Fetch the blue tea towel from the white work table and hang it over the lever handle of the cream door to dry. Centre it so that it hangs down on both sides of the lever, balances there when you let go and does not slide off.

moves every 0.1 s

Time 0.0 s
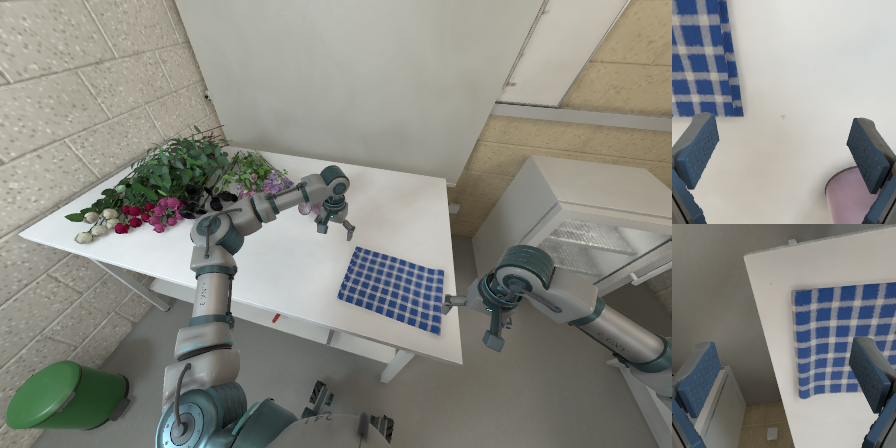C546 R579637301500600500408500540096e629595241 L498644376501600500408501539096e429602337

R500499499 L500498499
R500499501500503500500
R499500504500508500500
R499502511500516500500 L499499499
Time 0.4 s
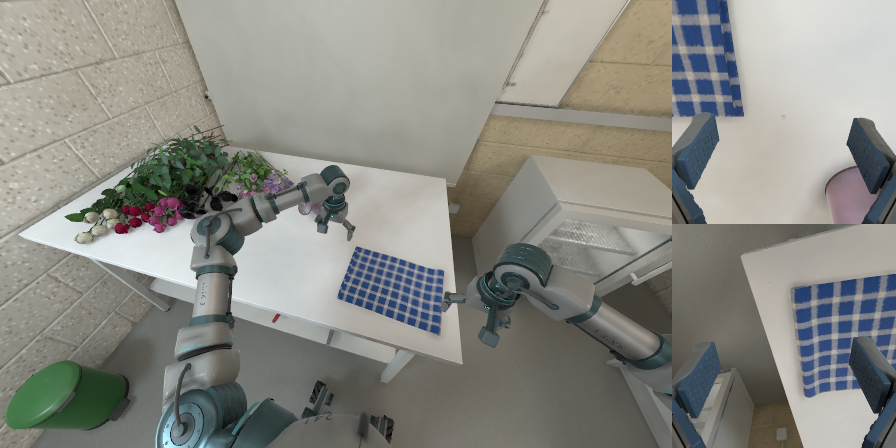C546 R579638303500600499412500548096e629595242 L498644376501600500408501539096e429602337

R499505518500525500500
R499507523500532500500
R499507525501536500500
R499509527501537500500e489497518
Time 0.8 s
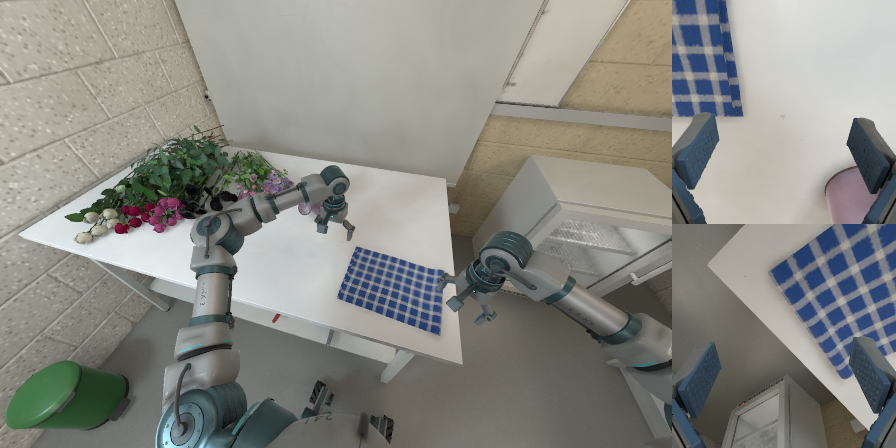C547 R579641313500600499446501584096e625595248 L498644376501600500408501539096e429602336

R499511528501538500500 L500498498
R499514530501538500500
R499519531501538500500
R499521531501536500500
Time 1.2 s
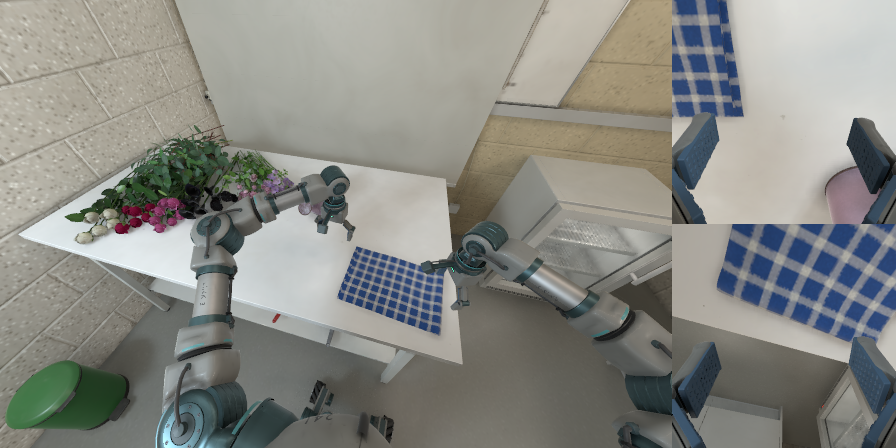C547 R579649327500600499500501600096e620596257 L498644376501600500408501539096e429602336

R499521529501533500500
R499516523501527500500
R499511514501518500500
R500505507501510500500
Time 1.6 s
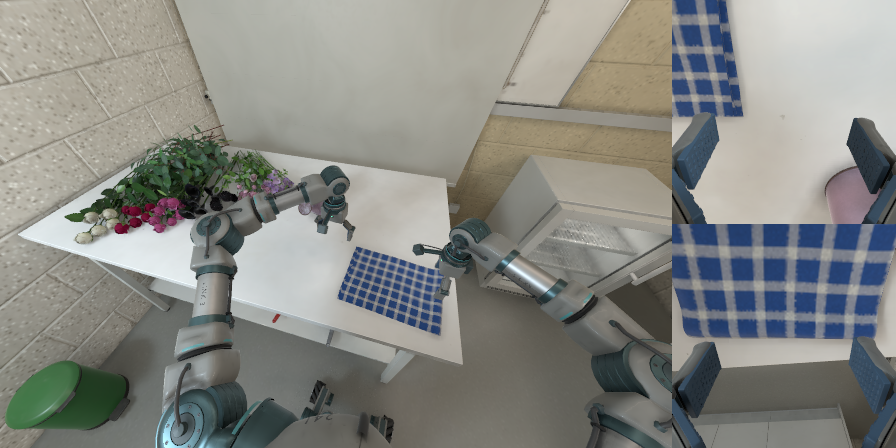C547 R578656336500600499534501594096e615599264 L498644376501600500408501539096e429602336

hold
hold
hold
hold
hold
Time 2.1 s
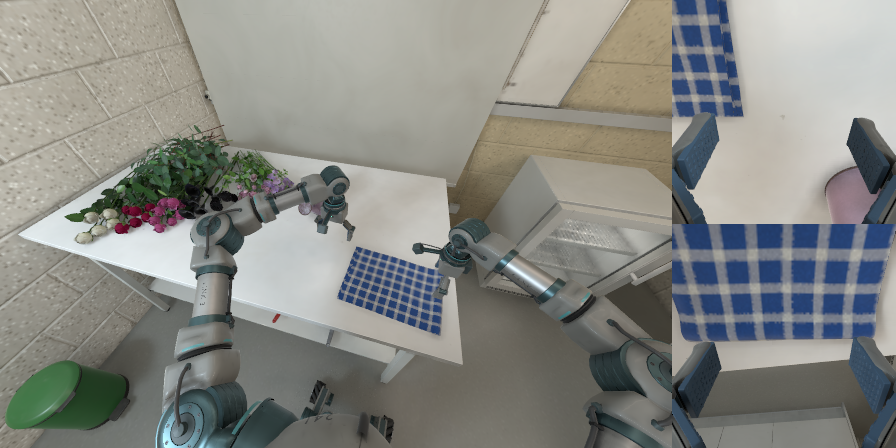C547 R579656336500600500536501593096e615599265 L498644376501600500408501539096e429602336

R500497497
hold
hold
hold
R500500499
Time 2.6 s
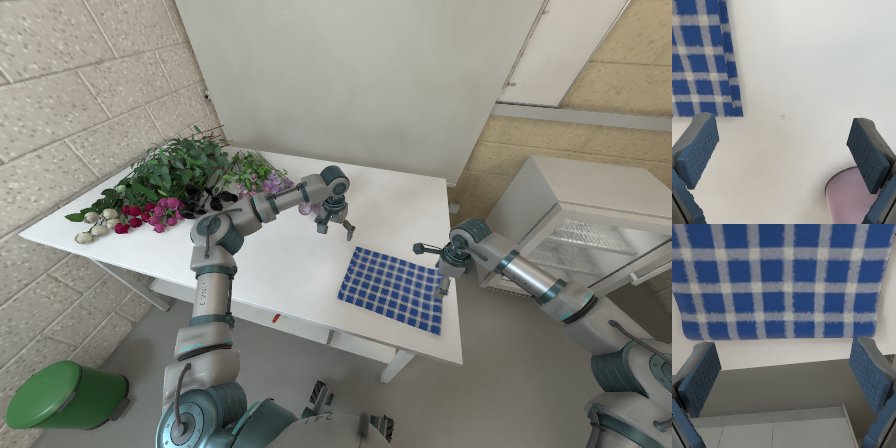C547 R579656336500600500536500593096e615599264 L498644376501600500408501539096e429602336

R501514496
R503530493501501499500
R504536493
R504532493
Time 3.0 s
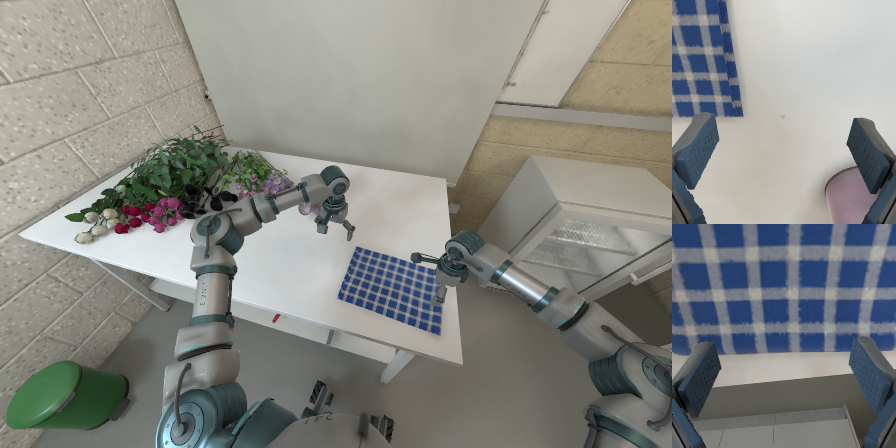C547 R579667334501600500536500593096e617604264 L498644376501600500408501539096e429602336

R502526494
R501521496500501500500
R501515498
R500509499
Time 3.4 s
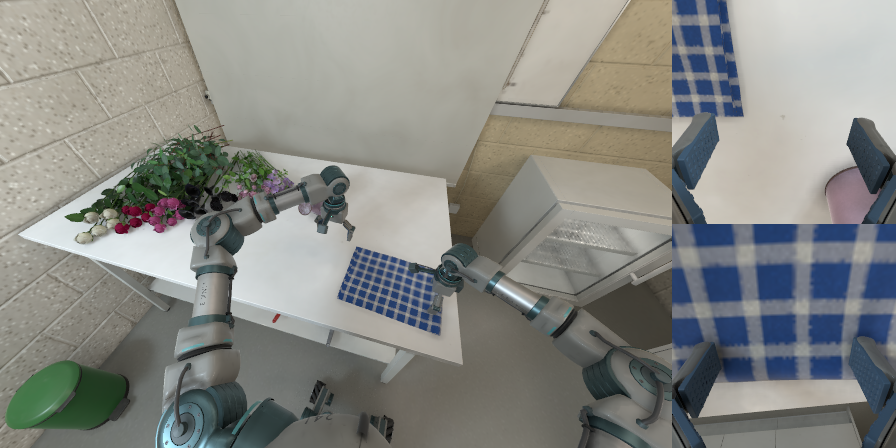C547 R580677333501600500537500593096e618609264 L498644376501600500408501539096e429602336

R500504498
R500502498
R500502499
hold
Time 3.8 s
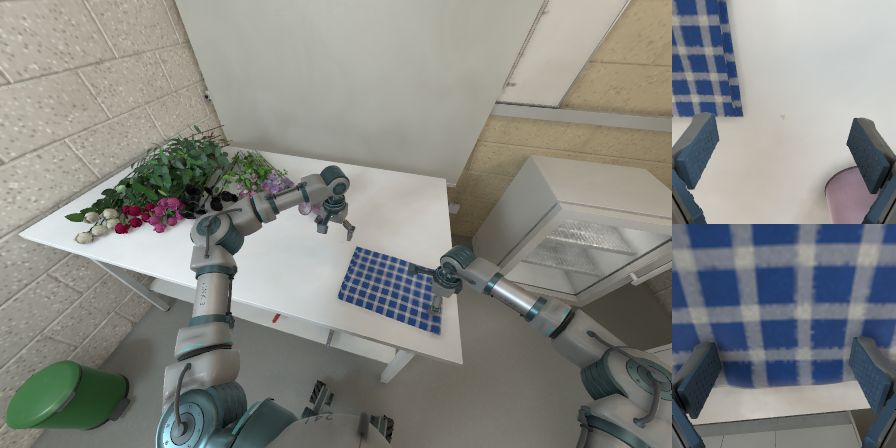C546 R580678333501600500537500593096e618610264 L499644376501600500408501539096e429602337

hold
R501501499500500501490
R501502499500500501490
R500502499500500500490
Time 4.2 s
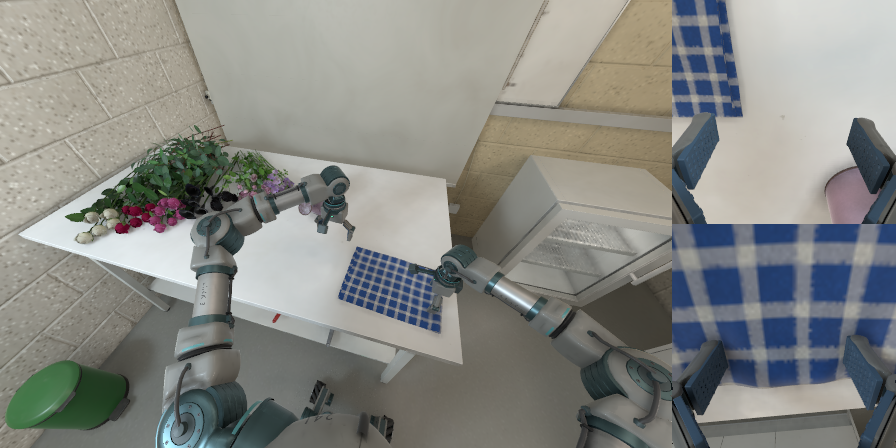C546 R580677333500600500537500593087e618610264 L499644376501600500408501539096e429602337

R500503498500500500490
R501503498500500500490
R501504498500500500490
R501504498500500500490
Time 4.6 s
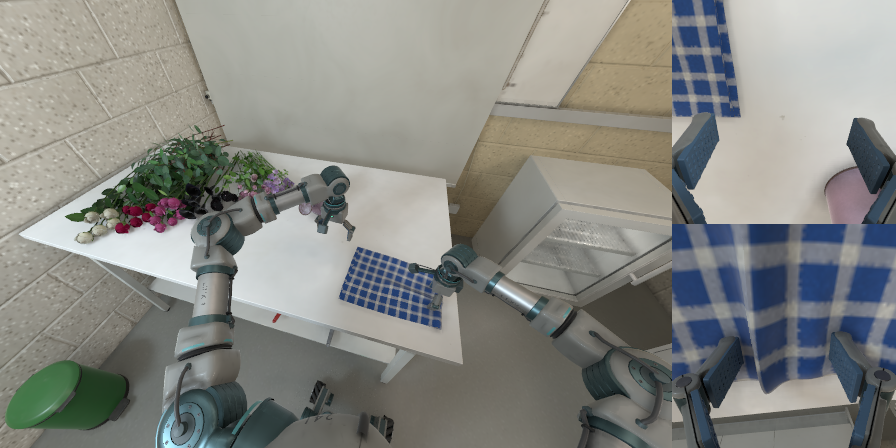C546 R580676333501600501537499593071e619609264 L499644376501600500408501539096e429602337

R501504498499500501490
R501504498499500501490
R501504498499500500490
R501504497499500500490
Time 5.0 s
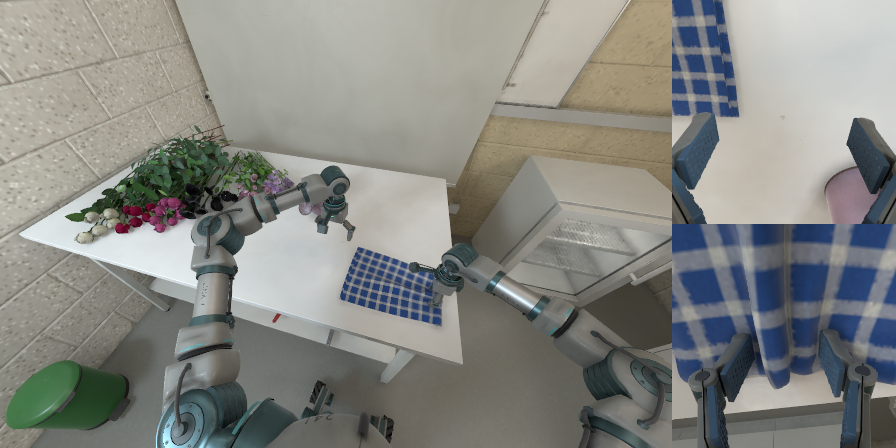C546 R580675334501600501537498593055e619609264 L499644376501600500408501539096e429602337

R501504497499500501490
R501504497499500501490
R501504498499500500490
R501504498499500500490
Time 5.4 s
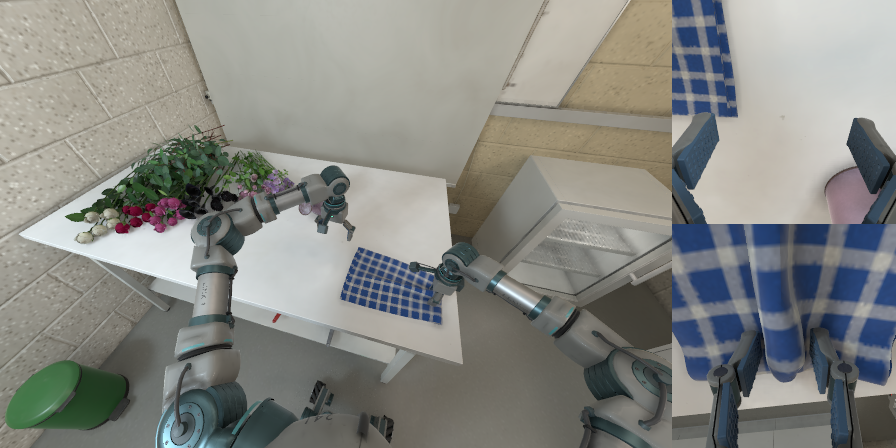C546 R580675333501600501537499593038e619608264 L499644376501600500408501539096e429602337

R501503498499500500490
R501503498499500501490
R501503498500500501490
R501503498500501500490
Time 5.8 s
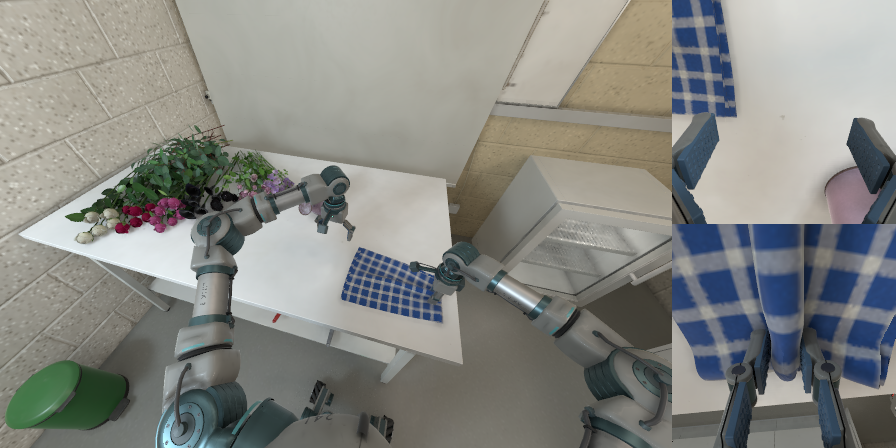C546 R580674333500600501537499593020e619608264 L499644376501600500408501539096e429602337

R501502499500501500490
R501502499500500500491
R501502499500500500493
R501502498500500500494
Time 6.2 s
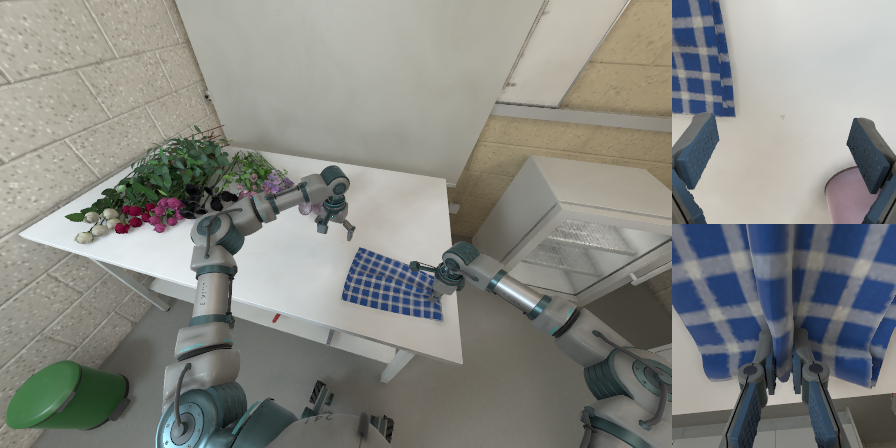C546 R580674333500600500537500593008e618608264 L499644376501600500408501539096e429602337

R502502498500500500495
hold
hold
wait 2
R500494497 L500496498501501500500
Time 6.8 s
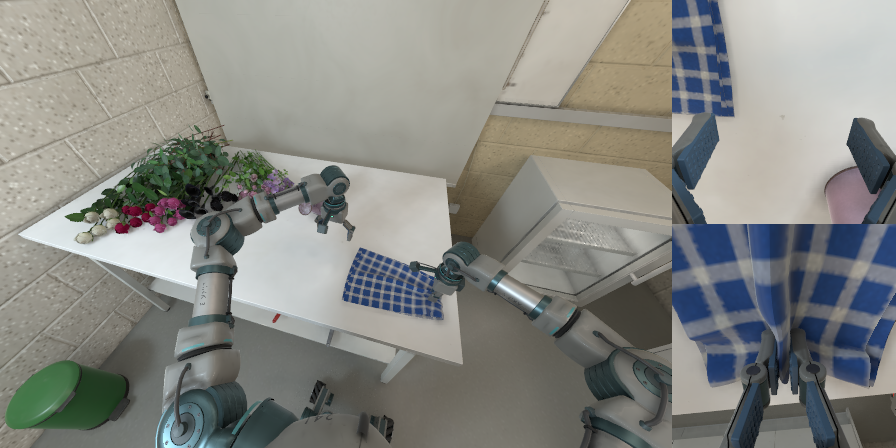C546 R580674333500600500537500593006e619608263 L499644376501600500408501539096e429602337

R499484495 L500493497501502499500
R496467493 L499488495501504498500
R493452491 L498484493502505497500
R492442491 L497482492502506497500
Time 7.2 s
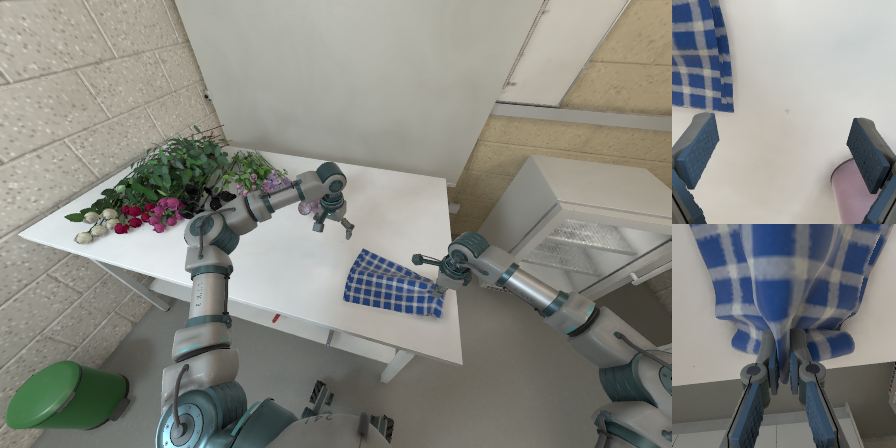C547 R578659330500600501537499593006e618602261 L498639374504600503411503545096e426601335

R491439490499501500500 L497481491502507497500
R489440488499506502500e493472496 L497481492502507497500
R488443487500513504500 L497481492502507497500
R486448486502522506500 L498480492502506497500
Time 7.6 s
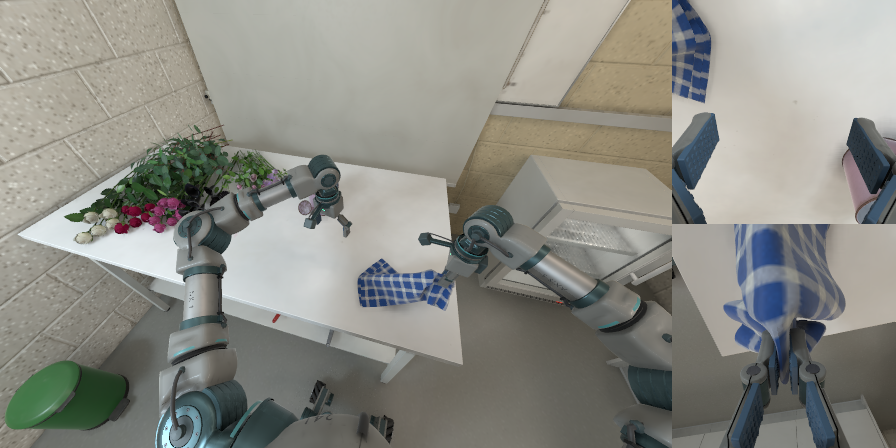C547 R573633326497600502550500587006e617590258 L496631371509599505416505555096e422599334

R485453484503529508500 L498480492502506497500
R484457483503533509500 L498480492502507497500
R484460484502535511500 L498480492503507497500
R485465484501535512500e502484483 L497482491503508496500
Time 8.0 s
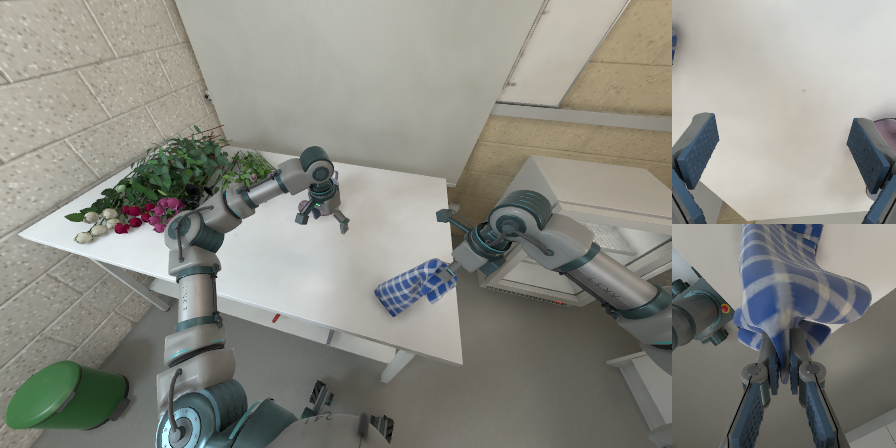C547 R566616319486598511585507552006e618582251 L495623368515599508423506563096e419597332

R486472485499535514500e503487483 L497484489502508496500
R486480486497534516500 L496487487503510495500
R487486488496533518500 L495490485504512494500e482502493
R488489488495533518500 L493494483504513494500e480503492
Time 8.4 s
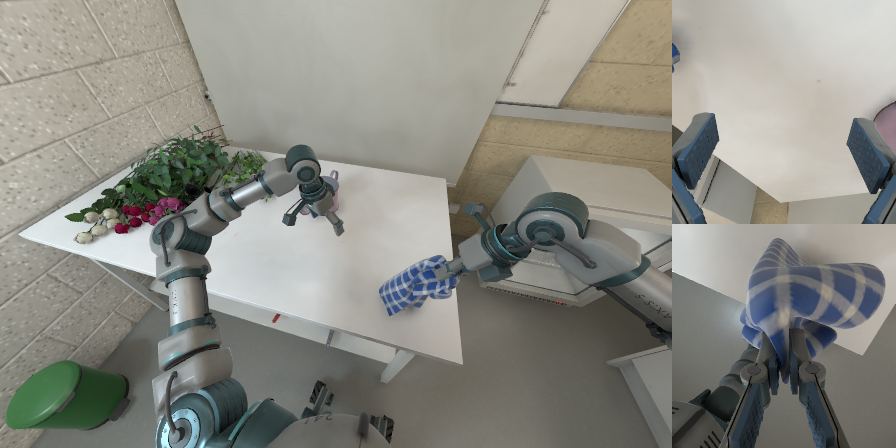C546 R560608314470594518595530504006e621578243 L493618363524596510435509575096e412597330

R488488488495533518500 L493495481504513494500
R488488488496533518500 L493495480504513494500
R488488488496533518500 L493495481504514493500
R489489488495532519500 L493495482504514493500
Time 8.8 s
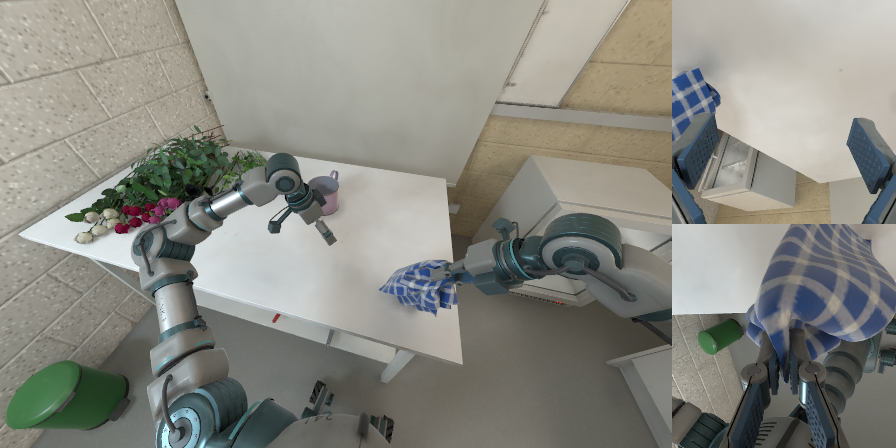C546 R554604310458585531574552458006e624578234 L490617355536593511452508588096e403600326

R489489488494531519500 L493495481504513494500
R489490488493530521500e505499478 L493495481504513494500
R489491488492527523500e506501479 L493495481504514493500
R488493487490524526500e508507481 L493495480504514493500
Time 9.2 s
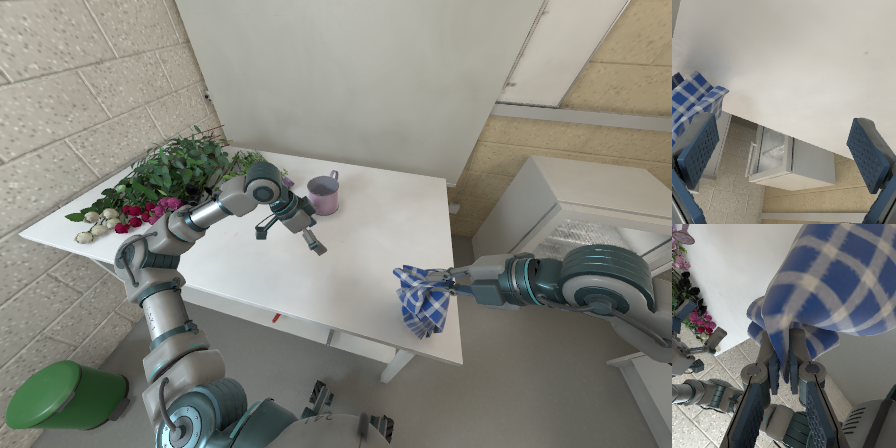C546 R549600305448574542530563428006e627578224 L487615347547588509472505596096e395604321

R488494487488522528500 L493495481504514493500
R489495488488521529500 L494496483504513494500
R489494488489520530500 L495496484504512495500
R489495488489520530500 L496496487503509496500
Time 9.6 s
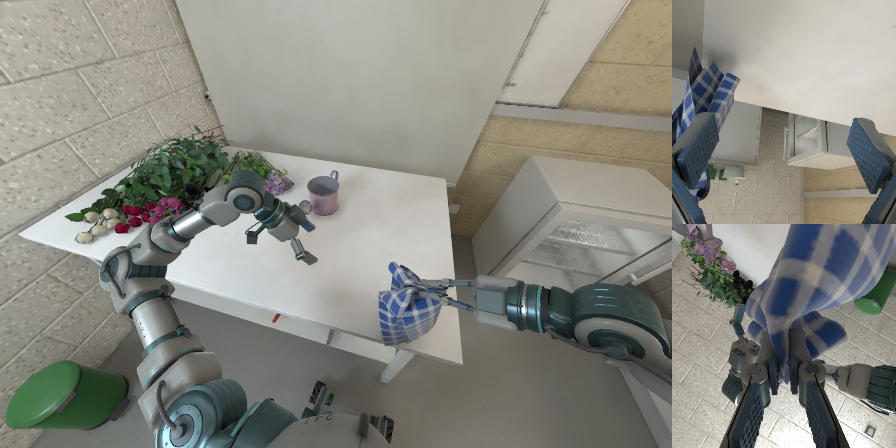C546 R544598301434555550479551416006e631583216 L484614340555583505490500600096e388607316

R489495488489520529500 L497497491501505497500
R490495489489519527500 L499498495500502499500
R491495490490517525500
R494496492493512518500
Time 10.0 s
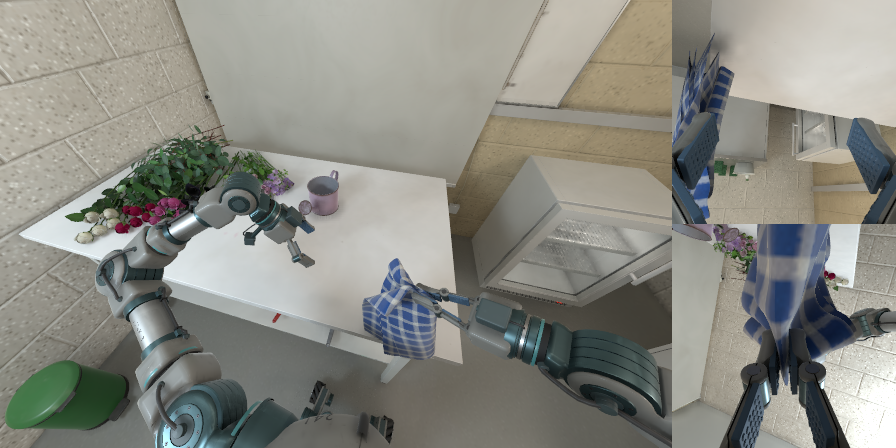C546 R539597297431537562442523422006e632584207 L484614339557582504494500600096e386608315

R496497494496508511500e495490488
R498498497498504506500e495491493
hold
hold
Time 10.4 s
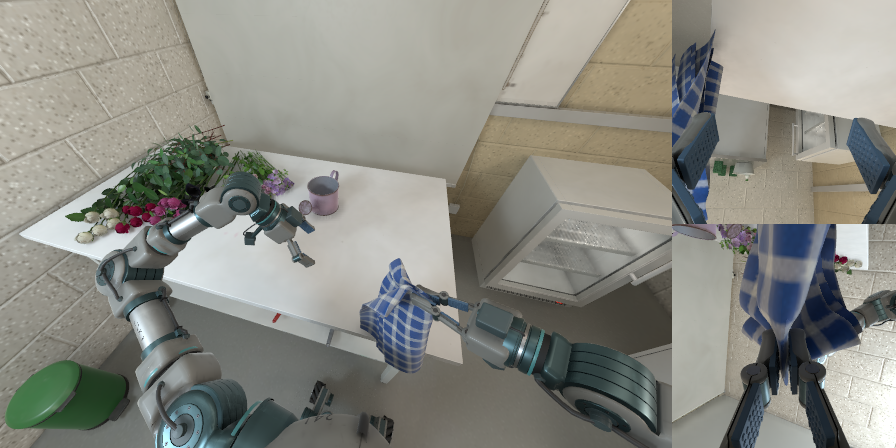C546 R539596296431533564437516424006e630581203 L484614339557582504493500600096e387608315

hold
hold
R500499498
L500497497
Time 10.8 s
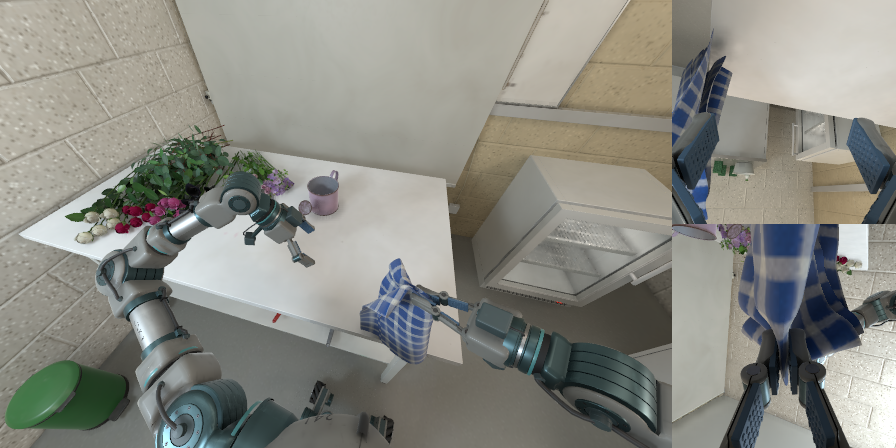C546 R539596296431534564437516424006e630581203 L484614339557582504493500600096e387608315

hold
hold
hold
hold
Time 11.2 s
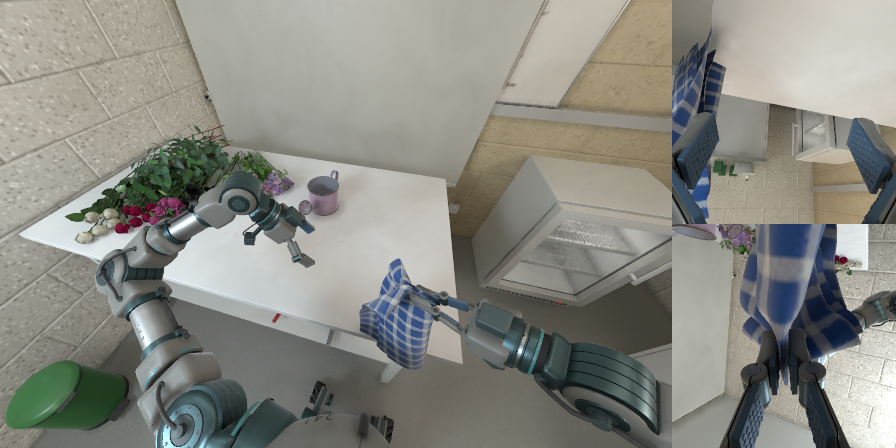C546 R539596296431534564437516424006e630581203 L484613339557582504493500600096e387608315

hold
hold
hold
hold
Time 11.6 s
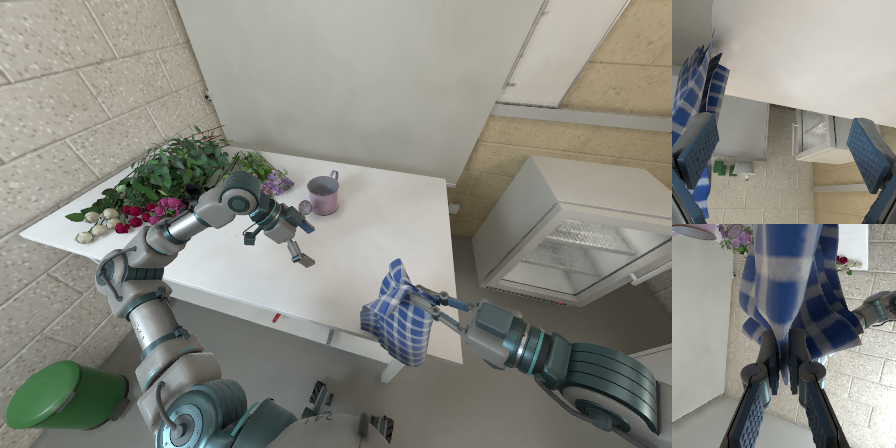C546 R539596296431534564437516424006e630581203 L484613339557582504493500600096e387608315

hold
B500499498
B499495493
B497488485
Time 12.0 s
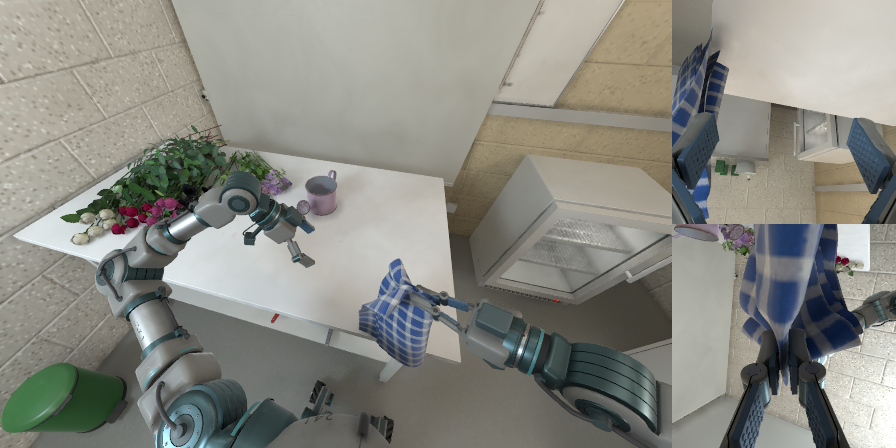C547 R539596296431534564437517424006e631581203 L484614339557582503493500600096e387607314

B495481476
B494474467
B493468459
B491462451
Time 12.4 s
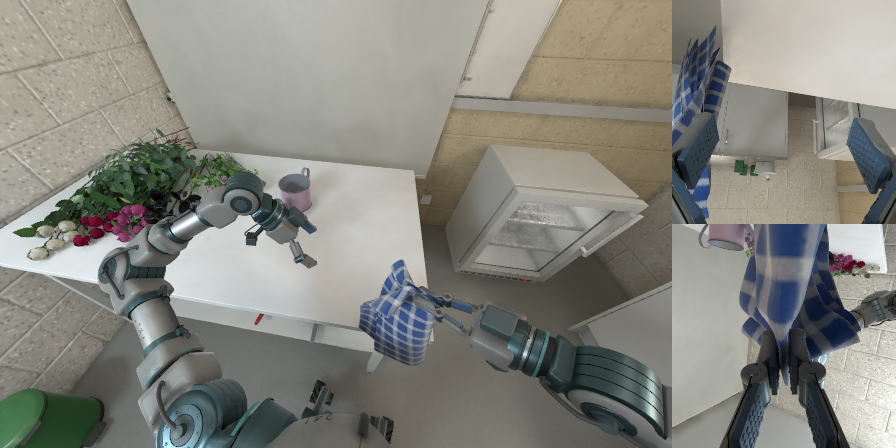C547 R541596295431534564437516424006e632583204 L486613338557582503494500600096e386607314

B489457444
B487453438
B486450432
B485446427
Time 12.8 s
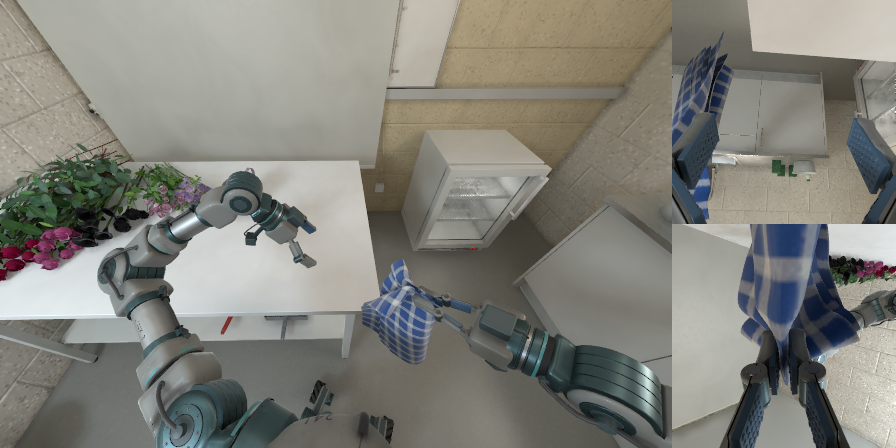C547 R540596295431533564437516424006e630583207 L485613338557582503494500600096e383607314

B484443424
B483441421
B482439419
R500498497500501500500 B482438418
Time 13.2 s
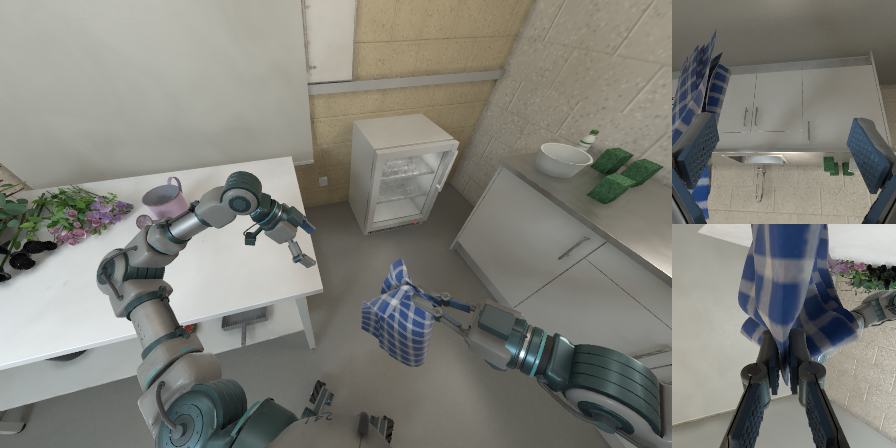C547 R539596296431533564437516424006e629582208 L484613338557582503494500600096e382607313

B483439418
B483440419
B483441422
B484443425
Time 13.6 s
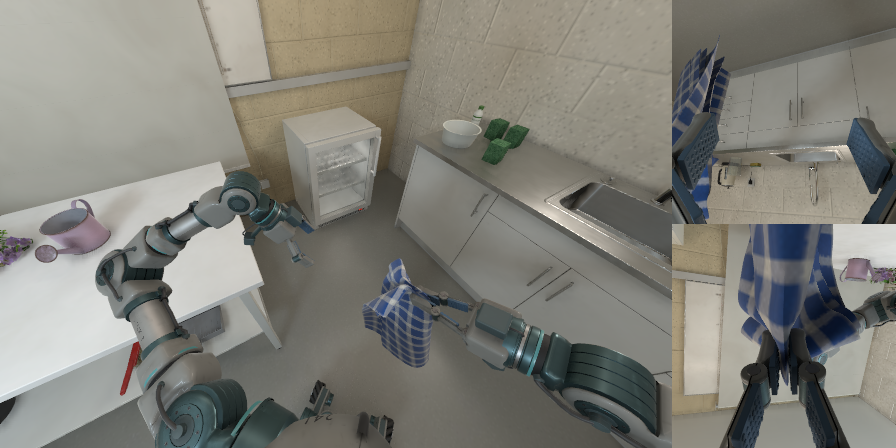C546 R538596296431534564437516424006e627581208 L483613339557582503494500600096e381608313

B485446429
B486450433
B487454439
B489459445
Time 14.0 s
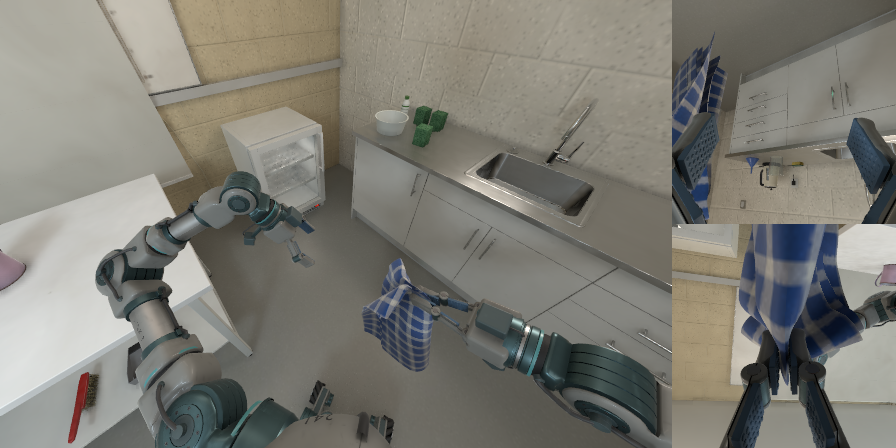C546 R538596296431533565437516424006e627581207 L483613339556583504494500600096e381608315

B491464452
B493470460
B494476468
B496482477
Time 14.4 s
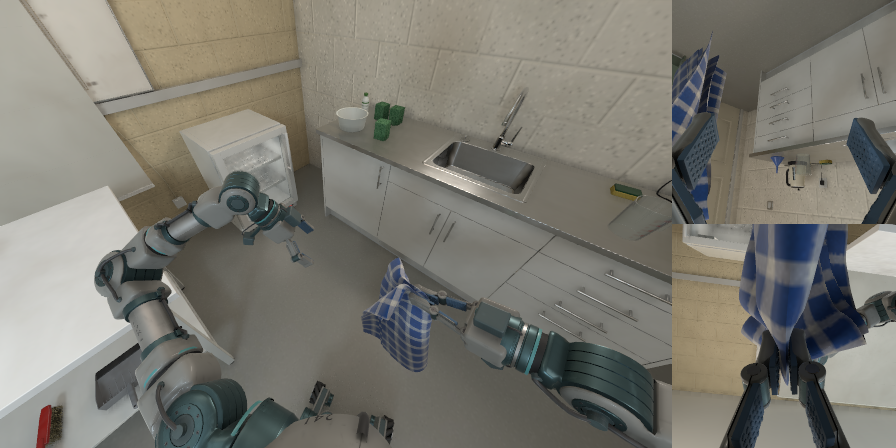C546 R537596297431533565437516424006e627580206 L483613339556583504493500600096e382608315

B497489486
B499496494
B502499497
B506498496
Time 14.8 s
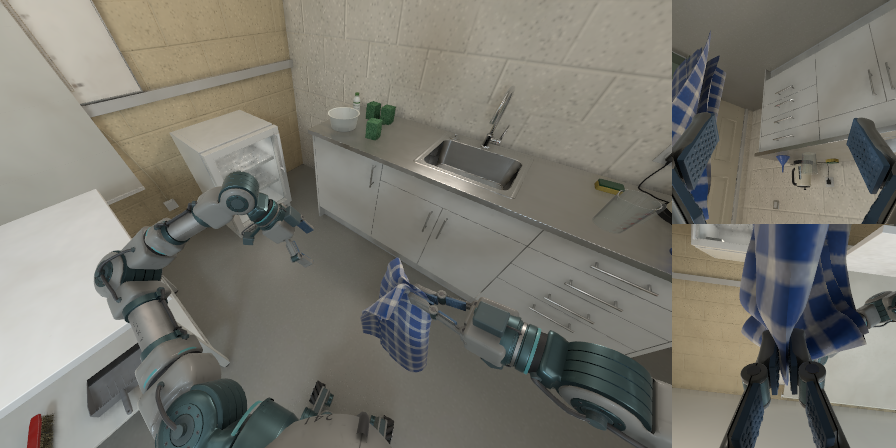C546 R538596297431534565437516424006e629579204 L483613340557582504493500600096e385608315

B510496493
B515494489
B519491485
B522490482
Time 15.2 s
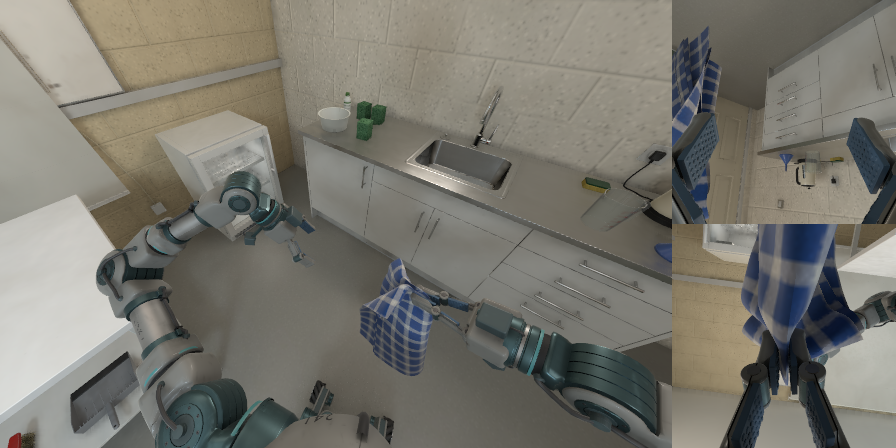C546 R539596296432534565437516424006e631581202 L485613339557582504493500600096e386607313

B526489479
B531487476
B534486473
B537485470
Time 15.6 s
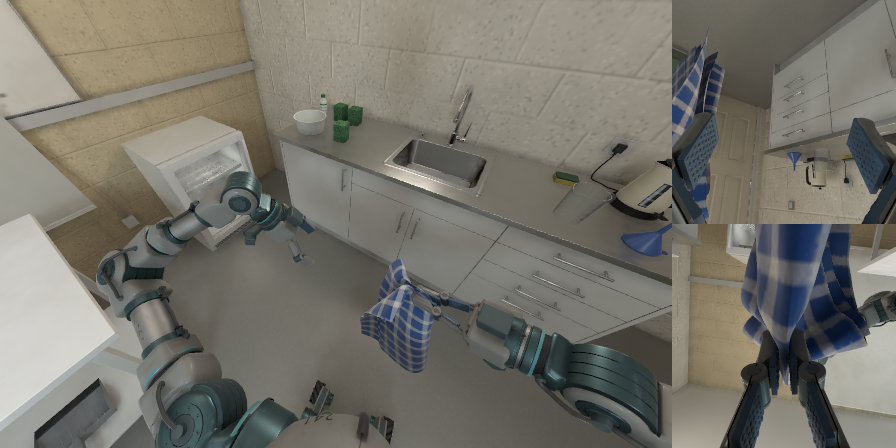C546 R539596296432534565437516424006e630581202 L484613339557582504493500600096e385607312

B541483467
R501498498500500500500 B545480465
B548479462
B550477459
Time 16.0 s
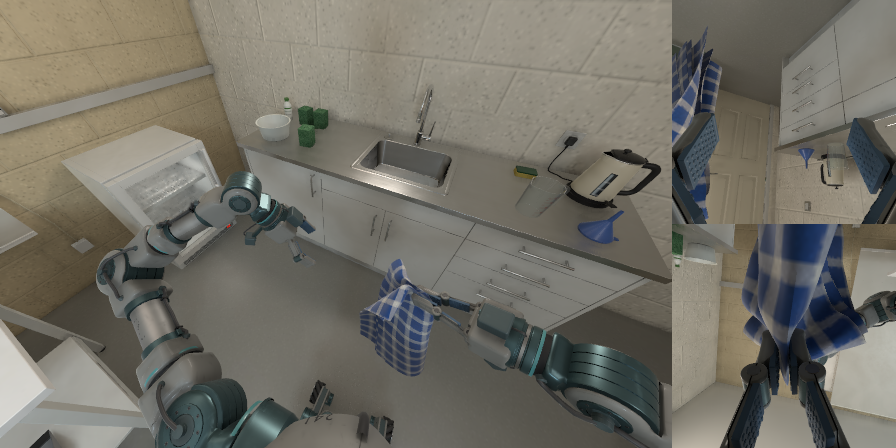C546 R540596296431534564437516424006e630581202 L485613339557582504494500600096e385607311

B553476457
B556475456
B558474454
B560473452
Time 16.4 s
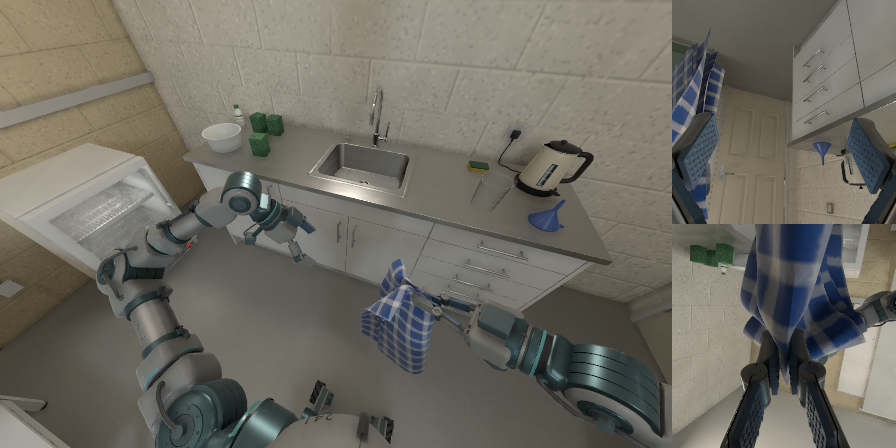C546 R539596296431534564437516424005e629581202 L485613339557582504494500600096e384607310

B561472450
B563471448
B565470447
B567469447
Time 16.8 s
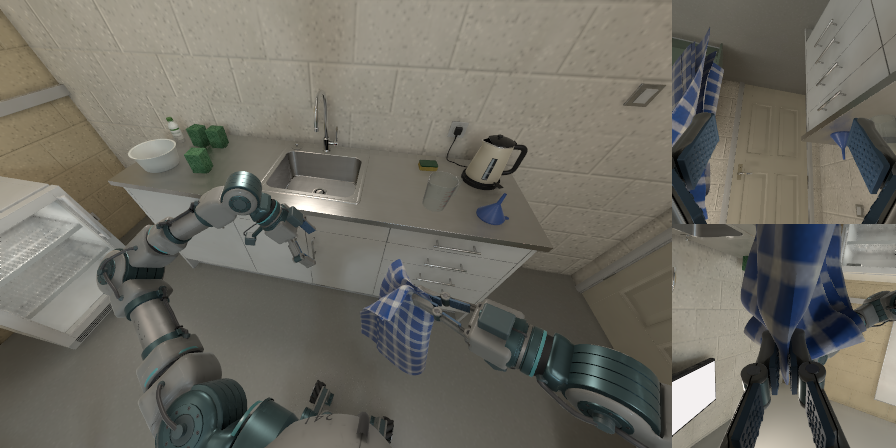C546 R540596296431534564437516424005e629581202 L485613339557582504494500600096e384607310

B567469446
B567469445
B568469445
B569468445
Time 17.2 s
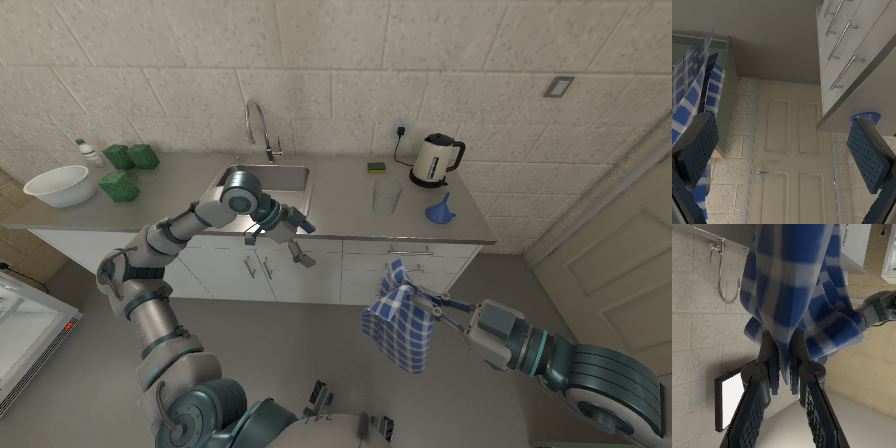C546 R539596296431534564437516424005e629582202 L485613339557582504494500600096e383607310

B568468444
B568469445
B568469445
B567469446
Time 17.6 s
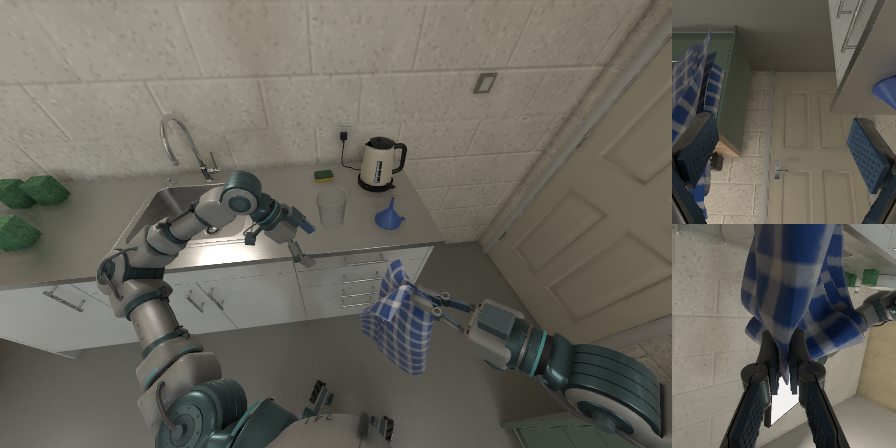C547 R539596296431534564437516424005e629581201 L485613338557582503494500600096e383607310

B565470447
B564471448
B563471449
B561472451
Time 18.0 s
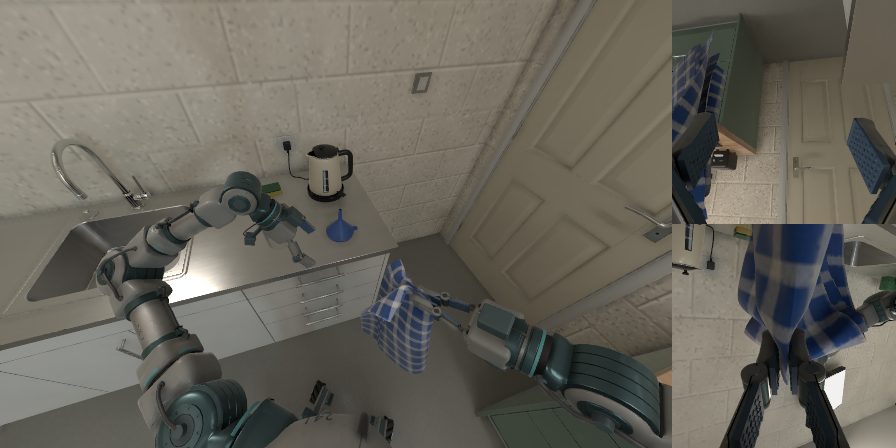C547 R539596296431534564437516424005e629581202 L484613339557582503494500600096e383607310

B559473453
B557474454
B554476456
B551477458
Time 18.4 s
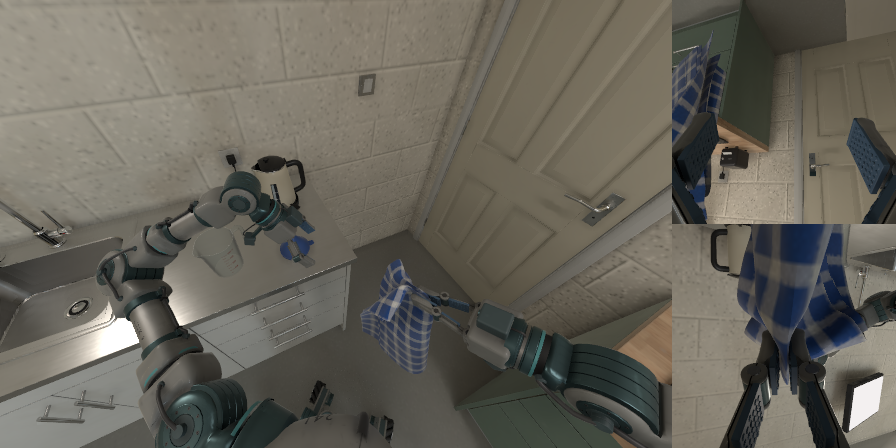C547 R539596296431534564437516424005e628581202 L484613339557582503494500600096e383607311

B549478460
B546480463
B543481466
B540482468
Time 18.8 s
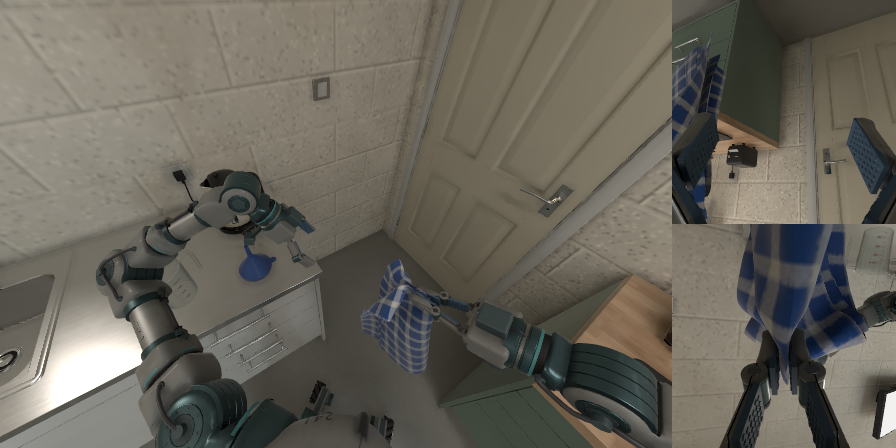C546 R539596296431534564437516424005e629581202 L484613339557582503494500600096e384607312

B536484471
B532487474
B529488477
B525489480
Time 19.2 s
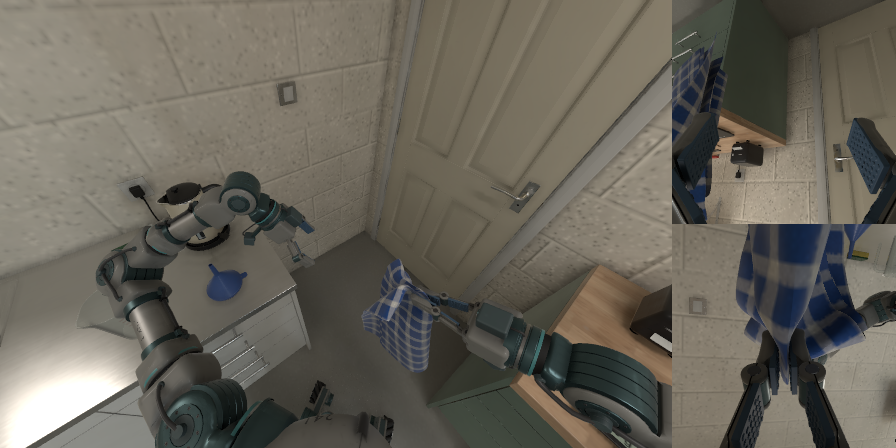C546 R539596296431534564437516424005e629581202 L484613339557582504493500600096e384608313

B521491483
B517493487
B512495490
B508497493
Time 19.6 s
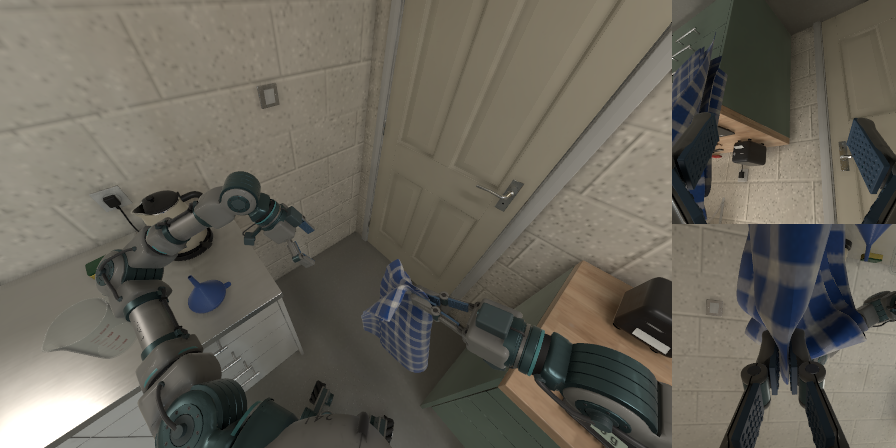C546 R538596296431534564437516424005e629581202 L483613339556582504493500600096e385607314

B504498496
hold
hold
hold
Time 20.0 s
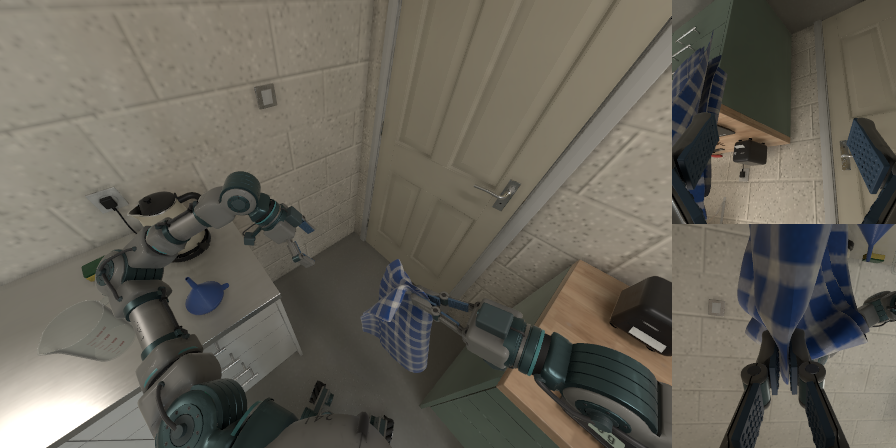C546 R539596296431534564437516424005e630581203 L484613339557582504493500600096e386608315

hold
hold
hold
hold
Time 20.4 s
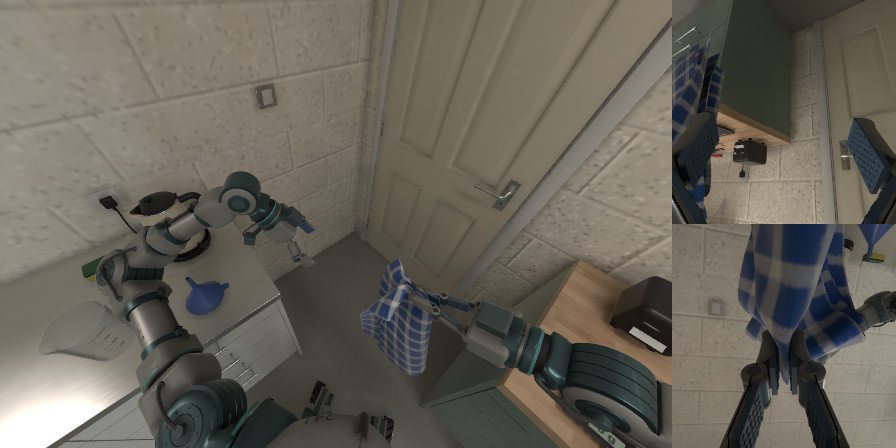C546 R539596296431534564437516424005e630581203 L484613339557582504493500600096e387608315

hold
B501500500
B505500499
B513501497
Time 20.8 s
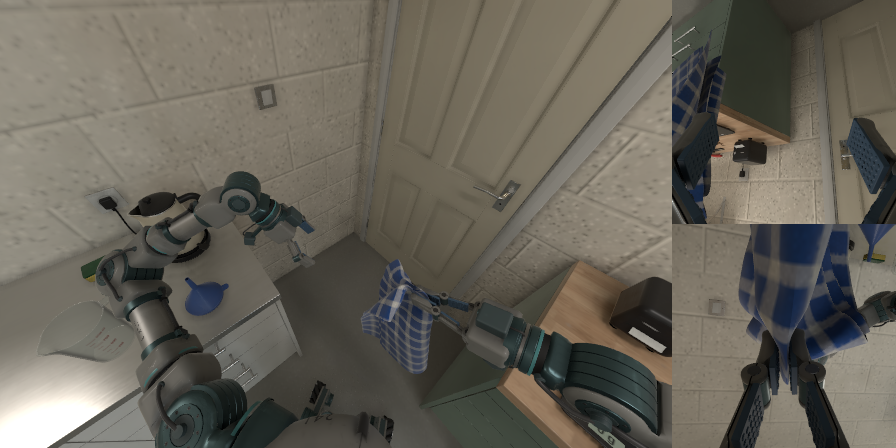C546 R539596296431534565437516424005e630581203 L484613339557582504493500600096e387608315

B521501495
B528501494
B534502492
B541502490
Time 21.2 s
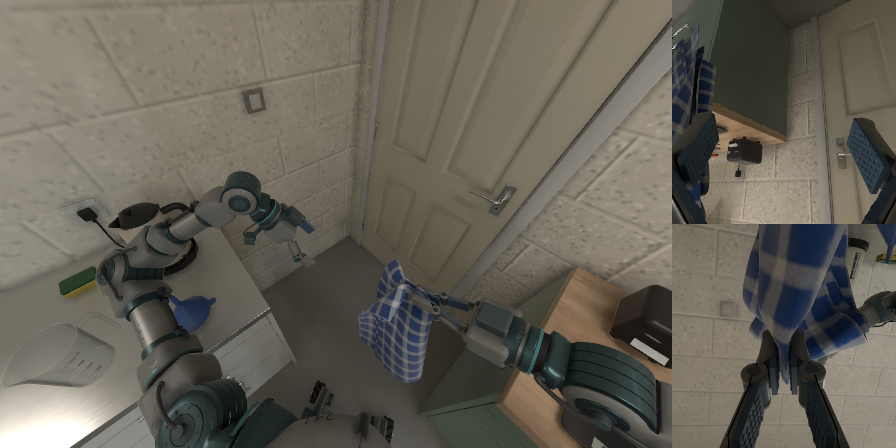C546 R539596297431534564437516424005e630581202 L484613339557582504493500600096e386608313

B547502489
B553502488
B557502487
B562502486
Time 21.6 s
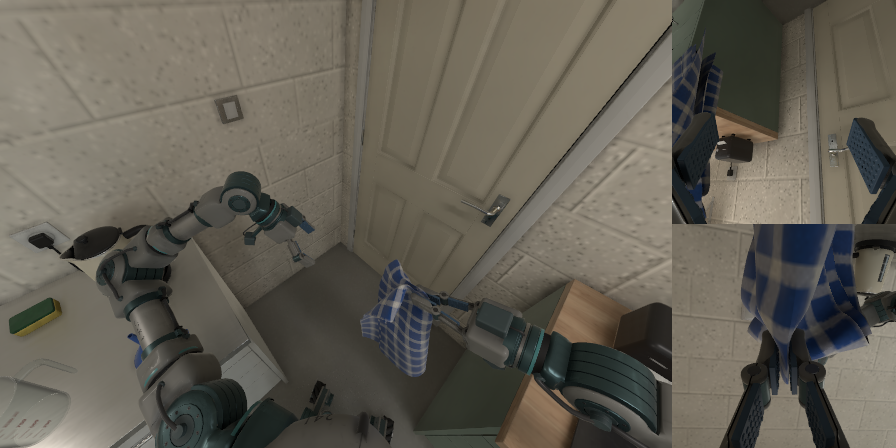C546 R539596296431534564437516424005e629581200 L484613339557582504493500600096e385608312

B566503485
B568503485
B570503484
B572503484
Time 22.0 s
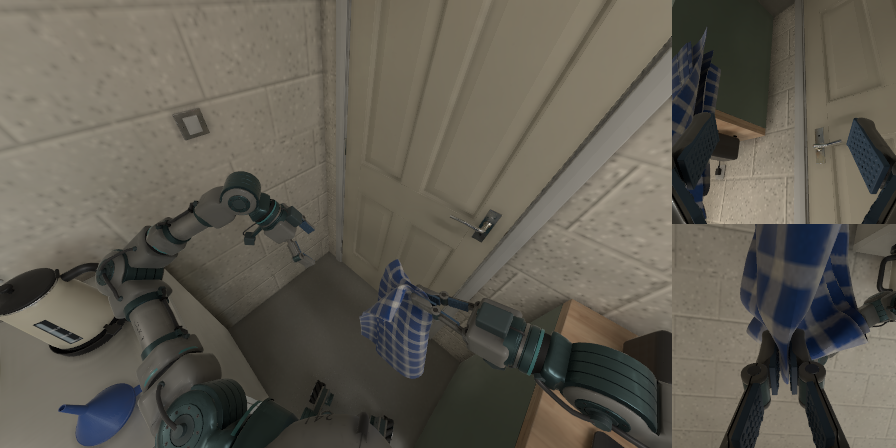C546 R539596296431534564437516424005e629581200 L484613339557582504493500600096e385608311

B572503484
B571502484
B570502484
B569503484
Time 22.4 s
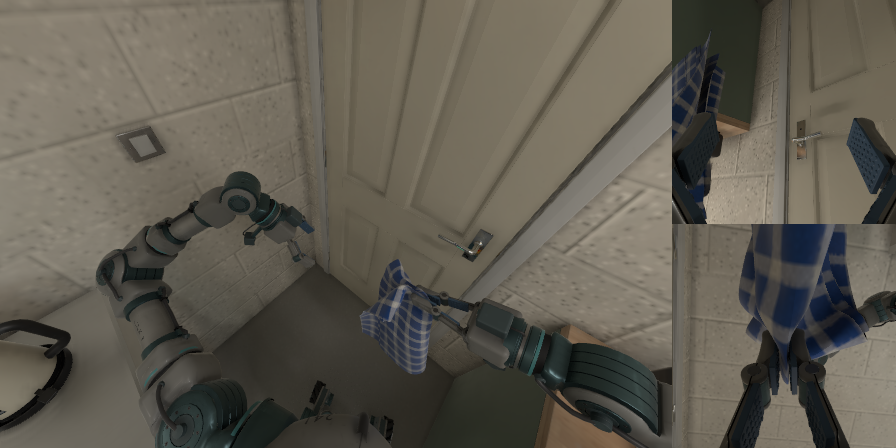C546 R539596296431534564437516424005e629581200 L484613339557582504493500600096e385607311

B566503485
B562502486
B558502486
B553502487
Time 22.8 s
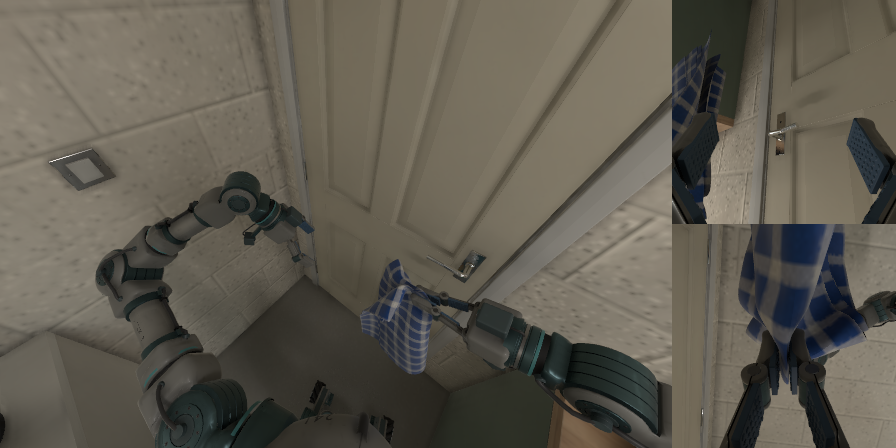C547 R539596296431534564437516424005e629581200 L484613339557582503493500600096e385607311

B548502489
B542502491
B535502492
B528501494
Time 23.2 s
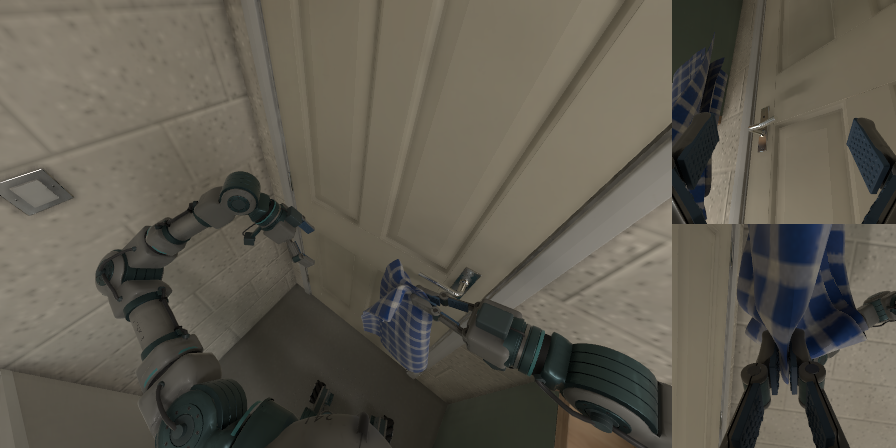C547 R539596296431534564437516424005e629581200 L484613338557582503494500600096e385607312

B521501495
B514501497
hold
hold
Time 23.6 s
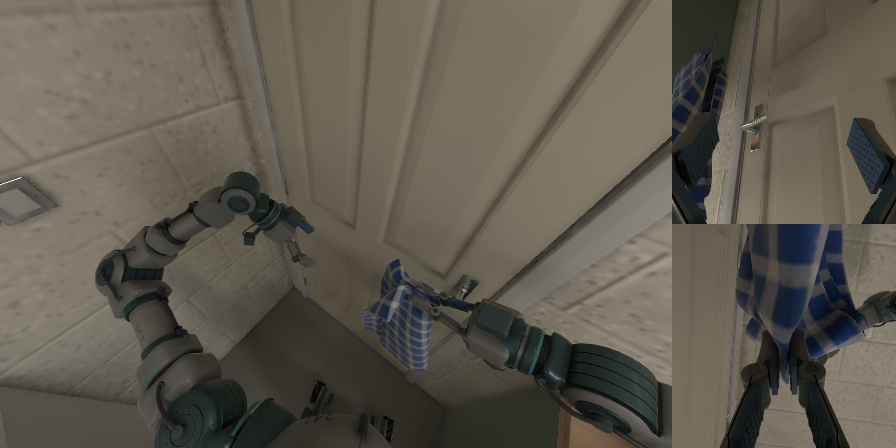C547 R539596296431534564437516424005e630581202 L484613338557582503493500600096e386607314

hold
hold
hold
hold
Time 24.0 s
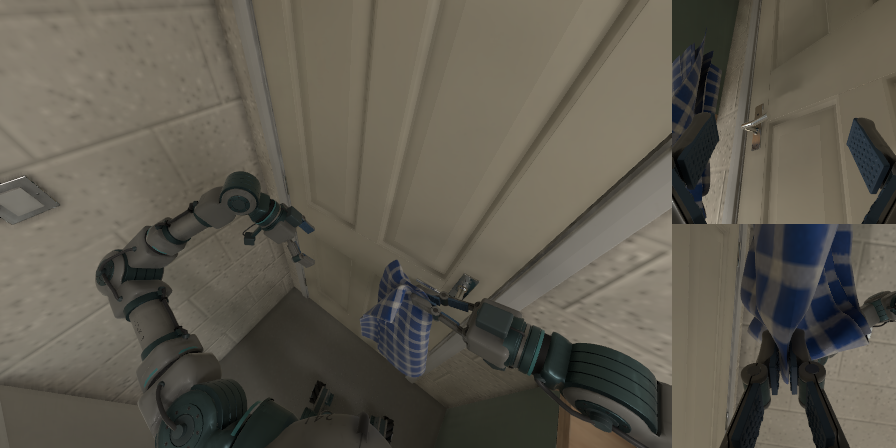C546 R539596296431534564437516424005e630581202 L484613339557582504493500600096e387608315

hold
hold
L500498498
hold
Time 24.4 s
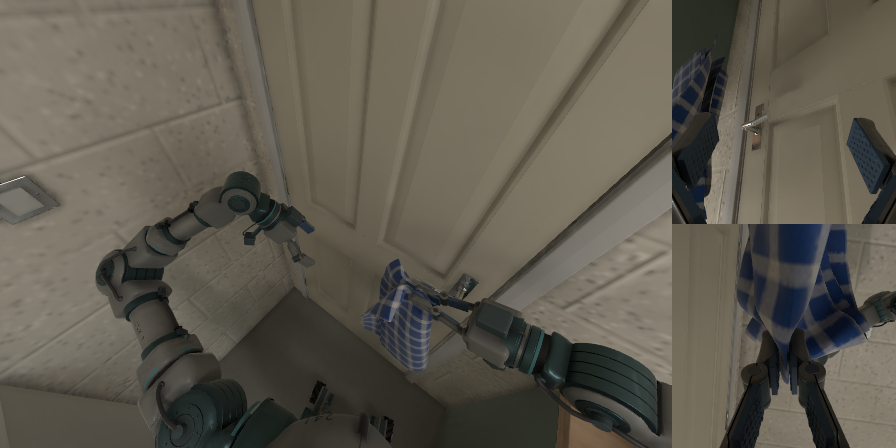C546 R539596296431534564437516424005e630581203 L484613339557582504493500600096e387608315

hold
hold
hold
hold
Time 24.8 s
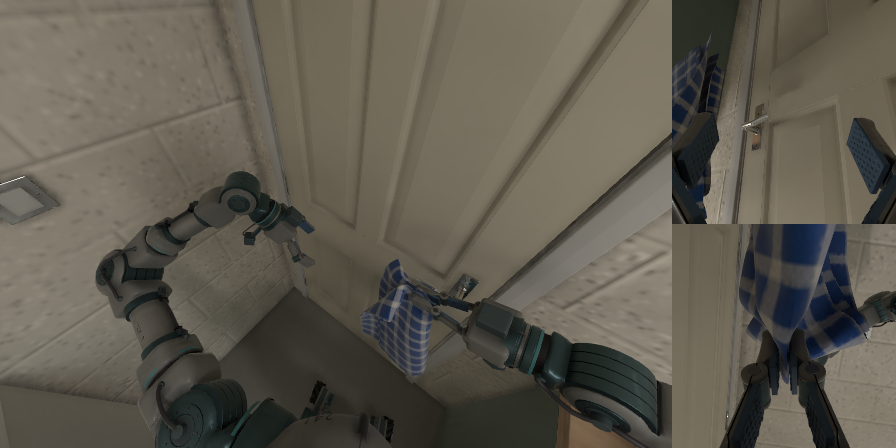C546 R539596296431534564437516424005e630581203 L484613339557582504493500600096e387608315

hold
hold
hold
hold
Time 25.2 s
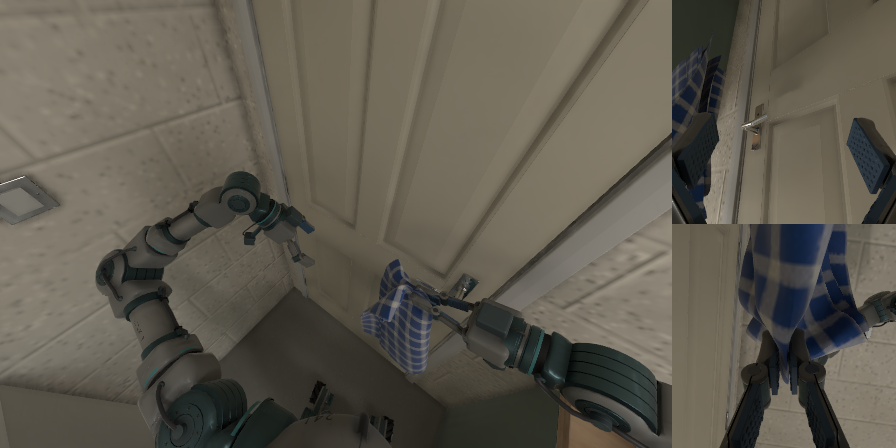C546 R539596296431534564437516424005e630581203 L484613339557582504493500600096e387608315

hold
hold
hold
hold
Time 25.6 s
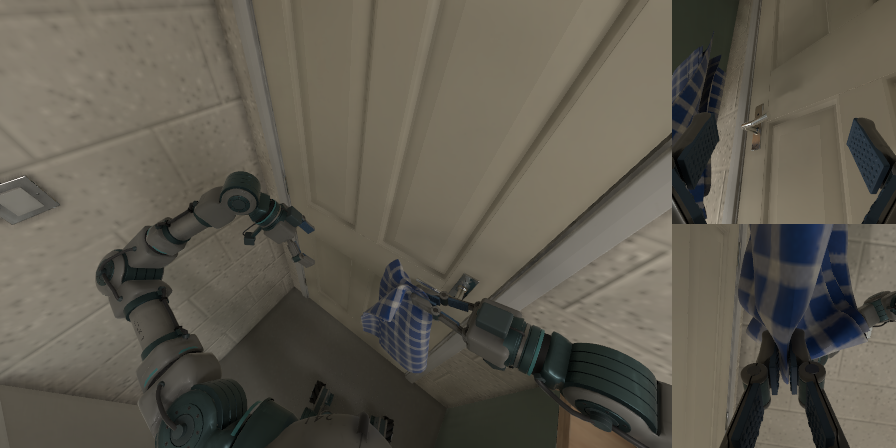C546 R539596296431534564437516424005e630581203 L484613339557582504493500600096e387608315

hold
hold
hold
hold
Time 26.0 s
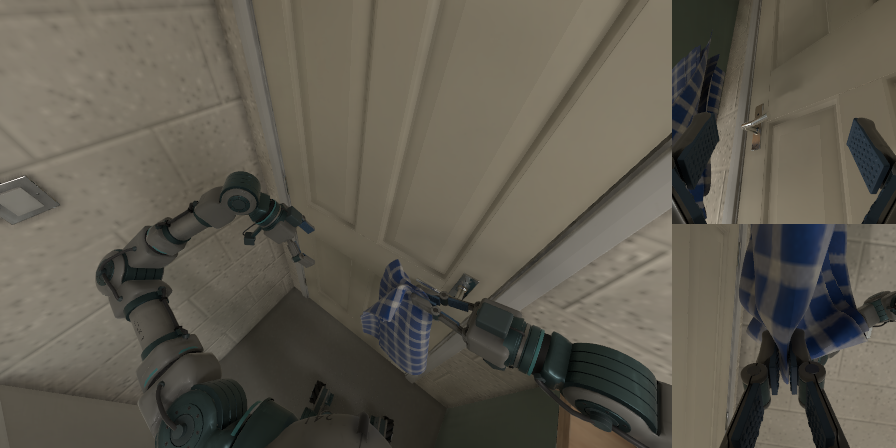C546 R539596296431534564437516424005e630581203 L484613339557582504493500600096e387608315

hold
hold
hold
hold
hold
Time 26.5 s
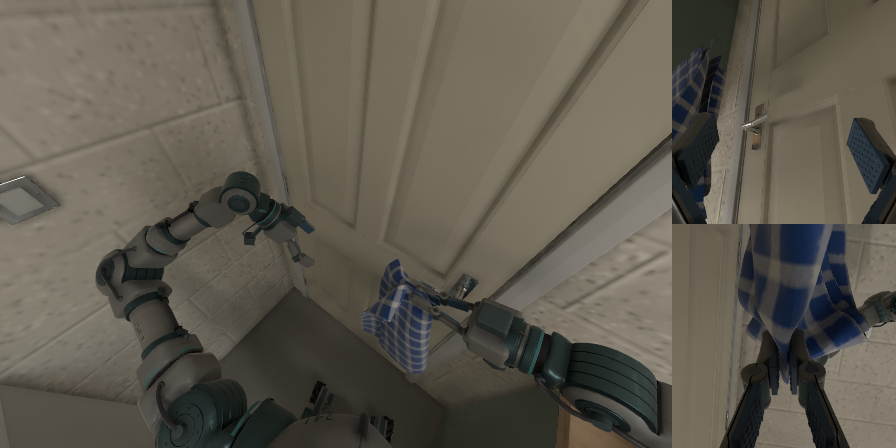C546 R539596296431534564437516424005e630581203 L484613339557582504493500600096e387608315

hold
hold
hold
R497502507501501500500
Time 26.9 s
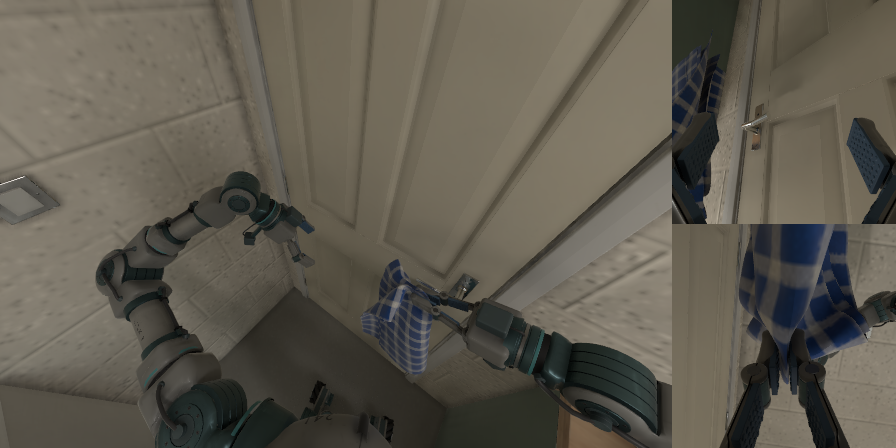C546 R539596297431534565437516424005e630581203 L484613339557582504493500600096e387608315

R494506518502503499500
R490512533503505498500
R488517546504508497500e443430532
R487520553505509497500e436437546
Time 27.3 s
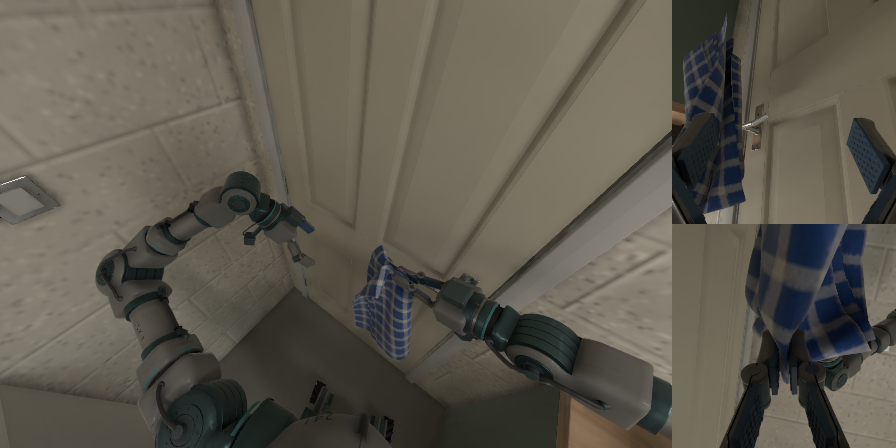C546 R534603313437533571432521430005e616560212 L484613339557582504493500600096e386607315

R489520556506510496500e443459555
R494518552507507494500e461483554
R502516547507505491500e478499547
R511512542508502488500e493509538
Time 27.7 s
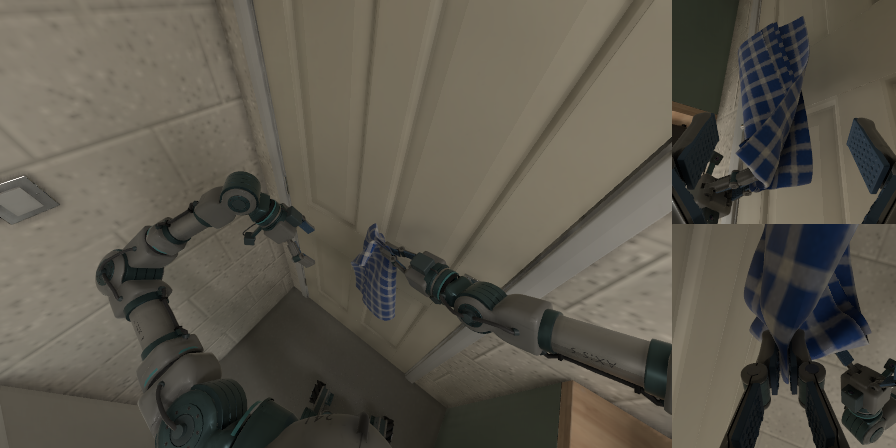C547 R533611335447533578430535438005e600551233 L484613339557582504493500600096e387607315

R517510538509500485500e502515531
R520509534509499485500e502514526
R520508530508499486500e499511522
R522505516506499489500e505509510
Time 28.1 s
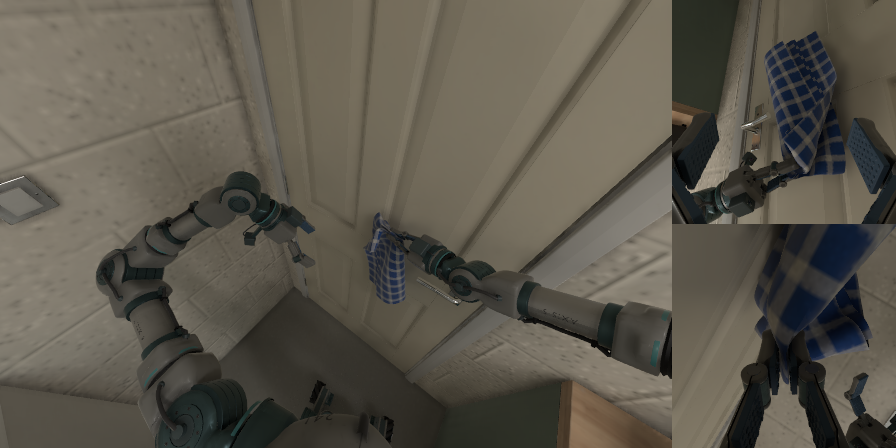C546 R540616349452534581441556442005e601556244 L484613338557582504493500600096e387607315

R526503500504499492500e514509496
R530500486e523510484
R532500477501500498500e529513476
R532500474501499499500e532517472
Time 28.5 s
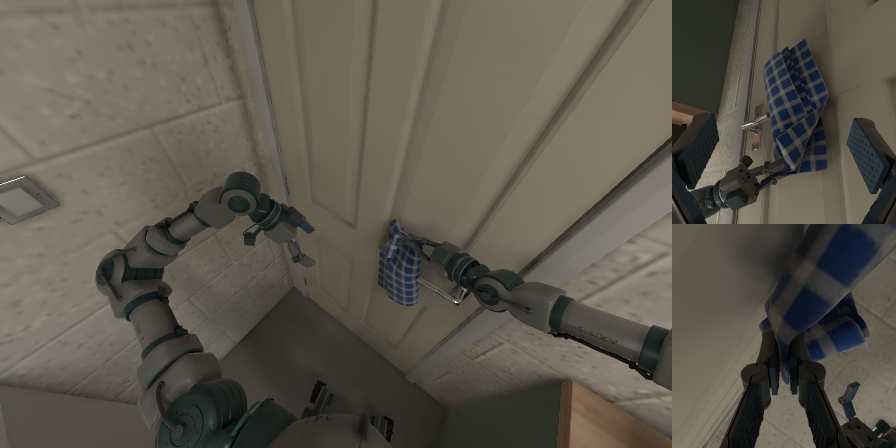C546 R553617343453534582445561443005e610561237 L484613338557582504493500600096e387607315

R531500473502498499500
R528500472502497499500
R526500470502495499500
R524500468503494498500
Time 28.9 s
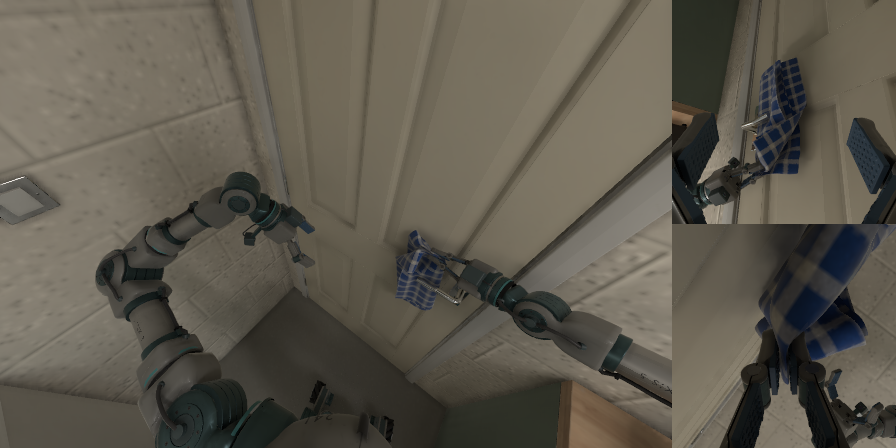C546 R565618332450533580449564442005e625572222 L484613339557582504493500600096e387607315

R522501467504493497500
R517502465506491494500e529563464
R510505462509490491500
R501509460513488486500
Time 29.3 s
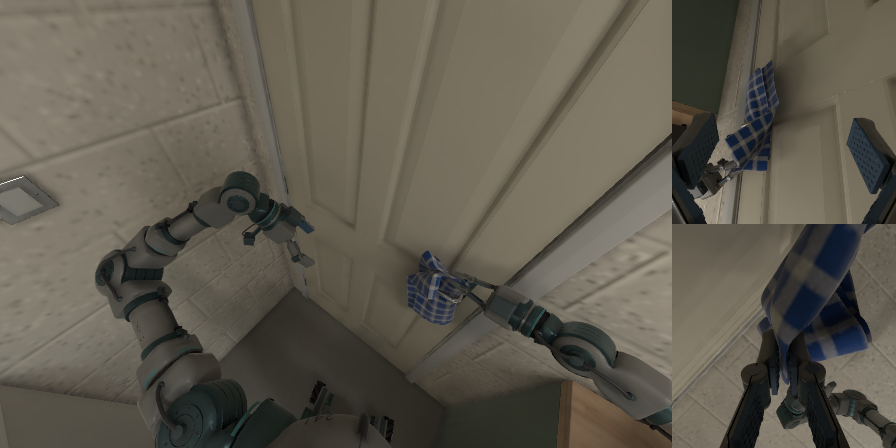C546 R570620316443530577464575444005e636596205 L484613339557582504493500600096e386607315

R493513460516486481500
R489518466518486479500
R487521473519486479500
R488524479519486478500
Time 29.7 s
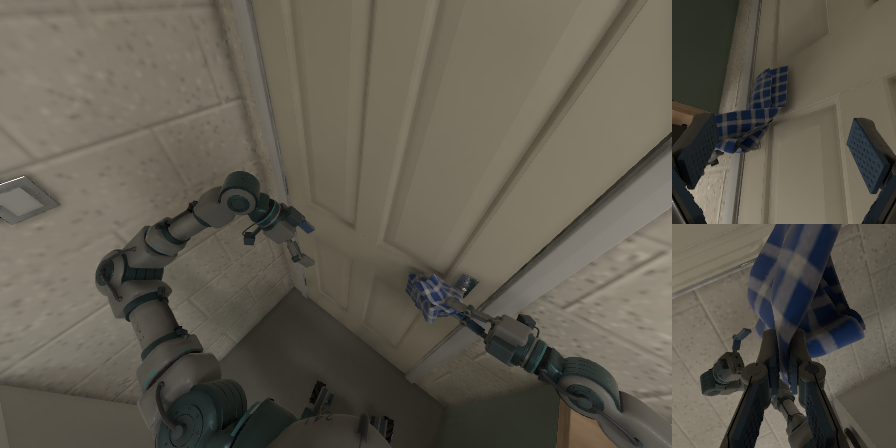C546 R566629303437528572500593463005e638610194 L484613339557582504493500600096e386607315

R490526483519487478500
R492528487519487478500
R495529491519488478500
R499531496519489477500
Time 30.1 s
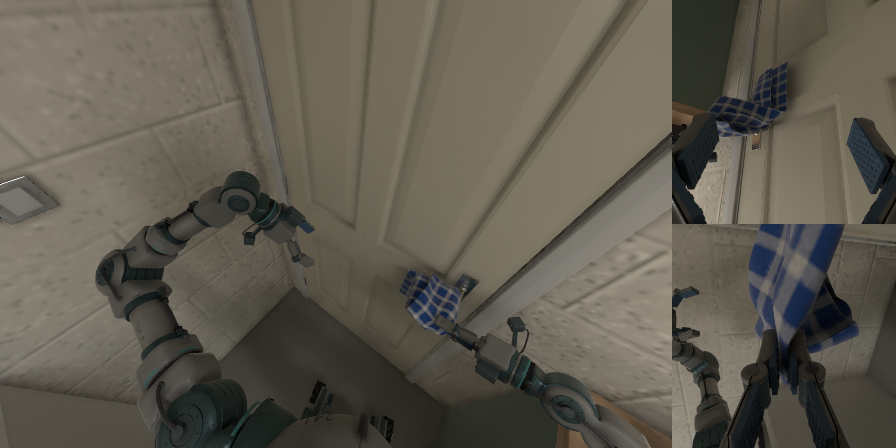C546 R564642299434530568536593494005e638616192 L484613339557582504493500600096e386607315

R502533500519489477500
R505533504519489477500
R508533508519490477500
R511531511518490477500
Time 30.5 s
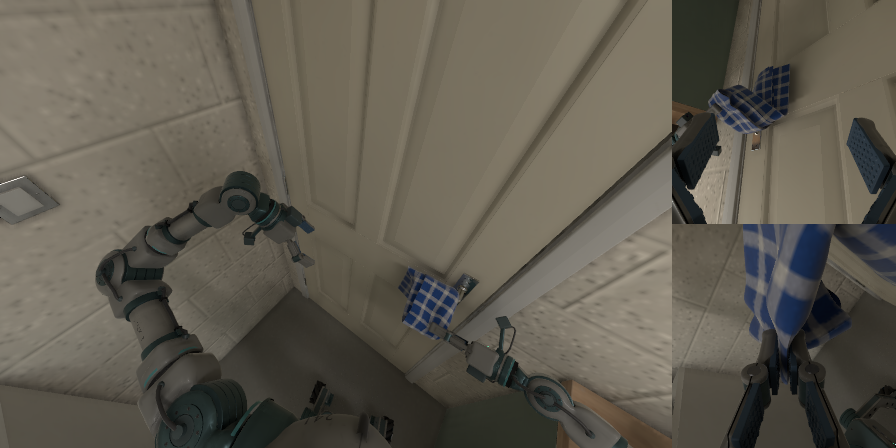C546 R566657302433534567563574525005e638620196 L484613339557582504493500600096e386607315

R512528513517490478500
R510521511513492483500
R507513508508495489500
R504505503504498494500
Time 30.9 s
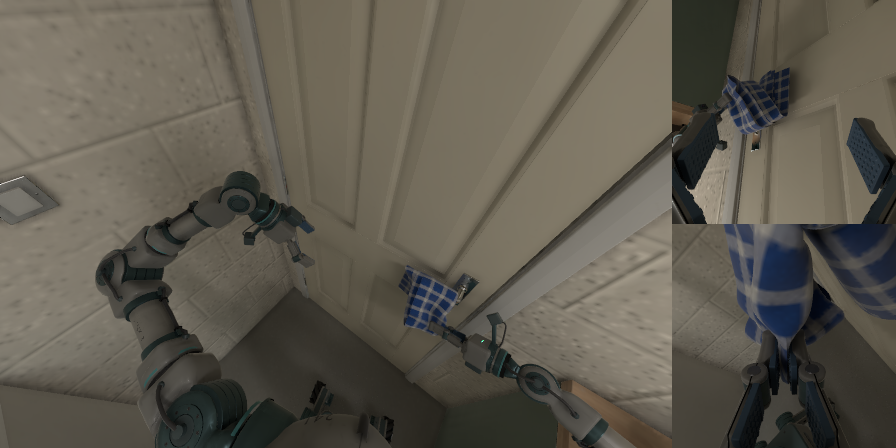C546 R570665306434537565573553543005e639624201 L484613339557582504493500600096e386607315

R501501500
hold
hold
hold
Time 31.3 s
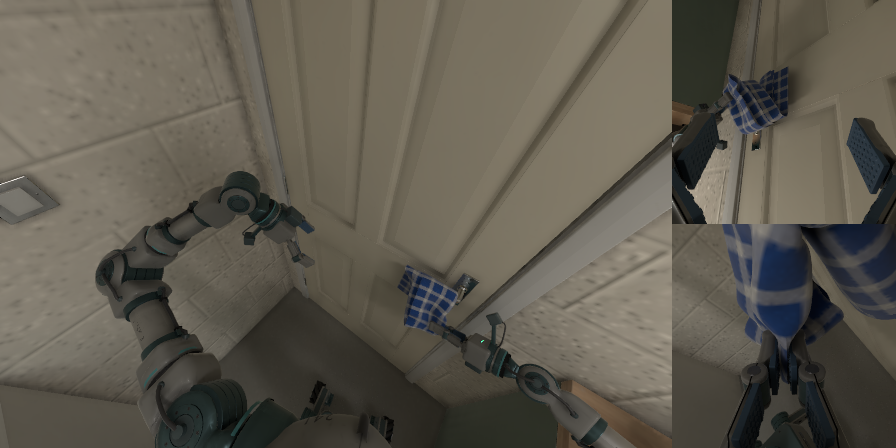C546 R570666306435538566573552543005e639624201 L484613339557582504493500600096e386607315

hold
R499498499
hold
hold
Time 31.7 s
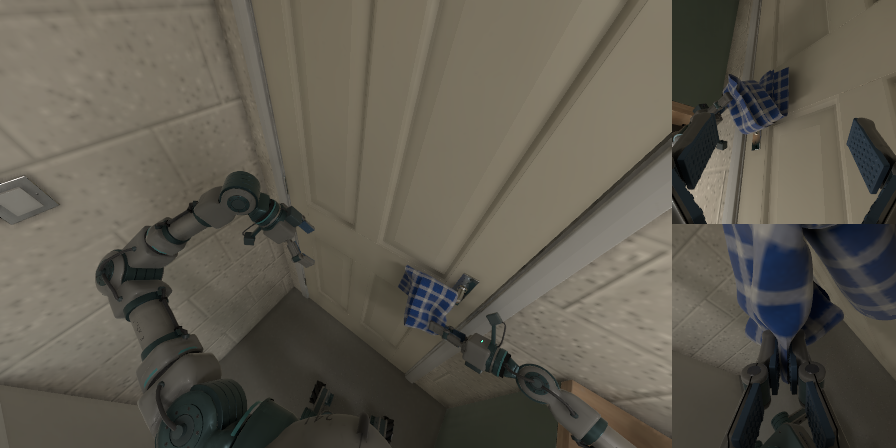C546 R570665306435538566573552543005e639624201 L484613339557582504493500600096e386607315

R499499500
hold
hold
hold
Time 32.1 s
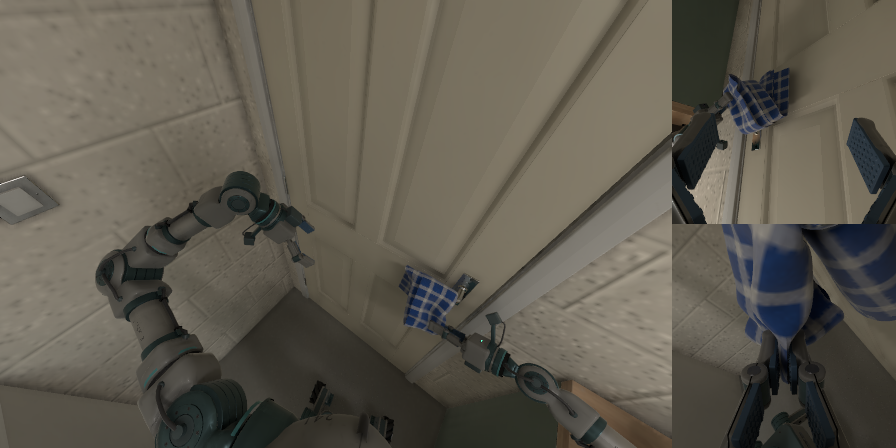C546 R570666306435538566573552543005e639624201 L484613339557582504493500600096e386607315

hold
hold
hold
hold
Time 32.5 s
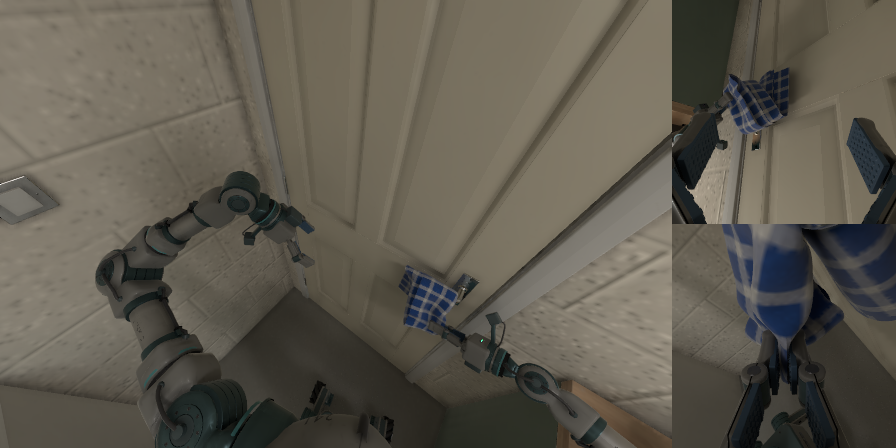C546 R570666306435538566573552543005e639624201 L484613339557582504493500600096e386607315

hold
R501502499501500499500
R502505500502499498500
R503510501503498496500
R504513502504498495500e500505505
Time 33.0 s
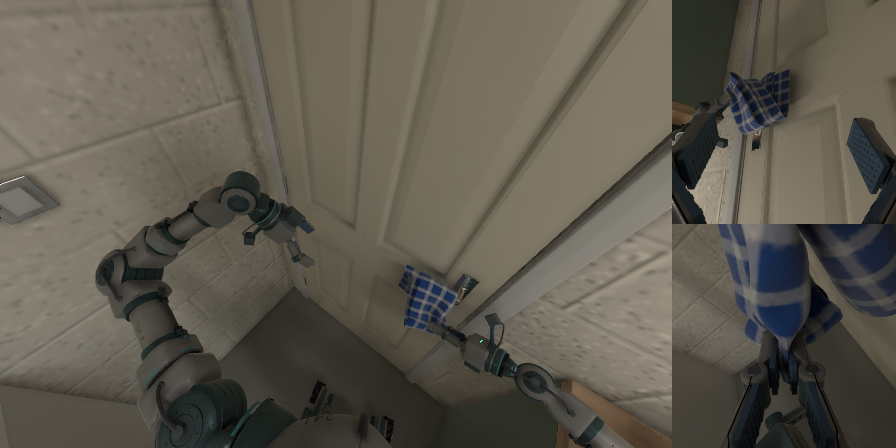C546 R571668307435538566574549546005e639625202 L484613339557582504493500600096e386607315

R504511501504498496500e500504504
R503507501503498498490
R501503500
R500500499501500499500
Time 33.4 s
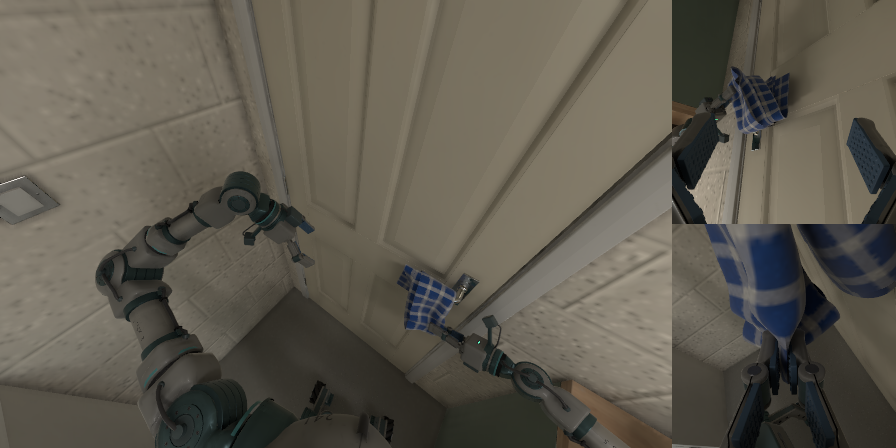C546 R572672308434537566575545550005e639627203 L484613339557582504493500600096e386608315

hold
hold
hold
hold
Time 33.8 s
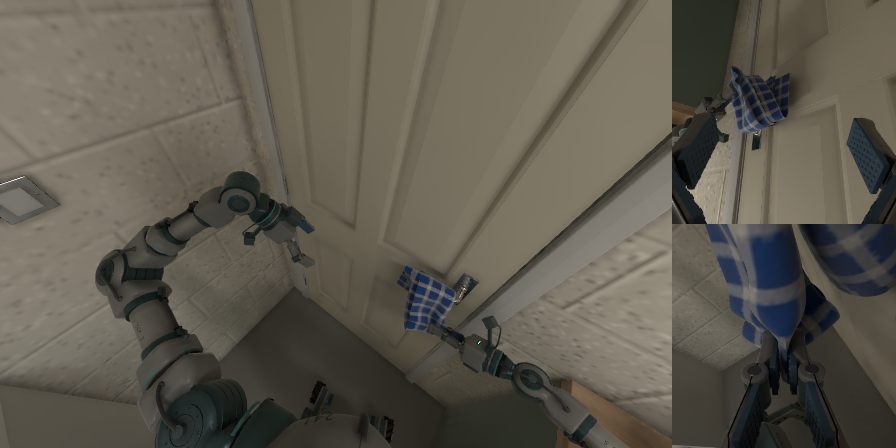C546 R573672308435537566575544549005e639627202 L484613339557582504493500600096e386608315

hold
R500498499500500500540
R501497497500500500540
R505496494500500500540
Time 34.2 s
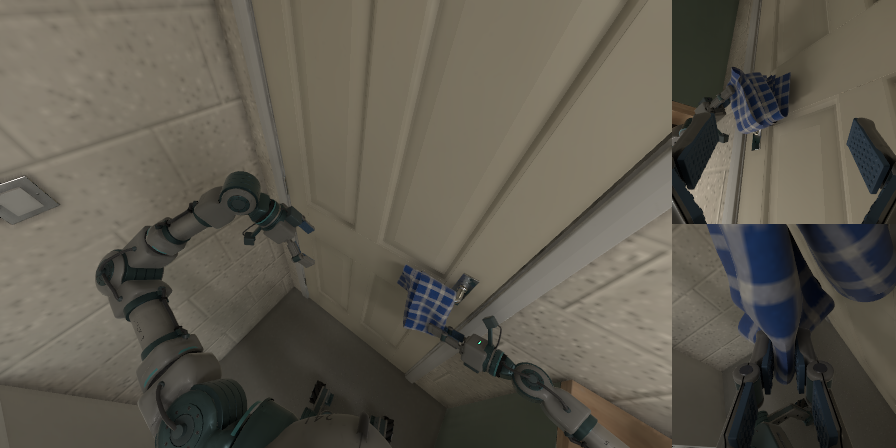C546 R573672307435537566575544549022e639627202 L484613339557582504493500600096e386607315

R509494490500500500538
R514490484
R519486479
R520483474
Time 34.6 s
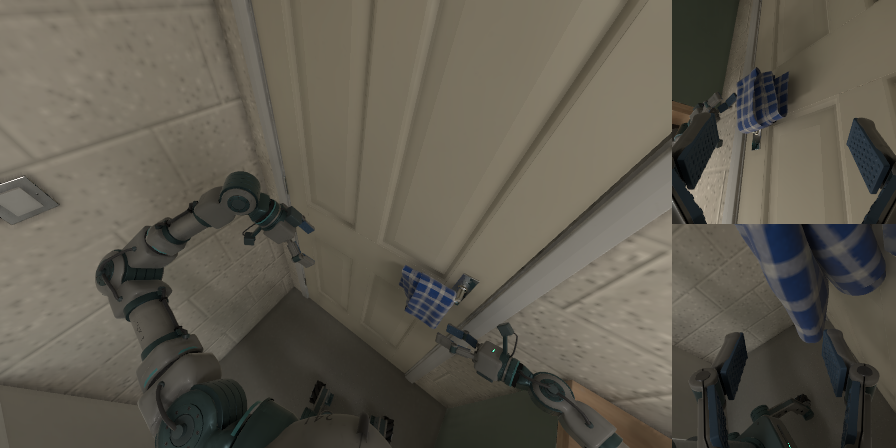C546 R579669301435538566575544549060e638625192 L484613339557582504493500600096e386607315

R519480471
R515476468
R511475468
R506479475
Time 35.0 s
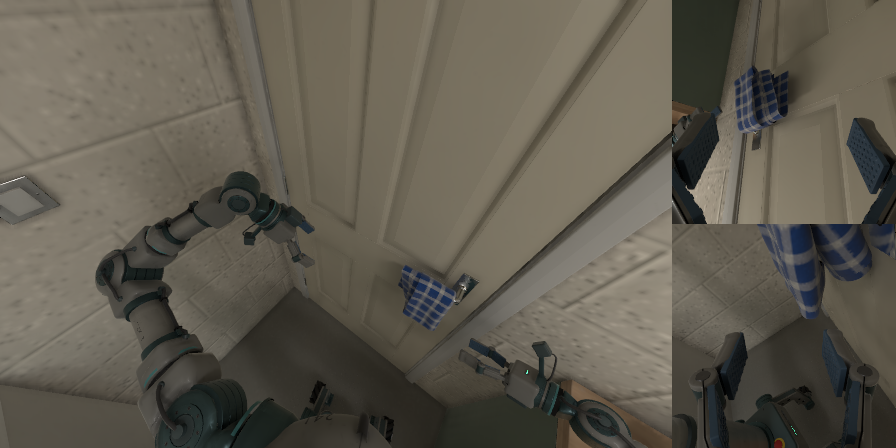C546 R586659288435538566575544549060e632620175 L484613339557582504493500600096e386608315

R503486485
R501493493500499500500
hold
hold
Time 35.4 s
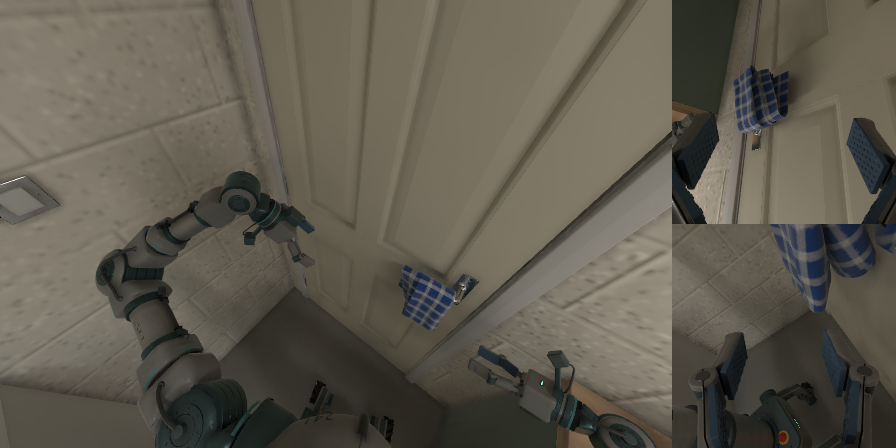C546 R587656284435538566575544549060e630618171 L484613339557582504493500600096e386608315

hold
R499498499
hold
hold
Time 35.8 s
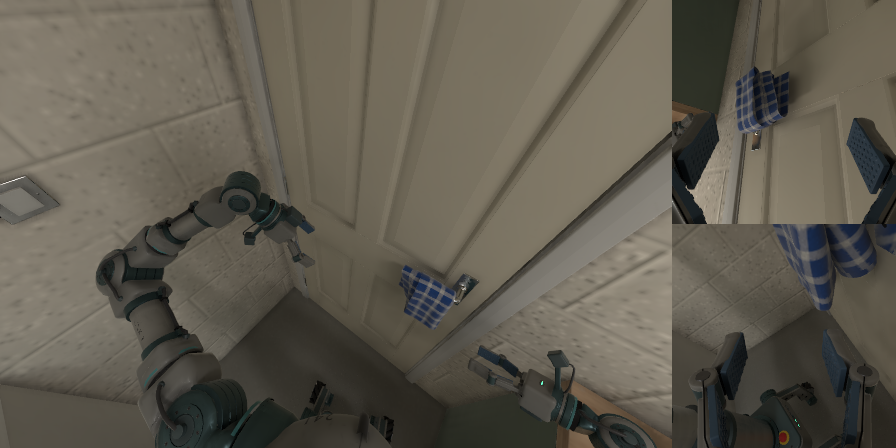C546 R587656284435538566575544549060e630618171 L484613339557582504493500600096e386608315

hold
hold
hold
hold
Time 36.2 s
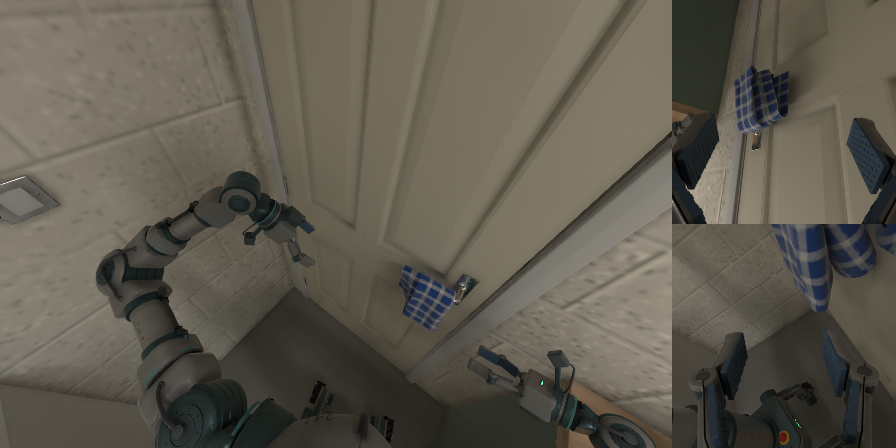C546 R587656284435538566575544549060e630618171 L484613339557582504493500600096e386608315

hold
hold
hold
hold
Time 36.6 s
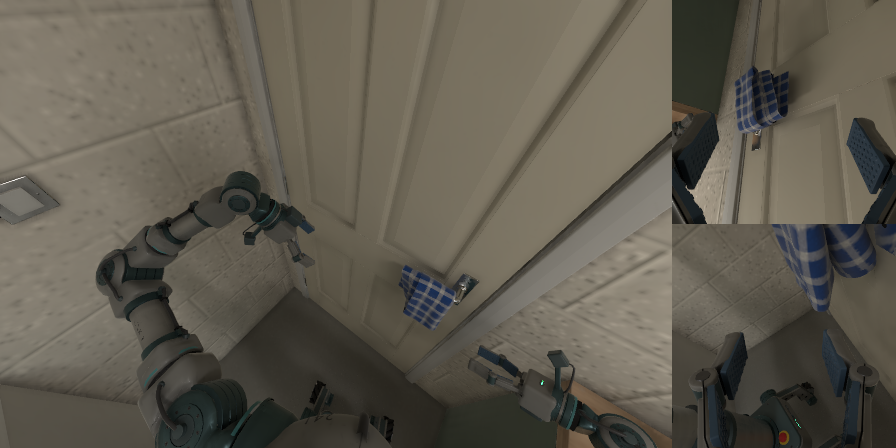C546 R587656284435538566575544549060e630618171 L484613339557582504493500600096e386608315

hold
hold
hold
hold
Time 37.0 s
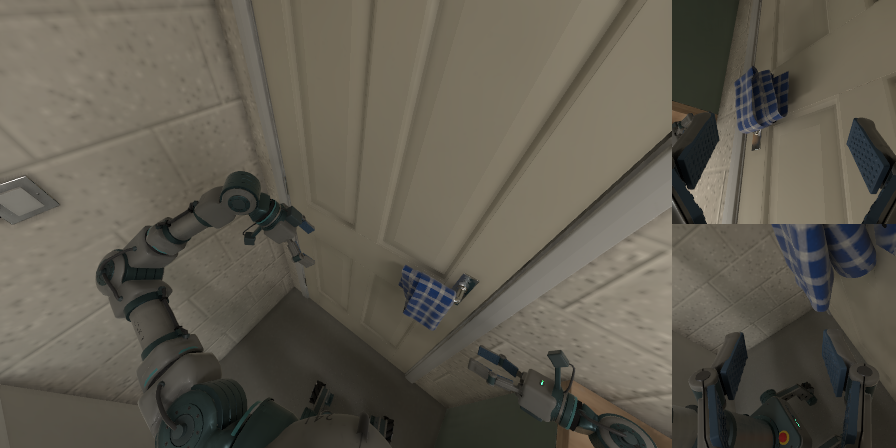C546 R587656284435538566575544549060e630618171 L484613339557582504493500600096e386608315

done
